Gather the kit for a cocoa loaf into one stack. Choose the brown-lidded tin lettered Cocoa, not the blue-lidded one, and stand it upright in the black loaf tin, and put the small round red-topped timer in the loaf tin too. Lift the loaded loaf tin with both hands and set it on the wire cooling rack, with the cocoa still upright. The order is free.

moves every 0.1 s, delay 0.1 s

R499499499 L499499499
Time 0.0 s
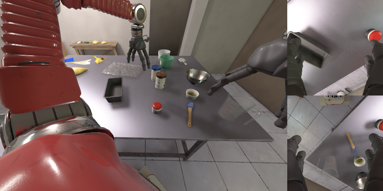C542 R566543295500600500432500573126t518426647i518574647m482574647r482426647e610499227 L492561395500600500568500427126t518574647i518426647m482426647r482574647e431485342

L502503495500501500500t500496500i500504500m500504500r500496500
L507509489500502500500t500493500i500508500m500508500r500492500
L512515483500504500500t500490500i500510500m500510500r500490500
L514519479500507500500t500490500i500510500m500510500r500490500
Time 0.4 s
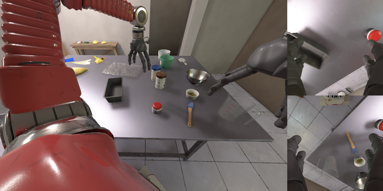C542 R566544295500600500432500573126t518426647i518574647m482574647r482426647e610499227 L494565391500600500566500425116t518566647i518434647m482434647r482566647e432485342

L517523475500510500500t500492500i500510500m500510500r500490500
L519527471500512500500t500494500i500510500m500510500r500490500
L522530468500513499500t500495500i500511500m500511500r500490500
L523531467500514499500t500494500i500504500m500504500r500496500
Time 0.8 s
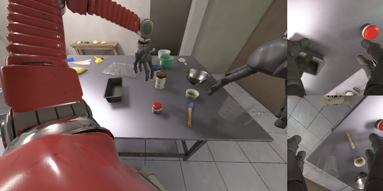C542 R566544295500600500432500573126t518426647i518574647m482574647r482426647e610499227 L502576380500600500554500416094t518557647i518447647m482447647r482553647e435486344

L523532466500514499500t500493500i500504500m500504500r500496500
L523533465500514500500t500497501i500510500m500510500r500490500
L522531467500514500500t500479499i500539494m500539494r500461494e520511512
L521529469499513499500t500501500i500499500m500499500r500501500e517516514
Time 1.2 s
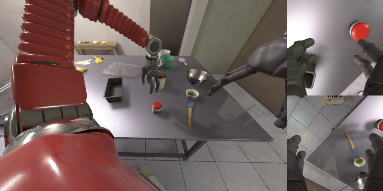C542 R566544295500600500432500573126t518426647i518574647m482574647r482426647e609499227 L511589366499600500536501407067t518546648i518463646m482463646r482537646e444487348

L518526472499511499500t500503499r500512500e514520515
R499498500 L516521477500508499500t500501499i500487501m500487501r500513501e516514511
L514519479500506499500t500498499i500495499m500495499r500505499e516512509
L511515483t500502500i500496500m500496500r500504500e513512508
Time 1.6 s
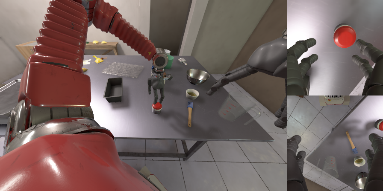C542 R566543295500600500432500573126t518426647i518574647m482574647r482426647e609499227 L519600356500600500523500403073t518545646i518456647m482456647r482544647e451493352

L507510488500501500500i500495500m500495500e507511507
hold
hold
L499498499
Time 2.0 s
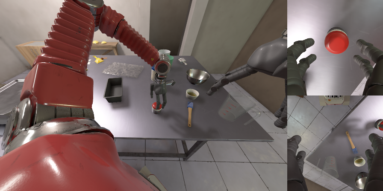C542 R566544295500600500432500573126t518426647i518574647m482574647r482426647e609499227 L520603353500600500523500403081t518549647i518451647m482451647r482549647e453496354

hold
L500504499
L502511498
L502519498
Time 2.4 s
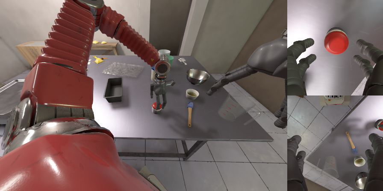C542 R566544295500600500432500573126t518426647i518574647m482574647r482426647e610499227 L521605353500600500523500403081t518549647i518451647m482451647r482549647e455497354

L501522498
L500523499
L500521499
L500518500
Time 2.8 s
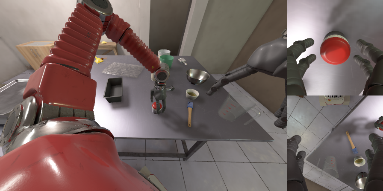C542 R566544295500600500432500573126t518426647i518574647m482574647r482426647e609499227 L521614352500600500523500403081t518549647i518451647m482451647r482549647e460501356

L499515499
L499510499
hold
hold
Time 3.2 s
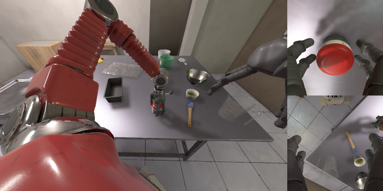C542 R566544295500600500432500573126t518426647i518574647m482574647r482426647e609499227 L521619352500600500523500403081t518549647i518451647m482451647r482549647e462503357

L499498500
hold
L499498500
L499497500
hold
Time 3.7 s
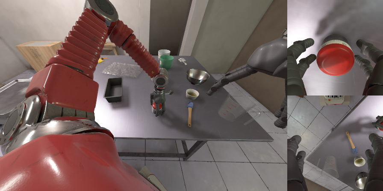C542 R566544295500600500432500573126t518426647i518574647m482574647r482426647e609499227 L521619352500600500523500403081t518549647i518451647m482451647r482549647e462503357

hold
Lt500499500
Lt500496500i500504500m500504500r500497500
Lt500495500i500505500m500505500r500495500
Li500505500m500505500
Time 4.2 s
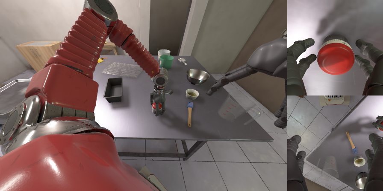C542 R566544295500600500432500573126t518426647i518574647m482574647r482426647e609499227 L521619353500600500523500403075t518545647i518454647m482454647r482546647e462503357

Li500505500m500505500r500495500
Lt500498500i500505500m500505500r500495500
Lt500496500i500505500m500505500r500495500
Lt500495500i500505500m500505500r500495500
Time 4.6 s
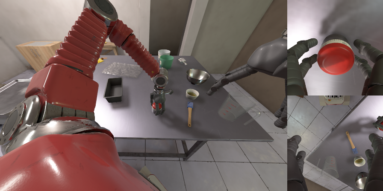C542 R566544295500600500432500573126t518426647i518574647m482574647r482426647e609499227 L521619353500600500523500403066t518542647i518460647m482460647r482541647e462503357

Lt500495500i500505500m500505500r500495500
Lt500495500i500505500m500505500r500495500
Lt500495500i500505500m500505500r500495500
Lt500495500i500505500m500505500r500495500
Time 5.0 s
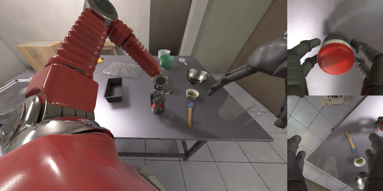C542 R566544295500600500432500573126t518426647i518574647m482574647r482426647e609499227 L521619353500600500523500403054t518535647i518465647m482465647r482535647e462503357

Lt500495500i500505500m500505500r500495500
Lt500495500i500505500m500505500r500499500
Lt500496499i500506499m500506499r500494499
Lt500489497i500516496m500516496r500483496
Lt500483495i500525492m500525492r500474492
L499491500t500482495i500526492m500526492r500474492
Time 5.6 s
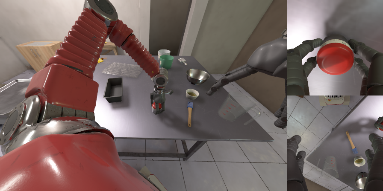C542 R566544295500600500432500573126t518426647i518574647m482574647r482426647e609499227 L521619352500600500523500403046t519531646i518469646m482470646r482531646e462503357

L498480500m500525492
L493471503
L485466509
L474469516
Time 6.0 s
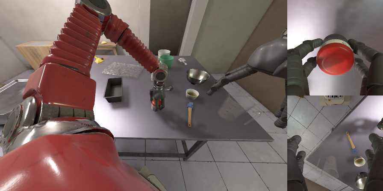C542 R566544295500600500432500573126t518426647i518574647m482574647r482426647e609499227 L518609354500600500523500403046t519531646i518469646m482470646r482531646e454499355

L465473523500501500500
L458479529
L454483531500502500500
L451487533
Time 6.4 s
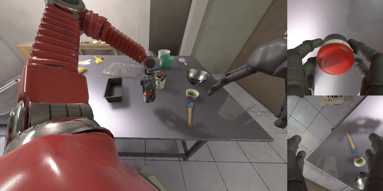C542 R566544295499600500432500573126t518426647i518574647m482574647r482426647e609499227 L503600366501600500521499402046t519531646i518469646m482470646r482531646e432501352

L452489533501502500500
L451490533501502501500
L451490534
L450490534500502501500e467522486
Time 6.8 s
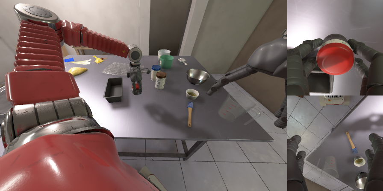C542 R566544295499600500432500573126t518426647i518574647m482574647r482426647e610499227 L484597379501600500519500402046t519531646i518469646m482470646r482531646e412512347

L450490534e475509485
L451490533501502501500e483498486
L451490533e489492488
L452491532501502501500e493492491
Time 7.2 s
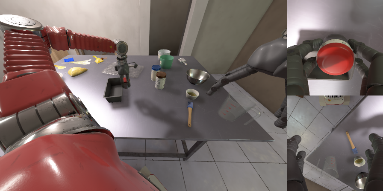C542 R566543295500600500432500573126t518426647i518574647m482574647r482426647e609499227 L464594393501600500516500401046t519531646i518469646m482470646r482531646e403514341

L454492531
L459495528500501501500
L465498523500501501500
L473504517
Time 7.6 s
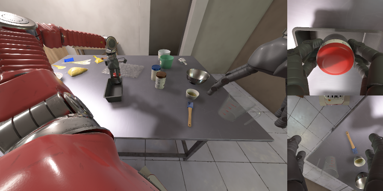C542 R566543295500600500432500573126t518426647i518574647m482574647r482426647e610499227 L448592405501600499514499401046t519531646i518469646m482470646r482531646e402513340

L482509512
L490510506
hold
hold
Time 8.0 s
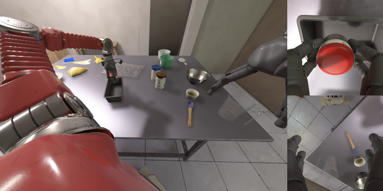C542 R566543295500600500432500573126t518426647i518574647m482574647r482426647e610499227 L443596408501600500514500401046t519531646i518469646m482470646r482531646e401516340

hold
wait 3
L500498499
hold
hold
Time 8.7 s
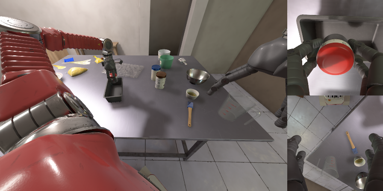C542 R566543295500600500432500573126t518426647i518574647m482574647r482426647e609499227 L443596408500600500514500401046t519531646i518469646m482470646r482531646e401516340

L500500500i501525492m501524493r501475492
L499509502
L499520505
L499529504
L499533502
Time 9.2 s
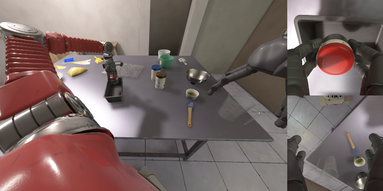C542 R566543295500600500432500573126t518426647i518574647m482574647r482426647e610499227 L443604410500600500514500401046t519531646i518469646m482470646r482531646e402521342

L500530500
L500526499i501525492m501524492r501475492
L500520500i501525492m501524492r501475492
L499514500t499487497i501519495m501518495r501481495
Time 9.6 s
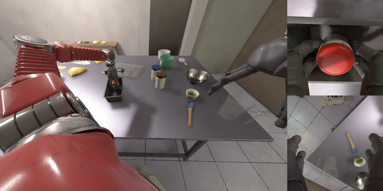C542 R566543295500600500432500573126t518426647i518574647m482574647r482426647e610499227 L443615410500600500514500401046t519531646i518469646m482470646r482531646e402529344

L500507500t500496499i500507499m500506499r500493499
L500501499t500501500i500499500m500499500r500501500
hold
hold
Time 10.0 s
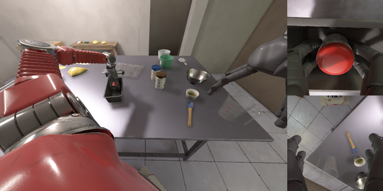C542 R566543295500600500432500573126t518426647i518574647m482574647r482426647e609499227 L443618410500600500514500401050t519533646i518467646m482468646r482533646e402530344

L499498499500500501500t500501500i500499500m500499500r500501500
Lt500503500i500498500m500498500r500502500
Lt500507500i500493500m500493500r500507500
L500499500t499509500i500491500m500490500r500509500
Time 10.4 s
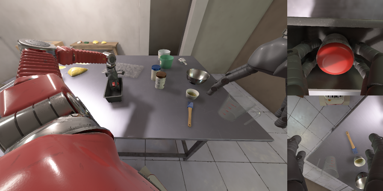C542 R566543295500600500432500573126t518426647i518574647m482574647r482426647e609499227 L442617410499600500514500401056t519536646i518464647m482465646r482536646e402530344

Lm500492500r500507500
Lt500503500
Li500499500
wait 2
L499489499
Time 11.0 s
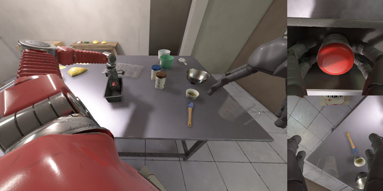C542 R566543295500600500432500573126t518426647i518574647m482574647r482426647e609499227 L443617410499600500514500401069t519543646i518458647m482458646r482542646e402531344

L500479499
L501470496
L502469492t500498500i500502500m500502500r500498500
L503470486t500495500i500505500m500506500r500495500
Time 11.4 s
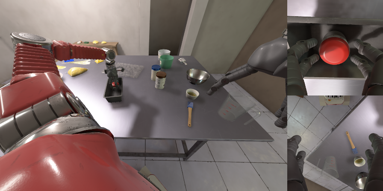C542 R566543295500600500432500573126t518426647i518574647m482574647r482426647e609499227 L443608409499600500514500401068t519542647i518458647m482458646r482542646e402522343

L505473479501500500500t500491500i500509500m500509500r500491500
L507477472502500500500t500490500i500511500m500511500r500489500
L508480466504500500500t500489500i500511500m500511500r500489500
L510483459505500500500t500489500i500511500m500511500r500489500
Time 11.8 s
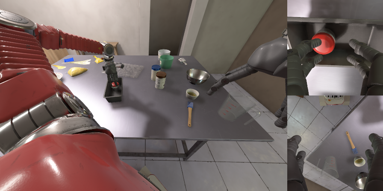C542 R566543295500600500432500573126t518426647i518574647m482574647r482426647e609499227 L446598398499600504514504401045t519531647i518469647m482469646r482531647e400507336

L511486455505500500500t500498500i500504500m500503500r500496500
L511490455504500500500t500492498i500512497m500511497r500488497
L511493458504500500500t500497500i500502500m500502500r500498500
L510495463504501500500t500499500i500501500m500501500r500499500e503476483
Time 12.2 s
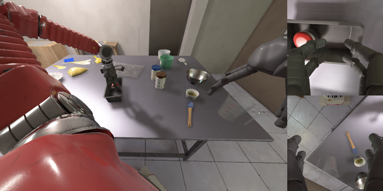C542 R566543295500600500432500573126t518426647i518574647m482574647r482426647e609499227 L450594381499599511514511402027t519522646i518479645m482479645r482521645e399494326

L509496466503501500500t500494499i500509498m500509498r500491498
L507496471t500500501i500500501m500500501r500500501
L505497478500500500500t500497499i500504499m500504499r500496499
L502498488t500503501i500495502m500496502r500504502
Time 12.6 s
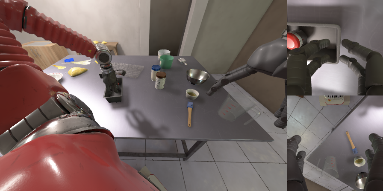C542 R566544295500600500432500573126t518426647i518574647m482574647r482426647e610499227 L453594369499599514513514402023t519520646i518481646m482481645r482519646e400487321

Li500497501m500497501r500503501
hold
hold
L500507501500499500500i500499500
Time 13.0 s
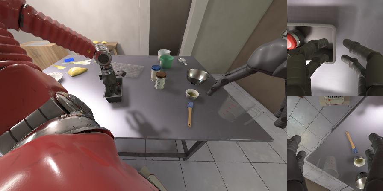C542 R566544295500600500432500573126t518426647i518574647m482574647r482426647e610499227 L453594368499599514513514402027t519522647i518479647m482479646r482521647e400487320

L500516503
L499523504
L499525504
L499523503
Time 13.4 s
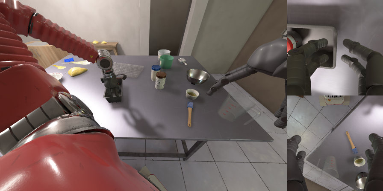C542 R566544295500600500432500573126t518426647i518574647m482574647r482426647e610499227 L453602369498599513514514402028t519522647i518478647m482478646r482521647e401491326

L499521503
L499517504
L499514504
L499507502
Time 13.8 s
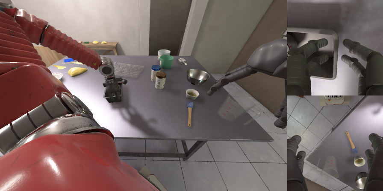C542 R566544295500600500432500573126t518426647i518574647m482574647r482426647e610499227 L453610371498599514514514402028t519522647i518478647m482478646r482521647e401497331

hold
hold
Lt500498500i500502500m500501500r500498500
Lt500495500i500505500m500505500r500495500
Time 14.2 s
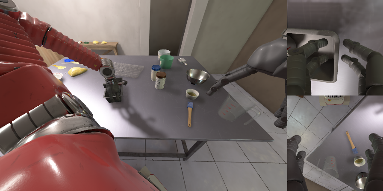C542 R566544295500600500432500573126t518426647i518574647m482574647r482426647e610499227 L453611371498599514514514402028t519522647i518478647m482478646r482521647e401497331

Lt500495500i500505500
Lt500495500i500505500m500505500r500495500
Lt500495500i500505500m500505500r500495500
Lt500495500i500505500m500505500r500495500
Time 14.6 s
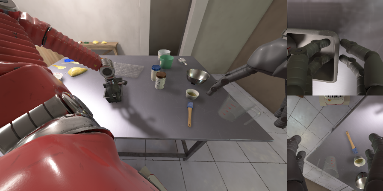C542 R566544295500600500432500573126t518426647i518574647m482574647r482426647e610499227 L453610371498599514514514402015t519515647i518484647m482484646r482515647e401497331

Lt500495500i500505500m500505500r500495500
Lt500495500i500505500m500505500r500495500
Lt500495500i500505500m500505500r500495500
Lt500495500i500505500m500505500r500495500
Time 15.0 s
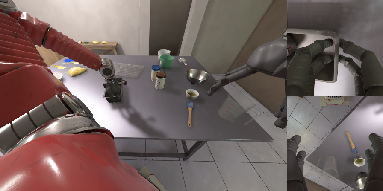C542 R566544295500600500432500573126t518426647i518574647m482574647r482426647e610499227 L453610371498599514514514402003t519509647i518490647m482490647r482509647e401497331

Lt499498500i500501500m500500499r500495500
Lt499491496i500513494m500513494r500488494
Lt500482490i500526485m500526486r500477486
Lt500476485i500534477m500534478r500469478
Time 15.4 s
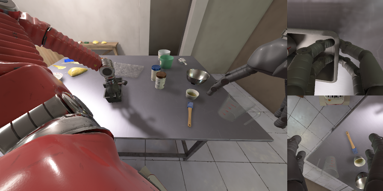C542 R566544295500600500432500573126t518426647i518574647m482574647r482426647e610499227 L453611371498599514514514402000t518506646i518492646m482492646r482505646e401497331

Li500533478m500532479r500470479
L501499499t500478486i500532479r500471480
L505499497
L511498494500499500500
L519498491500498500500
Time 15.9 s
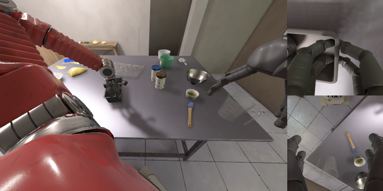C542 R566544295500600500432500573126t518426647i518574647m482574647r482426647e610499227 L454611371498599514514514402000t518505646i518492646m482493645r482505645e402498332

L524498488499497500500
L530499487499496500500
L534499486500496500500
L539499484500495499500e505536521
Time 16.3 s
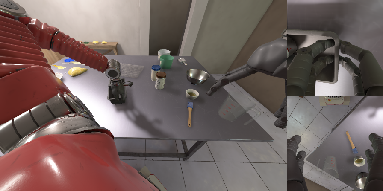C542 R566544295500600500432500573126t518426647i518574647m482574647r482426647e610499227 L464611366497599514519514403000t518505645i518492646m482493645r482505645e403506338

L540498484499495499500e505548522
L530498488499496499500
L518498493500497499500
L512498495e501527506
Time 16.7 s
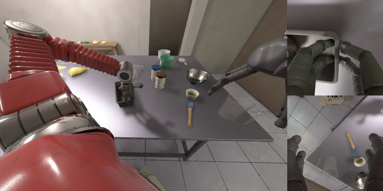C542 R566543295500600500432500573126t518426647i518574647m482574647r482426647e609499227 L478610361496599514525514404000t518505645i518492646m482493645r482505645e404523344

L512498494500499500500e504523507
L511498495499499500500e504517506
L509498497499498500500e507501506
L510498497500498499500e515483508
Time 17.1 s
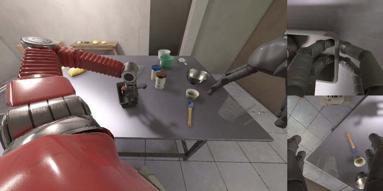C542 R566543295500600500432500573126t518426647i518574647m482574647r482426647e609499227 L482610359495599513527514405000t518505645i518492646m482493645r482505645e406529347

L514498494500498499500e525467511
L525498490500497499500e541459516
L535498487500495500500e555459519
L539498485499494499500e559464516
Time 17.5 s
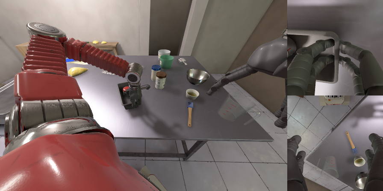C542 R566543295500600500432500573126t518426647i518574647m482574647r482426647e610499227 L490610356495599514532515406000t518505645i518492646m482493645r482505645e423513353

L536498486499495499500
L529497488500496499500
L524498489m499531481r499470480
L519498491499499499500
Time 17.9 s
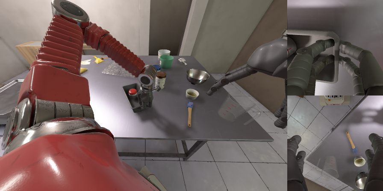C542 R566544295500600500432500573126t518426647i518574647m482574647r482426647e610499227 L503611351494599514538515409000t518505645i518492646m482493645r482505645e442505357

L514498493499499499500t500485492i500524487m500523488r500478488
L507498495t500495498i500508497m500507497r500493497
Lt500501500i500500501m500500499r500501500
Li500499500m500500499
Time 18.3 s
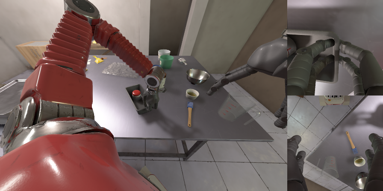C542 R566544295500600500432500573126t518426647i518574647m482574647r482426647e609499227 L508611348494599513540514409000t518506646i518492646m482492646r482506646e447504357

L499498500t500500499m500500499
Lt500500499i500500499m500499500r500500499
Lt500502499i500497499m500497500r500502499
Lt500507500i500492500m500493501r500508500
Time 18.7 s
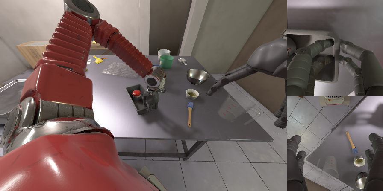C542 R566544295500600500432500573126t518426647i518574647m482574647r482426647e609499227 L508611348495599513539514409003t518509646i518490646m482490645r482509646e447504357

Lt500513500i500489500m500489501r500512500
Lt500512501i500491501m500490501r500511501
Lt500506501
hold
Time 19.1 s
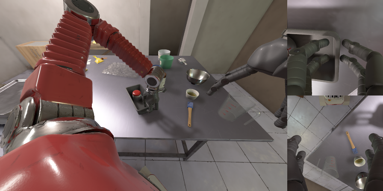C542 R566544295500600500432500573126t518426647i518574647m482574647r482426647e609499227 L508610348495599513539514409027t518522646i518479647m482479647r482520646e446504357

hold
Li500499500
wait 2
R496505507502499500500t500502500i500498500m500498500r500502500 L500492498
R492511516504497499500t500505500i500495500m500495500r500505500 L501484498
R488516522509493498500t500508500i500492500m500492500r500508500 L502478499
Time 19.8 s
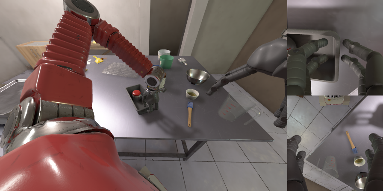C542 R565545297500600502431499572126t518428647i518572647m482572647r482428647e609500229 L508609348495599513539514409028t518522647i518478647m482478647r482521646e445503356

R488516523513490497500t500510500i500490500m500490500r500510500 L502476502t500501500i500499500m500499500r500502500
R488516521515488497500t500508502i500494502m500494502r500506502 L503474506t500505500i500495500m500495500r500505500
R488516521516487498500t500521503i500466502m500466502r500534502 L506474511t500508500i500492500m500492500r500509500
R488516522516487498500t500496499i500499499m500499499r500501499 L508475519500497499500t500510500i500490500m500490500r500511500
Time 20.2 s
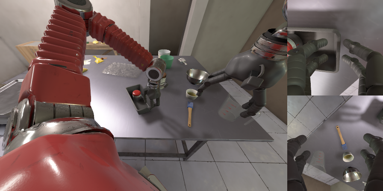C542 R561552307502598519421490561106t518439648i518561648m482561648r482439648e610505232 L510599350495599513539514409034t518525647i518475647m482475647r482524646e442499354

R489517522516487497500t500494497i500505497m500505497r500495497e504512502 L509476525501494498500t500511500i500489500m500489500r500511500
R489517522516487497500t500495498i500510498m500510498r500490498e504511501 L510479530501492497500t500511500i500488500m500489500r500511500
R488516521516488497500t500519501i500472498m500472498r500528498e505514501 L511482532501490496500t500511500i500488500m500488500r500511500
R489517522516488498500t500502499i500502499m500502499r500498499e505519503 L512484535501489496500t500511500i500488500m500488500r500512500
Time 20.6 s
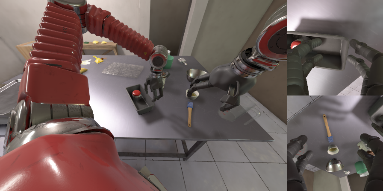C542 R556559317501592540411482542099t518441647i518556647m482556647r482444647e611510233 L514591360497599513547513413061t518539647i518462647m482462647r482538646e441498353

R489517522516487498500t500496499 L512486537501489495500t500511500i500489500m500488500r500512500
R489517522516487497500t500491499 L512487537501489495500t500511500i500489500m500489500r500512500
R489517521516488497500i500507499m500507499r500493499 L511489536502489495500t500510500i500489500m500489500r500511500
R488517522516488497500 L511489536502489496500t500507500r500508500e508503503
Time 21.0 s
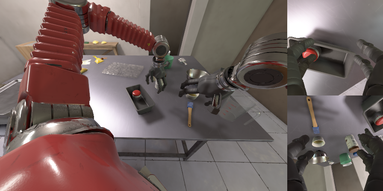C542 R552567327496581559405479521101t518441647i518558647m482558647r482442647e613519234 L520585375501599513561510422089t518553647i518448647m482448647r482552647e443498354

R490517522516488498500 L511489536501489496500
R490518522516487498500 L512489537501489496500
R490518522516487497500 L512489537502490495500
R490517522516487497500 L512490535502490495500
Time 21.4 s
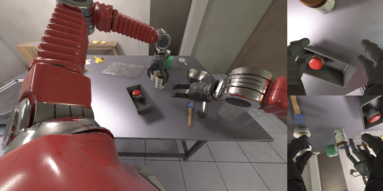C542 R548574337486566574402480500102t518441647i518559647m482559647r482441647e614530236 L525582390505599515573507432100t518558647i518443647m482442647r482558647e448499355

R489517523516488497500 L510490534501490495500
R489517523516488498500 L510492533501490496500
R490518523516488498500 L510493532501490496500
R491518523516488497500 L510496529502492497500
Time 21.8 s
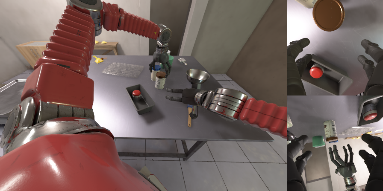C542 R543581347475550583403487479102t518441647i518559647m482559647r482441647e613544237 L530578404508598517582503443100t518558647i518443647m482442647r482558647e455501356

R490517523516488497500 L508498525502493497500
R488518523515488498500 L507500521501495498500
R489518524513490498500 L505503518
R490515522508494499500 L504508512501499499500
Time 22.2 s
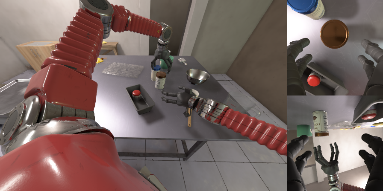C542 R539588357462533586408497461102t518441647i518559647m482559647r482441647e608558240 L533578414510598519587500451100t518558647i518443647m482442647r482558647e462504357

R491513519 L502510508
R494506510 L500506503
R497501503 L500501500500500500500
hold
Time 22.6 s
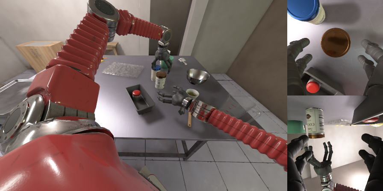C542 R536593363459529587409500457102t518441647i518559647m482559647r482441647e604561244 L534582417511597520587500451100t518558647i518443647m482442647r482558647e464506358

hold
hold
hold
R499498498 L499498499
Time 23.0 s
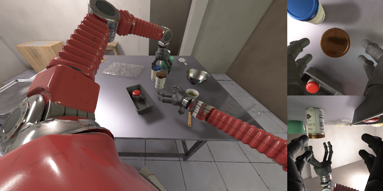C542 R536593363459529587409499458102t518441647i518559647m482559647r482441647e604561244 L535582417511598519587500451100t518558647i518443647m482442647r482558647e464506358

R499497498 L498498499
hold
hold
hold
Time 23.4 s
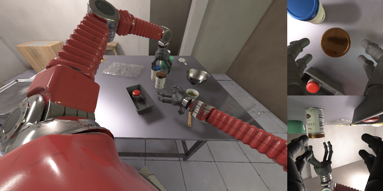C542 R536592363459529587409499458102t518441647i518559647m482559647r482441647e604561244 L534582417511598519587500451100t518558647i518443647m482442647r482558647e464506358

L501507502
L503516504
L503524504e506516505
L502527503
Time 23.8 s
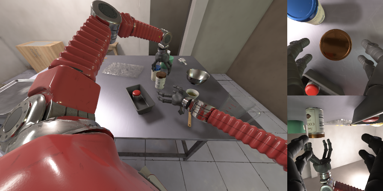C542 R536592363459529587409499458102t518441647i518559647m482559647r482441647e604561244 L535588419510598519587500451100t518558647i518443647m482442647r482558647e466509359

L500526501
L499523500
L500519499
L499515499
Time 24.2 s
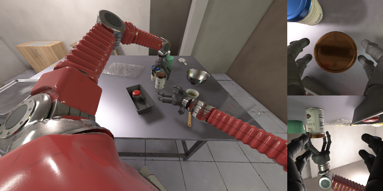C542 R536593363459529587409499458102t518441647i518559647m482559647r482441647e604561244 L535598419511598519587500451100t518558647i518443647m482442647r482558647e467514360

L499508499
hold
hold
hold
Lt500496500i500502500m500502500r500497500
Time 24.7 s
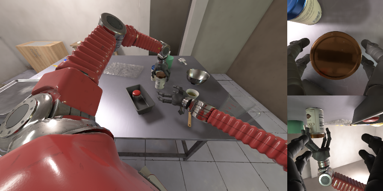C542 R536593363459529587409499458102t518441647i518559647m482559647r482441647e604561244 L535601419511598519587500451099t518557647i518443647m482443647r482558647e468515361

Lt500494500i500503500m500504500r500495500
hold
Li500503500m500504500r500495500
Li500503500m500504500r500495500
Li500503500m500504500r500495500
Lt500498500i500504500m500504500r500495500
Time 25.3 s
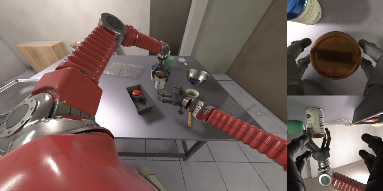C542 R536593363459529587409499458102t518441647i518559647m482559647r482441647e604561244 L535601419511598519587500451090t518552647i518447647m482448647r482551647e468515361

Lt500497500m500504500r500495500
Lt500497500i500504500m500504500r500495500
Lt500497500i500504500m500504500r500495500
Lt500497500i500504500m500504500r500495500
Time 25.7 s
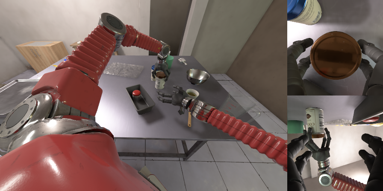C542 R536593363459529587409499458102t518441647i518559647m482559647r482441647e604561244 L535601419511598519587500451082t518549647i518451647m482453647r482545647e468515361

Lt500497500i500504500m500504500r500495500
Lt500497500i500504500m500504500r500501500
Lt500497500i500504500m500505500r500501500
Lt500496500i500504500m500505500
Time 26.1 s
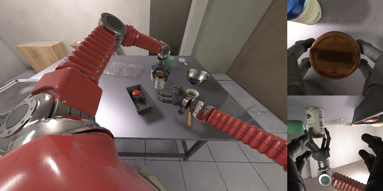C542 R536593363459529587409499458102t518441647i518559647m482559647r482441647e604561244 L535601419511598519587500451072t518545647i518457647m482458647r482544647e468515361

Lt500501500i500504500m500500499
Li500505500m500499500
Li500505500m500499500
Lt500497500i500503500m500504500r500496500
Lt500490499i500511498m500514498r500487499
Lt500483498i500521496m500523496r500477497
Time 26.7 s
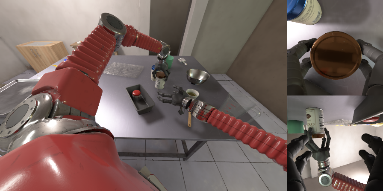C542 R536593363459529587409499458102t518441647i518559647m482559647r482441647e604561244 L535601419511598519587500451068t518544647i518460647m482459647r482543647e468515361

Lt500480497i500528493m500528494r500471494
Lm500528494
Lt500484498
L498498496i500528493m500529494
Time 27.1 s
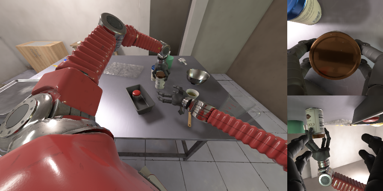C542 R536593363459529587409499458102t518441647i518559647m482559647r482441647e604561244 L535601419511598519587500451064t519541646i518461647m482460646r482541646e468515361

L496498490500502500500
L493498483500506499500
L491498477500510499500
L488498473500514500500
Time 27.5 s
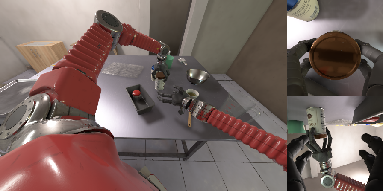C542 R536593363459529587409499458102t518441647i518559647m482559647r482441647e604561244 L533601413512597519584500445064t519541646i518461646m482460646r482541646e462513360

L487498469500517500500
L486498467500518500500
L486498466500519500500
R497500503 L487498468500516500500e472501497
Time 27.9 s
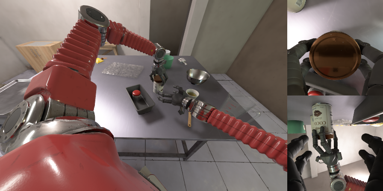C542 R536593363459529587409499458102t518441647i518559647m482559647r482441647e604561244 L528601401516597516567501426064t519541646i518461647m482460646r482541646e450510359

R494502511 L489498472499510500500
R490505518 L491498477499504500500
R488507524501500499500 L492498481
R487509525 L494498486
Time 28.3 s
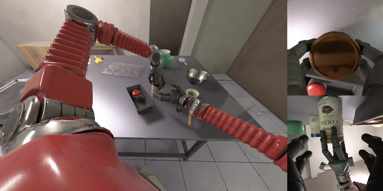C542 R533594370459529587409500458102t518441647i518559647m482559647r482441647e598562249 L524600391518597514560501420064t519541646i518461647m482460646r482541646e443509358

R486509526
R487507525
R488506522
R490505518
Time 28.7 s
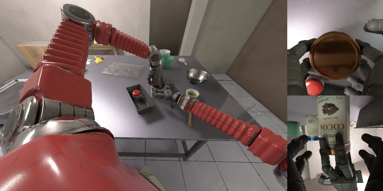C542 R528598380459529587409500457102t518441647i518559647m482559647r482441647e588562257 L524600389518598514560500420064t519541646i518461647m482460646r482541646e442509358

R492504514
R494502510
hold
hold
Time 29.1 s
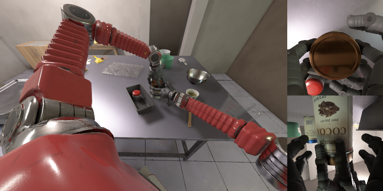C542 R526600385460529587409500458102t518441647i518559647m482559647r482441647e582562261 L524600389518598513560500420064t519541646i518461647m482460646r482541646e442509358

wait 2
Rt500505500i500496500m500496500r500504500
Rt500506500i500495500m500495500r500505500
Ri500495500m500495500r500505500
Ri500495500m500495500r500505500
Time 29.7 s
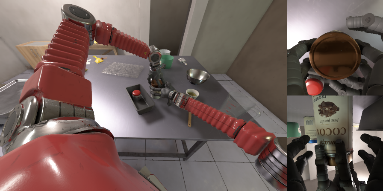C542 R526600385460529587409500458094t518446647i518555646m482555646r482445646e582562261 L524600389518598514560500420064t519541646i518461647m482460646r482541646e442509358

Ri500495500m500495500r500505500
Rt500501500i500495500m500495500r500505500
Rt500503500i500495500m500495500r500505500
Rt500504500i500495500m500495500r500505500
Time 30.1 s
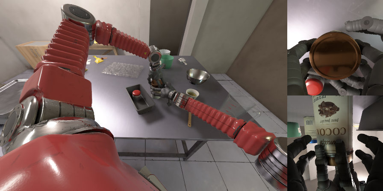C542 R526600385460529587409500458087t518447647i518550646m482550646r482450646e582562261 L524600389518598514560500420064t519541646i518461647m482460646r482541646e442509358

Rt500504500i500495500m500499500r500505500
Rt500503500i500495500r500501500
Rt500503500i500495500
Rt500504500i500495500
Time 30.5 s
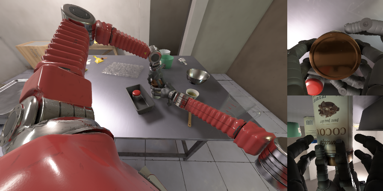C542 R526600385460529587409500458076t518452647i518544646m482549646r482452646e582562261 L524600389518598514560500420064t519541646i518461647m482460646r482541646e442509358

Ri500495500
Rt500503500i500495500
Rt500503500i500495500
Rt500503500i500500501
Rt500504500i500501500
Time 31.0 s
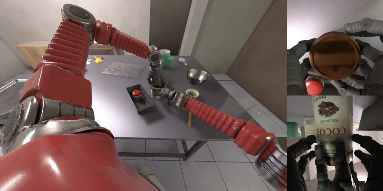C542 R526600385460529587409500458066t518458647i518540647m482549646r482452646e582562261 L524600390518598514560500420064t519541646i518461647m482460646r482541646e442509358

Rt500505500r500501500
hold
Ri500492499m500492500r500507500
Rt500510498i500481497m500481499r500519499
Rt500518497i500472494m500470497r500528497
R499494500t500519496i500472494m500470496r500530496 L500494499
R500486500 L500485498
R500476497 L500475496
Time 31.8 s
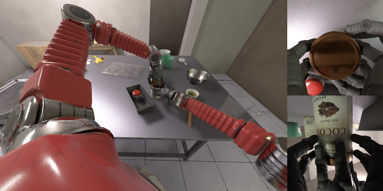C542 R526599385460529587409500458060t518461647i518537646m482546646r482454646e583560261 L524599390517598513560500420064t519541646i518461647m482460646r482541646e441509357

R501469492 L501469491
R503467484500499500500 L503467482500499500500
R506468474500497500500 L506468472500498500500
R509472464500495500500 L508472462500496500500e497485493
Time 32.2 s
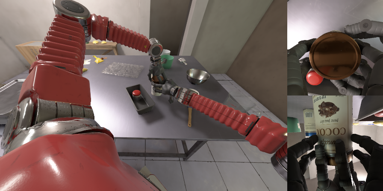C542 R527588380459529586410501457059t518462646i518537646m482546646r482454646e591552258 L524588385517598514561500421064t519541646i518461647m482460646r482541646e439503355

R510477457500495500500 L509477455500495500500i501527493m501528493r501473494e500485494
R508482456500495500500 L507482455500495500500i501527493m501528493r501473494
R505486460500495500500 L504486458500495500500i501527493m501528493r501473494
R497488467500495500500 L496488465500496500500i501528493m501528493r501473494
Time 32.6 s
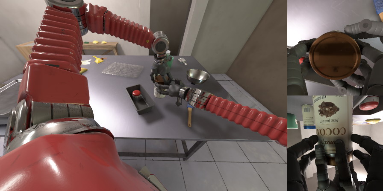C542 R530580364454529584413501451059t518462646i518537646m482546646r482454646e605546247 L527581369517597515566500425064t519541646i518461646m482460646r482540646e440497353

R487489476500496500500 L486489474500497499500i501528494m501529494r501473495
R475489486500496500500 L475489485500496499500i501528494m501529494r501473495
R466491497500496500500 L465491495499496500500i501528493m501529493r501473494
R460493505500495501500 L459492504499496500500i501528493m501529493r501473494
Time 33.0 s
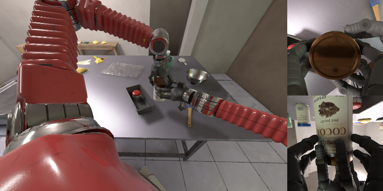C542 R524577355449529581416501446059t518462646i518537646m482547646r482454647e605544247 L521577360516597516571500429064t519541646i518461647m482460646r482540646e430498350

R458495510500495501500 L457494509500495500500i501528493m501529493r501473494
R458496512500496500500 L458496510500495500500i501529493m501528493r501473494
R462498510500497500500 L462498508500497500500i501528494m501528494r501473495e461544493
R468502506500498500500 L468501505i501528494m501528494r501473495e468547494
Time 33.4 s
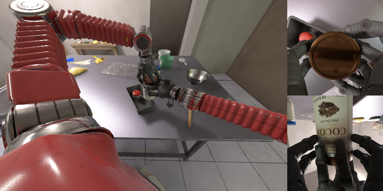C542 R508575359444529577419501441059t518462646i518537646m482546646r482454647e595543256 L504576364515597517575500434064t519541646i518461647m482460646r482540646e412513347

R476506502 L476506501i501528494m501528494r501473495e479543496
R484506499 L485506498i501528494m501528494r501474495
L493503498i501528494m501528494r501474495
Li501528494m501528494r501474495
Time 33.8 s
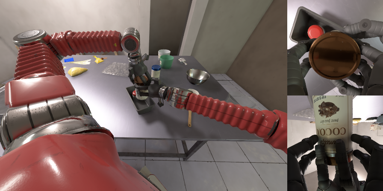C542 R499578360443530577420501440059t518462646i518537646m482546646r482454647e591547259 L496578364515597517575500434064t519540646i518460647m482460646r482540646e405526346

Li501528493m501528493r501474494
R499499500 Li502528493m502528493r502474494
R499503500 L499503499i502528493m502528493r502474494
R499510500 L499510499i502528494m502528494r502474495
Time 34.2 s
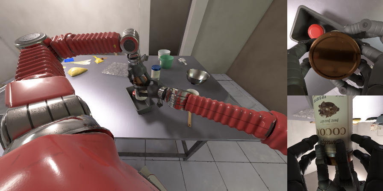C542 R499578360443530577420501440059t518462646i518537646m482546646r482454647e591547259 L495578364515597517575500434064t519540646i518460647m482460646r482540646e405526346

R500518500 L500518499500500500500i502528493m502529493r502474495
R500524500 L500524499i502528494m502529493r502474495
R499527500 L500526499i502528493m502529493r502474494
R499527500 L500527499i502528493m502529493r502474494
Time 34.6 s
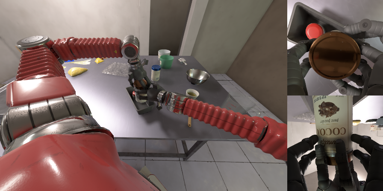C542 R499586360443530576420500440059t518462646i518537646m482546646r482454647e590556258 L495586364515597517575500434064t519540646i518460647m482460646r482540646e405529346

R499525499 L500525499i502528494m502528494r502474495
R499521499 L500521498i502528494m502528494r502474495
R499517500 L500516499i502528494m502529494r502474495
R499513500 L499512499i502528493m502529493r502474494
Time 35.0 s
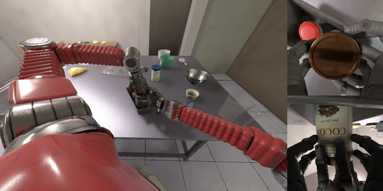C542 R499596360443529577420501440059t518462646i518537646m482546646r482454647e588563256 L496596364515597517575500434064t519540646i518460647m482460647r482540646e406529347

R499508500t500509499i500486498m500485499r500515499 L499508499t499493500i501515498m501515498r501487499
Rt500499500i500499500m500500501r500500501 Lt500500499i500500501m500501500r500500501
Ri500501500m500501500r500499500 Lt500501500i500499500m500499500r500501500
L500499499
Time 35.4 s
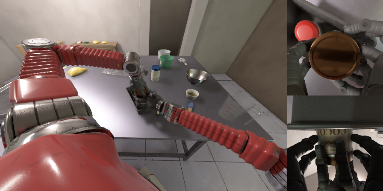C542 R499599360443529577420500440062t518460647i518538647m482548647r482453647e588565256 L495599364515597517575500434067t519542646i518458647m482458647r482541647e406530347

Rt500499500m500500499r500500499 Lt500501500i500501499m500501500r500501499
Ri500501500r500499500 Lt500501500i500501500m500501500r500501500
Rt500495500i500505500m500504500r500496500 Lt500505500i500497500m500496500r500505500
Rt500488500i500513500m500509500r500491500 Lt500509500i500492500m500492500r500508500
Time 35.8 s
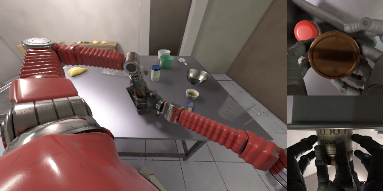C542 R499599360443529577420500440065t518459647i518540647m482549646r482451646e588565256 L496600364515597517575500434071t519543646i518457647m482457647r482542646e406529347

Rt500487500i500514500m500511501r500487500 Lt500512500i500488500m500489500r500510500
Rt500489500i500513500m500510500r500488500 Lt500508501i500491500r500509501
Ri500507500m500505500r500495500 Lt500503501
Rm500501500r500501500 Lr500502500
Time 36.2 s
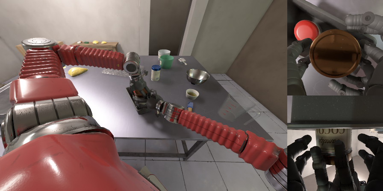C542 R499599360443529577420500440095t518444647i518555647m482561647r482438647e588565256 L496600364515597517575500434094t519555647i518446647m482446647r482553647e406529347

Rm500499500r500503500
Rm500498500r500503500
Rm500497500r500503500
Rm500497500r500503500
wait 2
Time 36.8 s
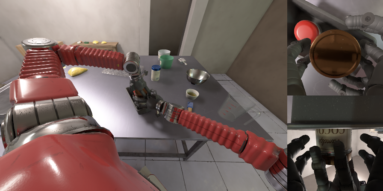C542 R499599360443529577420500440098t518443647i518557647m482557647r482443647e588565256 L496600364515597517575500434094t519555647i518445647m482446647r482554647e406529347

Rm500499500
hold
hold
L500499500
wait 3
R506496491 L499490499
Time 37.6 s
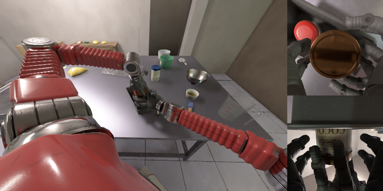C542 R499599360443529577420500440098t518443647i518557647m482557647r482443647e588565256 L496600364515597517575500434094t519555647i518445647m482446647r482554647e406529347

R512493482 L499481499
R517491475 L499473499
R517490473500500501500t500501500i500499500m500498500r500502500 L497471499500499500500t500497500i500501500m500501500r500498500
R513493478497503504500t500505500i500495500m500495500r500505500 L492472501500497498500t500494500i500504500m500505500r500495500
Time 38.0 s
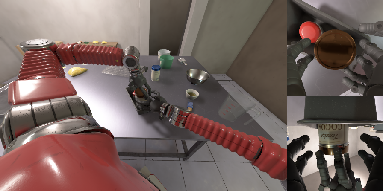C542 R505596352443529577420500440098t518443647i518557647m482557647r482443647e596565250 L495591364515597517576500434093t519554647i518445647m482446647r482554647e404531346

R506496485494507508500t500508500i500492500m500491500r500508500 L489476502500495496500t500491500i500508500m500508500r500492500
R501499491491510511500t500510500i500490500m500490500r500510500 L488483502499492493500t500490500i500510500m500511500r500490500
R500498495491511512500t500508500i500489500m500489500r500511500 L488488502498490491500i500511500m500511500r500489500e495557487
R501498496490512512500t500506500i500489500m500489500r500511500 L488493501498488490500t500495500i500511500m500511500r500489500
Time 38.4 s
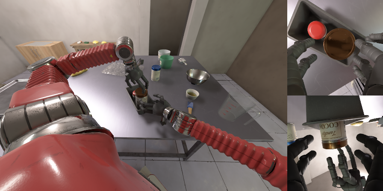C542 R507596347448530580414483451076t518454647i518546647m482546646r482454647e598573245 L491583365523596517581491442071t519543647i518456647m482457647r482543647e401553342

R500498496490512512500t500505500i500489500m500488500r500512500 L487496501499487490500t500496500i500511500m500511500r500488500
R499498496490512512500t500505500i500489500m500489500r500512500 L486498501499487490500t500495500i500511500m500512500r500488500
R499499496491512512500t500506500i500495500m500495500r500505500 L487499501498488490500t500493500i500505500m500505500r500495500
R500499496491512512500t500508500i500495500m500496500r500504500 L487500501498488489500t500491500i500505500m500505500r500495500e495530477
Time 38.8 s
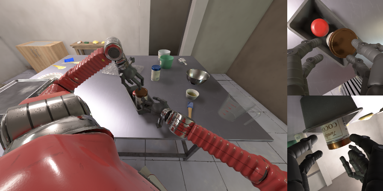C542 R507596346457533584412462470058t518460647i518534647m482534647r482467647e594581242 L486582366533592520588477458053t519537647i518468647m482469647r482530647e400571334

R500498496490512512500t500505500 L487501502499487490500t500495500i500504500e490524475
R499498496490512512500t500505500 L486503502499487490500t500494500r500498500e493523474
R499498496490512512500i500496499m500496499r500504499 L487504501499487490500t500494498i500508498m500507498r500493498
R499499496490512512500t500509498i500487497m500487497r500513497 L488505501498488489500t500498500i500501500m500501500r500499500
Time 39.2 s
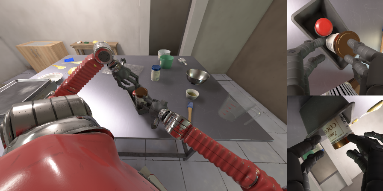C542 R507596344465538585417445491048t518467647i518531647m482531646r482469646e588589241 L481584367543587525590463475040t519528647i518473647m482473646r482527646e398582323

R500499496490512512500t500501500i500499500m500499500r500501500 L489505501498488489500t499500500r500501500
R499499496490512512500t500499500i500504501m500504501r500496501 L489507501498488489500
R499499496491512512500 L490508501499487490500i500499500
R498499496491512512500 L491508501499487490500
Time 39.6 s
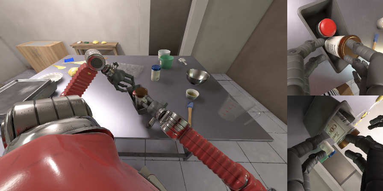C542 R507596343472545585428432512045t518469646i518530647m482530646r482470646e582594240 L477586368551581530586449491040t518528647i518472647m482473647r482527646e399593312

R499499497490512512500 L491509500499487490500
R499499497490512512500 L492510500498488489500
R499499497490512512500 L492510500499488489500
R499500497490512512500 L492511501499488490500
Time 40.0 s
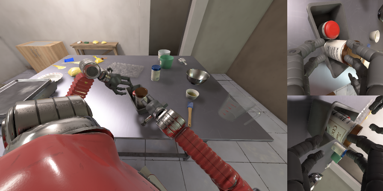C542 R507596342478552583445424533046t518469646i518531647m482531646r482469646e574599241 L474590368557573538577437507040t518528647i518472647m482473647r482528646e402602299

R498500496490512511500 L492512500499488490500
R496502493493509509500 L492513501499492493500
R495503490495506506500 L492514501
R496502492498503503500 L495509500500499499500
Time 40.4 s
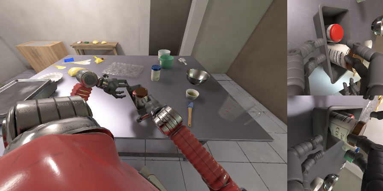C542 R506597339481558579461422548046t518469646i518531647m482531646r482469646e568602241 L471596369559568544569430516040t518528647i518472647m482473647r482528646e406608288

L498503500
hold
R500498500500500500500
hold
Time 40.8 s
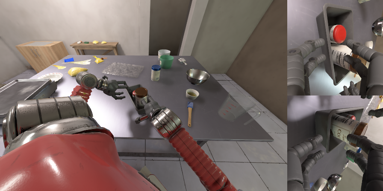C542 R505598338481558579462421549046t518469646i518531647m482531646r482469646e567603240 L470597369559568544569429517040t518528647i518472647m482473647r482528646e406609287

Le488491499
Le476481498
Le470475497
Le471473497
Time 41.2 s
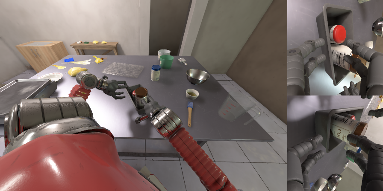C542 R505597338481558579462421549046t518469646i518531647m482531646r482469646e567602241 L470597369559568544569429517040t518528647i518472647m482473647r482528646e399603286

Le472472498
Le474471499
Le475470500
Le477469500
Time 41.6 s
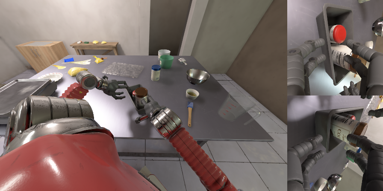C542 R505597338481558579462421549046t518469646i518531647m482531646r482469646e567602241 L470597369559568544569430517040t518528647i518472647m482473647r482528646e388591286

Le480470501
Le483473501
hold
hold
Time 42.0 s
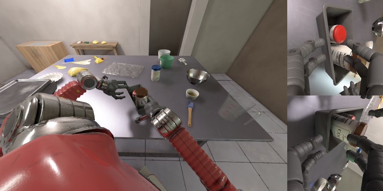C542 R505597338481558579462421549046t518469646i518531647m482531646r482469646e567602241 L470597369559568544569429517040t518528647i518472647m482473647r482528646e381580287

hold
R499507503 L501507501e506510498
R498516507499500500500 L503516503e512519497
R498523509 L505522505500499500500e512519497
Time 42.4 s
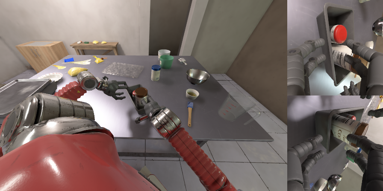C542 R505601340481559579462422549046t518469646i518531647m482531646r482469646e567603240 L471600370559568544569429517040t518528647i518472647m482473647r482528646e383584286

R498523510 L506524506
R498523509500499500500 L507523505
R498520508 L506520505
R498516508 L506516505
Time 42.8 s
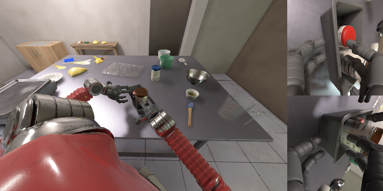C542 R504610343481559578462422549046t518469646i518531647m482531646r482469646e565605239 L474610372558568545569429517040t518528647i518472647m482473647r482528646e386589286

R498512507 L505512504
R498506504 L503506502
hold
hold
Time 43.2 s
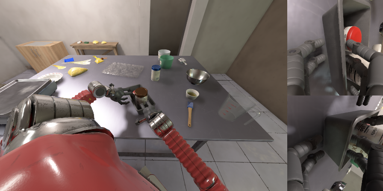C542 R504614345481559579462422549046t518469646i518531647m482531646r482469646e564605239 L475613373558568545569429517040t518528647i518472647m482473647r482528646e387590287

Rt500501500i500498500m500499500r500501500 Lt501498500i500502500m500502500r500499500
Rt500504500i500495500m500495500r500505500 Lt501495500i500505500m500505500r500496500
Ri500495500 Lt500495500i500505500m500505500
Rt500504500i500495500m500495500r500505500 Lt500495500i500505500m500505500r500496500
Rt500504500i500495500m500495500r500505500 Lt500495500i500505500m500505500r500496500
Rt500504500i500495500m500496500r500505500 Lt500495500i500505500m500505500r500496500
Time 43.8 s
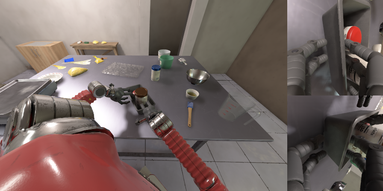C542 R504614345481559579462422549036t518473646i518525647m482526646r482474646e564605239 L475613373558568545569429517028t518522647i518478647m482478647r482523646e387590287

Rt500504500i500495500m500496500r500505500 Lt500495500i500505500m500505500r500496500
Rt500504500i500495500m500496500r500505500 Lt500495500i500505500m500505500r500496500
Rt500504500i500495500m500496500r500505500 Lt500500499i500505500m500505500r500496500
Rt500504500i500495500m500496500r500505500 Lt500501500i500505500m500505500r500496501
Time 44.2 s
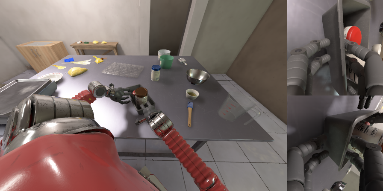C542 R504614345481559579462422549024t518479646i518519647m482521646r482480646e564605239 L475613373558568545569429517017t519517647i518484647m482484647r482518646e387590287

Rt500504500i500495500m500496500r500505500 Lt500501500i500505500m500505500r500496501
Rt500504500i500495500m500496500r500505500 Li500505500m500505500r500495500
Rt500504500i500498500m500496500r500505500 Li500505500m500506500r500494500
Rt500504500i500500499m500496500r500505500 Li500506500m500506500r500494500
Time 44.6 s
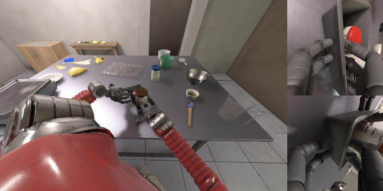C542 R504614345481559579462422549015t518484646i518514647m482516646r482486647e564605239 L475613373558568545569429517013t519518647i518490647m482490647r482514647e387590287

Rt500504500m500496500r500505500 Li500506500m500505500r500499500
Rt500504500m500495500r500505500 Lt500495498i500506497m500507497r500492496
Rt500504500m500501500r500501500 Lt500489496i500513492m500513492r500484492
Rt500504500m500500499r500500499 Lt500486494i500518489m500519489r500478489
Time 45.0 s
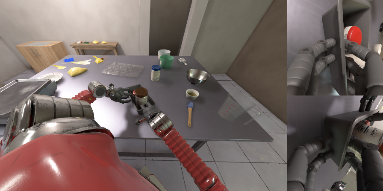C542 R504614345481559578462422549010t518489646i518515646m482514647r482490647e564605239 L475614373558568545569430517007t519517646i518494647m482494647r482513647e387590287

Rt500504500i500501500m500500499
Rt500501500i500497500m500495499r500504499 Lt500488495i500516492r500478489
Rt500505497i500489496m500487496r500511496 Lt500489496
Rt500510495i500482492m500480492r500518492
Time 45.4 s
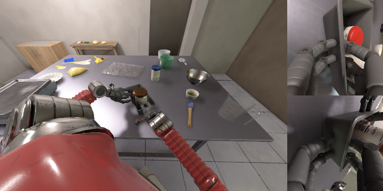C542 R504614345481559578462422549008t518492646i518515647m482514647r482491646e564605239 L475614373558569544569430518003t519514645i518495645m482495646r482512647e387590287

Rt500511494i500481491m500479490r500520490
Rt500509496r500521490
Rt500508496r500521489
Rt500507497i500481492r500520490
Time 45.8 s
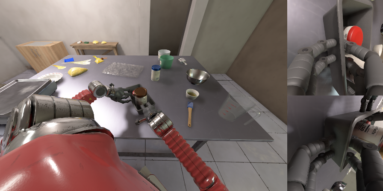C542 R504614345481560578462422550003t518495644i518513646m482513647r482491646e564605239 L475614373557569545569430518004t519514645i518495645m482495646r482512647e387590287

Rm500479490
hold
hold
hold
L501497499
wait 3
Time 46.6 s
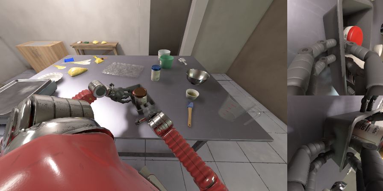C542 R504614345481560578462423550002t518495644i518513646m482512647r482491646e564605239 L475614373557569545570430518004t519514645i518495645m482495646r482512647e387590287

R500493500 L500492499
R500486500 L500485500
R501478502 L501478502
R502474505 L502473504
R507474512502498501500 L505473510501499498500
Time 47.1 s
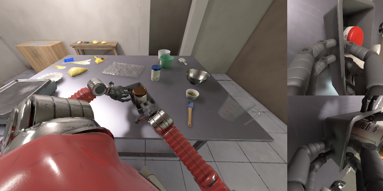C542 R504609346481560578461423550002t518495645i518512646m482512647r482491646e564603242 L476608374557569545569430518003t518514645i518495645m482495646r482511647e387588291

R512477519502496501500 L509477516500498497500i500515493m500517491
R518482528501494501500 L513483522500496498500
R522487534501493501500 L516488526500494498500
R525492540501492501500t500506497i500483491r500521489 L518492530501493498500
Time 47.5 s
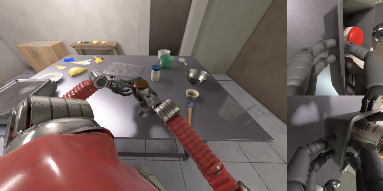C542 R510601355477560577459423548002t518495645i518512646m482512647r482491646e568595248 L480600381556568547568430521003t518514645i518495645m482495646r482511647e390587303

R526496542501492501500 L519496532501493498500e513493537
R525499540501492501500 L518498531500494499500e513491535
R522500536502493501500 L517500528500494499500e513493530
R518501530502495501500 L514501524501496498500
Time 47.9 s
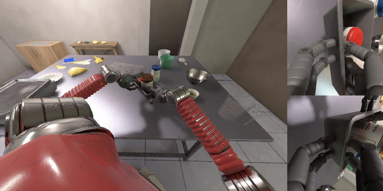C542 R520601371469560574454422543002t518495644i518512646m482512646r482491646e570584255 L487600394550569553566430528003t518514645i518495645m482495646r482511647e395583318

R513503524e499480513 L512503520501498498500
R509504519e501480512 L509504518
R507505514501499500500e501483509 L507504514
R504503507e500492505 L504502507
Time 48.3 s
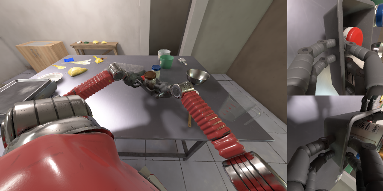C542 R526603381467559573453422542002t518494645i518512646m482512647r482491646e570576261 L492603403548568555564430531003t518514645i518495645m482495646r482511647e399582324

Re501497501
hold
hold
R500498498501499502500 Lr500478488
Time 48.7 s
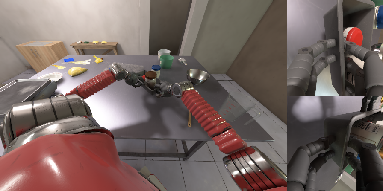C542 R526604383467560573452422541002t518494644i518512646m482512646r482491646e570575261 L493603405549568555564430531003t518514645i518495645m482495646r482511647e399582325

Rt500505498
R500500498502499502500 L500498498502501499500
R500505497504499503500 L501500497504501500500i500514494
R501510496506499504500 L502502496505501502500
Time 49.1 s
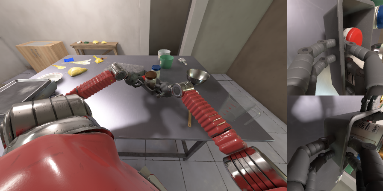C542 R526605383466558574453421541002t518494645i518512646m482512646r482491646e570576260 L493604405548568556564429530003t518514645i518495645m482495646r482511647e400582324

R501512496507499505500 L502502495505501502500
R501511496507499505500 L502502495506501502500
R500512496506499505500 L502503495506501502500
R500511497505499504500 L501503496505501502500
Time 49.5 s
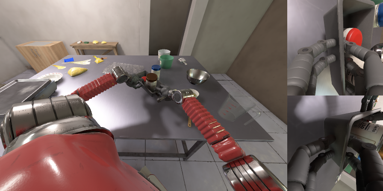C542 R527610382463550578458416534002t518494645i518512646m482512647r482491646e570583256 L493606403545566561568431525003t518513645i518495646m482495646r482511647e400584323

R500508498 L501504498i500514493m500515492
R499506498501500501500t500503499i500491496m500490496r500511495 L500504498
R499501498500500500500t500499500i500499500m500499500r500500501
Ri500501500m500501500r500499500
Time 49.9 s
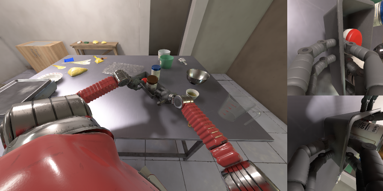C542 R527614382462548579459414532003t518494645i518512646m482512647r482492646e569585255 L494608403543565563569432523003t518514645i518494646m482495645r482511647e400585322

Rt500499500
R500500499t500499500i500500499m500500499r500498500
Rt500498500i500501499m500501499r500498500
Rt500494500i500505499m500505499r500494500
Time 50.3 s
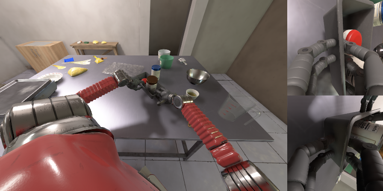C542 R527614382462548579459414532006t518492645i518514646m482514647r482490646e570585255 L494608403544565562569432523003t518514645i518494646m482495645r482511647e400585323

Rt500487501i500510500m500509499r500490500 L500497499
Rt500485501i500512500m500510500r500488500 Lm500515493r500477487
Rt500487502i500511501m500510501r500488501
Ri500506501m500506501r500491501
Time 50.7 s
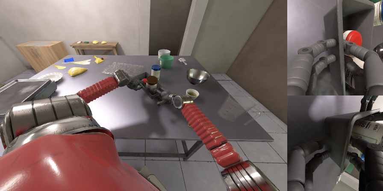C542 R527614382462548579459414532031t518478646i518525646m482523646r482479646e570585255 L494609403544565562569432523003t518513645i518495645m482495645r482511647e400585323

hold
Ri500499500m500501500
Ri500499500
hold
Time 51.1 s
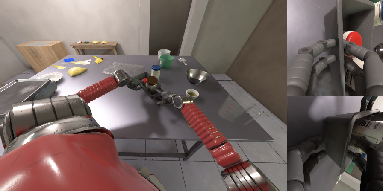C542 R527614382462548579459414532039t518473647i518528647m482527647r482473647e570585255 L494609403544565562569432523003t518513645i518495645m482495645r482511647e400585323

hold
R502491494t500497500i500502500m500503500r500497500 Li500513494m500514494r500478488
R504483490t500496500i500503500m500504500r500496500 L499498499
R507476486i500503500 Lt500492496i500512494m500513494r500479488
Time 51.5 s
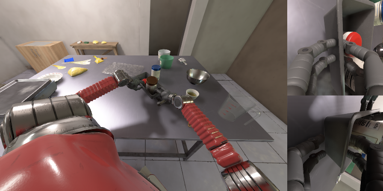C542 R528612380462548579459414532041t518471647i518529647m482529647r482471647e572585254 L494609403544565562569432523002t518513645i518495646m482494645r482511647e400585323

R507473484t500499500i500501500m500501500r500499500 L499498499i500512495r500480489
R508472478t500497500i500503500m500503500r500497500 L496497504m500512495
R509472472t500494500i500507500m500506500r500494500 L491497509
R511474465t500491500i500510500m500509500r500491500 L486496516502499500500
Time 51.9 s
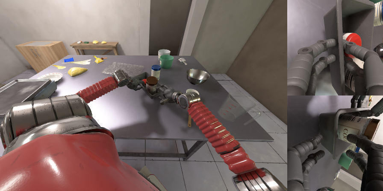C542 R531602373462548579459414532048t518468647i518532647m482532647r482468647e580587248 L493609404544565562569432523003t518513645i518495646m482494645r482511647e400585323

R512475461 L483496521e495490504
R512477458 L480496526502500499500e496487506
R511480460 L479497527e497489505
R510483463 L477497529502500499500e498491505
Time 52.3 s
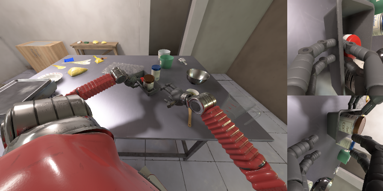C542 R536593358462548579459414532064t518460647i518540647m482540647r482460647e591589238 L486609414544565562570432522003t518513645i518495646m482494646r482511647e398580325

R509485467e520501478 L476496530e499490507
R508487472e517499482 L476495530502500500500e500490508
R506489478e513499485 L477495529503500500500
R503493486 L476495530
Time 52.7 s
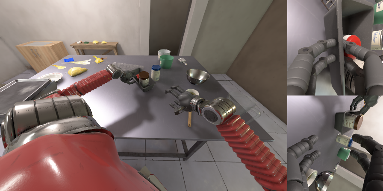C542 R539588345462548579459414532065t518460647i518540647m482540647r482460647e597589230 L477608426543565562570432522003t518513645i518495646m482494646r482511647e397575328

L476495530503499500500
L477495529
L478494528503500501500
L478493529
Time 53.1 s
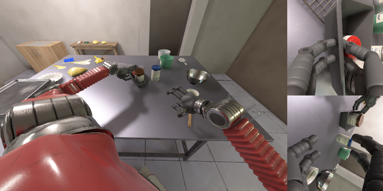C542 R540587343462548579459414532065t518460647i518540647m482540647r482460647e598589229 L468608439543564564571433521003t518513645i518495646m482494646r482511647e399570333

L478494528
L481495524499499497500
L486497517496499495500
L489498513495500494500
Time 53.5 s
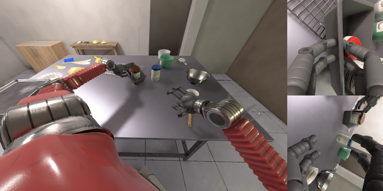C542 R540587343462548579459414532065t518460647i518540647m482540647r482460647e598589229 L460607450543565563571432521003t518513645i518495646m482493646r482510647e402566338

L490499511495500494500
L490500511494500494500i500510495r500483490
L490500512494500494500
L490499513496500496500
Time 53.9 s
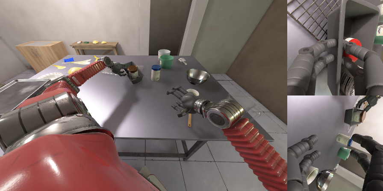C542 R540587343462548579459414532065t518460647i518540647m482540647r482460647e598589229 L457608455548567557566430527001t518513645i518496646m482491647r482508645e408567343

L491499511498499497500i500508497
L494499507
L497499502
Lm499517493r500485492
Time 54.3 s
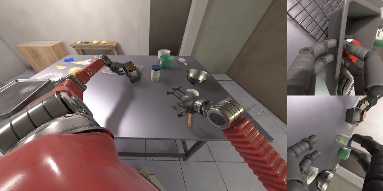C542 R540587343462548579459414532065t518460647i518540647m482540647r482460647e598589229 L454608459549567555564429529001t518514645i518496645m482491647r482508645e412567345

hold
L499498500
L500495500500498499500
L503492501500496499500
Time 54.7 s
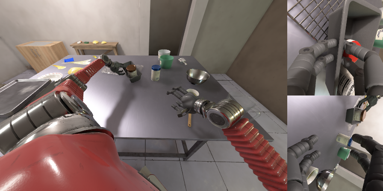C542 R540587343462548579459414532065t518460647i518540647m482540647r482460647e598589229 L454608459549567556564429530001t518514645i518496645m482490647r482508645e412567345

L507490504500493499500i499507496m499518491r499486492
L511489506500491498500
L512491509500491498500i499506497m499520491r499488494
L512495510500492499500
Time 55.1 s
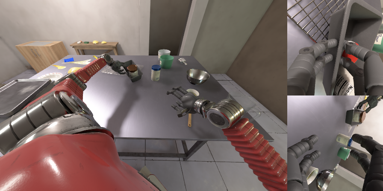C542 R540587343462548579459414532065t518460647i518540647m482540647r482460647e598589229 L457606461543568560561429536001t518514645i518497645m482488648r482506645e413565346

L507499510500494500500
L501501507499497501500i499506497m499521490r499489494
L498503506498499502500
L498503505498500503500
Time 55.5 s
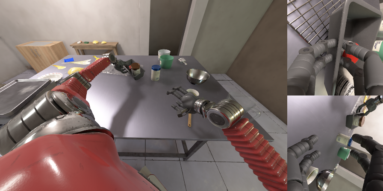C542 R540587343462548579459414532065t518460647i518540647m482540647r482460647e598589229 L459606465538569561560431541001t518513645i518496645m482490647r482507645e419566350

L500504504498500503500
L500504503499500503500
Li499507497m499517492r499485493
L500501501500499501500
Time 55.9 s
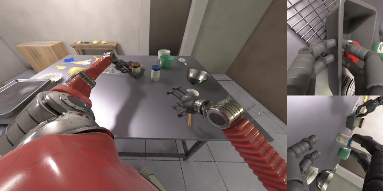C542 R540587343462548579459414532065t518460647i518540647m482540647r482460647e598589229 L459608467536573559563435542002t519513645i518496645m482493646r482510646e423566352

hold
hold
L499500500501500499500
hold
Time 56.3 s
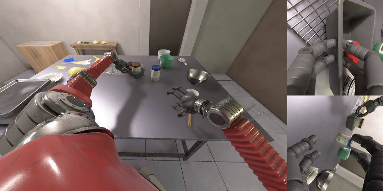C542 R540587343462548579459414532065t518460647i518540647m482540647r482460647e598589229 L459608467534573558563436543002t519514645i518496645m482493646r482510646e423565352

L499498500
L498495501
L494495503501497500500i499508497m499517492r499484493
L489495505501494499500
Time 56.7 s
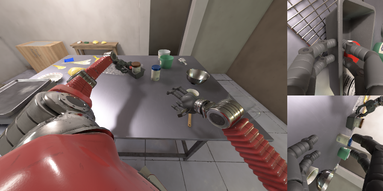C542 R540587343462548579459414532065t518460647i518540647m482540647r482460647e598589229 L458608467535573558563436543002t519514645i518496645m482493646r482510646e423565352

L485496506501492499500
R499498499 L485496506501491499500
L491496503501493500500
L496496501502497500500
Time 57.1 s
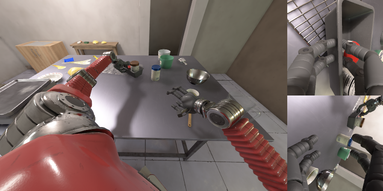C542 R540587343462548579459414532065t518460647i518540647m482540647r482460647e598589229 L453608470528574562558436550002t519513645i518495646m482493646r482510646e423564352

hold
Li499509495m499516492r499484492
Li499510495m499517491r499484492
hold
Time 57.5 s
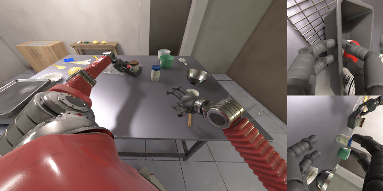C542 R540587343462548579459414532065t518460647i518540647m482540647r482460647e598589229 L453608470527573563558436550003t519513645i518495646m482493646r482510646e423564352

L499497500501499500500
L496496501501497500500
L494496501501493499500m499516492r499484492
L493496501501490499500
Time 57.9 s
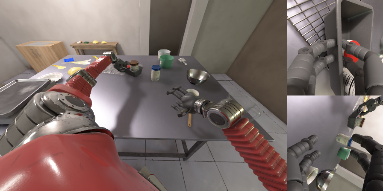C542 R540587343462548579459414532065t518460647i518540647m482540647r482460647e598589229 L452608470525573563557436552002t518513645i518495646m482493646r482510646e423564352

L493496500501488499500
L494496500502487499500
L495497500502486499500
L495497500501486499500
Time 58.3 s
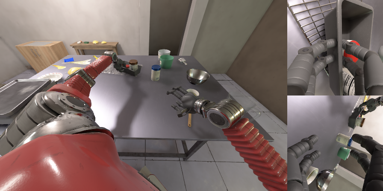C542 R540587343462548579459414532065t518460647i518540647m482540647r482460647e598589229 L449607471514573567547436561002t518513645i518495646m482492646r482510646e421564351

L495496501501486500500
L495497501501487500500
L496498501501489499500
L495499501501492499500
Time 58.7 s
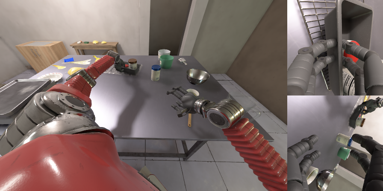C542 R540587343462548579459414532065t518460647i518540647m482540647r482460647e598589229 L447607471502573568535436568002t518513645i518495646m482492646r482510646e424564352

L496500502500496500500t500496498i500505498m500509496r500492496
Lt500501500i500501500m500500501r500499500
L499499500i500499500m500499500r500501500
Lm500499500
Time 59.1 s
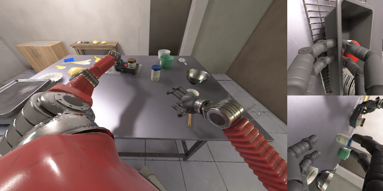C542 R540587343462548579459414532065t518460647i518540647m482540647r482460647e598589229 L446608472498574567531436571004t518515645i518495646m482492646r482511647e426565353

Lt500501500i500499500m500499500r500501500
Li500498500m500498500
Lt500505500i500494500m500494500r500505500
Lt500509500i500488500m500488500r500511499
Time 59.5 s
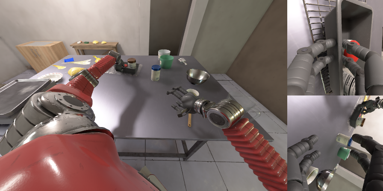C542 R540587343462548579459414532065t518460647i518540647m482540647r482460647e598589229 L445608473498573568531436570009t518517646i518492646m482489646r482513647e425565353

Lt500507501i500487501r500513500
Li500490501m500492501r500511500
Lt500500501r500508500
Lt500498500
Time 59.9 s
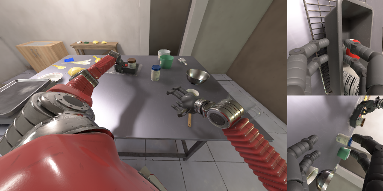C542 R540587343462548579459414532065t518460647i518540647m482540647r482460647e598589229 L446608472498573568531436570029t518524647i518479647m482479647r482525646e425565353

hold
Lr500501501
Lr500499501
hold
Lr500498501
Lr500498500
Lr500497500
L499500499
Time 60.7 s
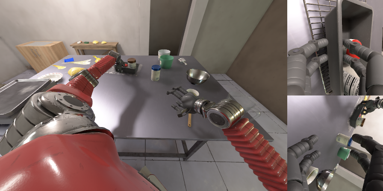C542 R540587343462548579459414532065t518460647i518540647m482540647r482460647e598589229 L445608472498573568531436570028t518522646i518479647m482478647r482524647e425565353

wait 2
L499498500
hold
L500497499t500502500i500498500m500498500r500502500
L500490495t500504500i500495500m500496500r500504500
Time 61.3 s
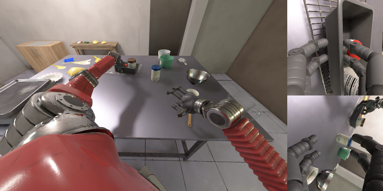C542 R540587343462548579459414532065t518460647i518540647m482540647r482460647e598589229 L445608472498574568531436570028t518522646i518478647m482478647r482522647e425565353

L499482491i500496500
L498474488
L498470487t500501500i500498500m500498500
L497468483t500504500i500495500m500495500r500504500e477485492
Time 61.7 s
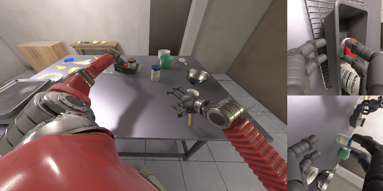C542 R540587343462548579459414532065t518460647i518540647m482540647r482460647e598589229 L445601469498573568531436570036t518526646i518474647m482474647r482526647e418561351

L496469478500500500500t500508500i500492500m500492500r500508500e471478489
L496471475t500510500i500490500m500490500r500510500e467463487
L495473474t500510500i500489500m500489500r500511500e467444486
L496477473t500507500e474427486
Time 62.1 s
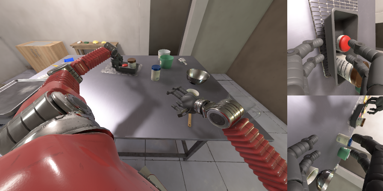C542 R540586343462548579459414532065t518460647i518540647m482540647r482460647e598589229 L444589460498573568531436570054t518535646i518465647m482466647r482534647e406546347

L497478473i500496500e484419486
L497480473e492430485
L495482476
L495486480
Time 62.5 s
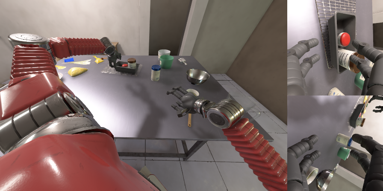C542 R540587343462548579459414532065t518460647i518540647m482540647r482460647e598589229 L442581450498573568531436570064t518540646i518460647m482460647r482540647e401518341

L497491489
L499496496
hold
L499499500
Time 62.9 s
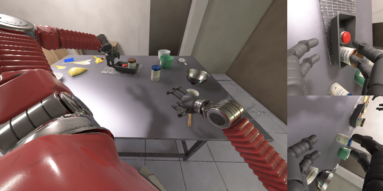C542 R540587343462548579459414532065t518460647i518540647m482540647r482460647e598589229 L441578446498573568531436570064t518540646i518460647m482460647r482540647e400514339

hold
hold
hold
hold
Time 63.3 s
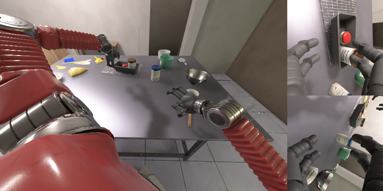C542 R540586343462548579459414532065t518460647i518540647m482540647r482460647e598589229 L441579446498573568531436570064t518540646i518460647m482460647r482540647e400514339

hold
hold
hold
hold
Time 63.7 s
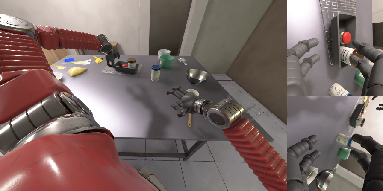C542 R540586343462548579459414532065t518460647i518540647m482540647r482460647e598589229 L441578446498573568531436570064t518540646i518460647m482460647r482540647e400514339

hold
hold
hold
hold
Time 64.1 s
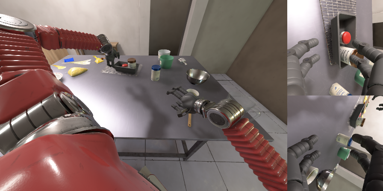C542 R540587343462548579459414532065t518460647i518540647m482540647r482460647e598589229 L441579446498573568531436570064t518540646i518460647m482460647r482540647e400514338

done
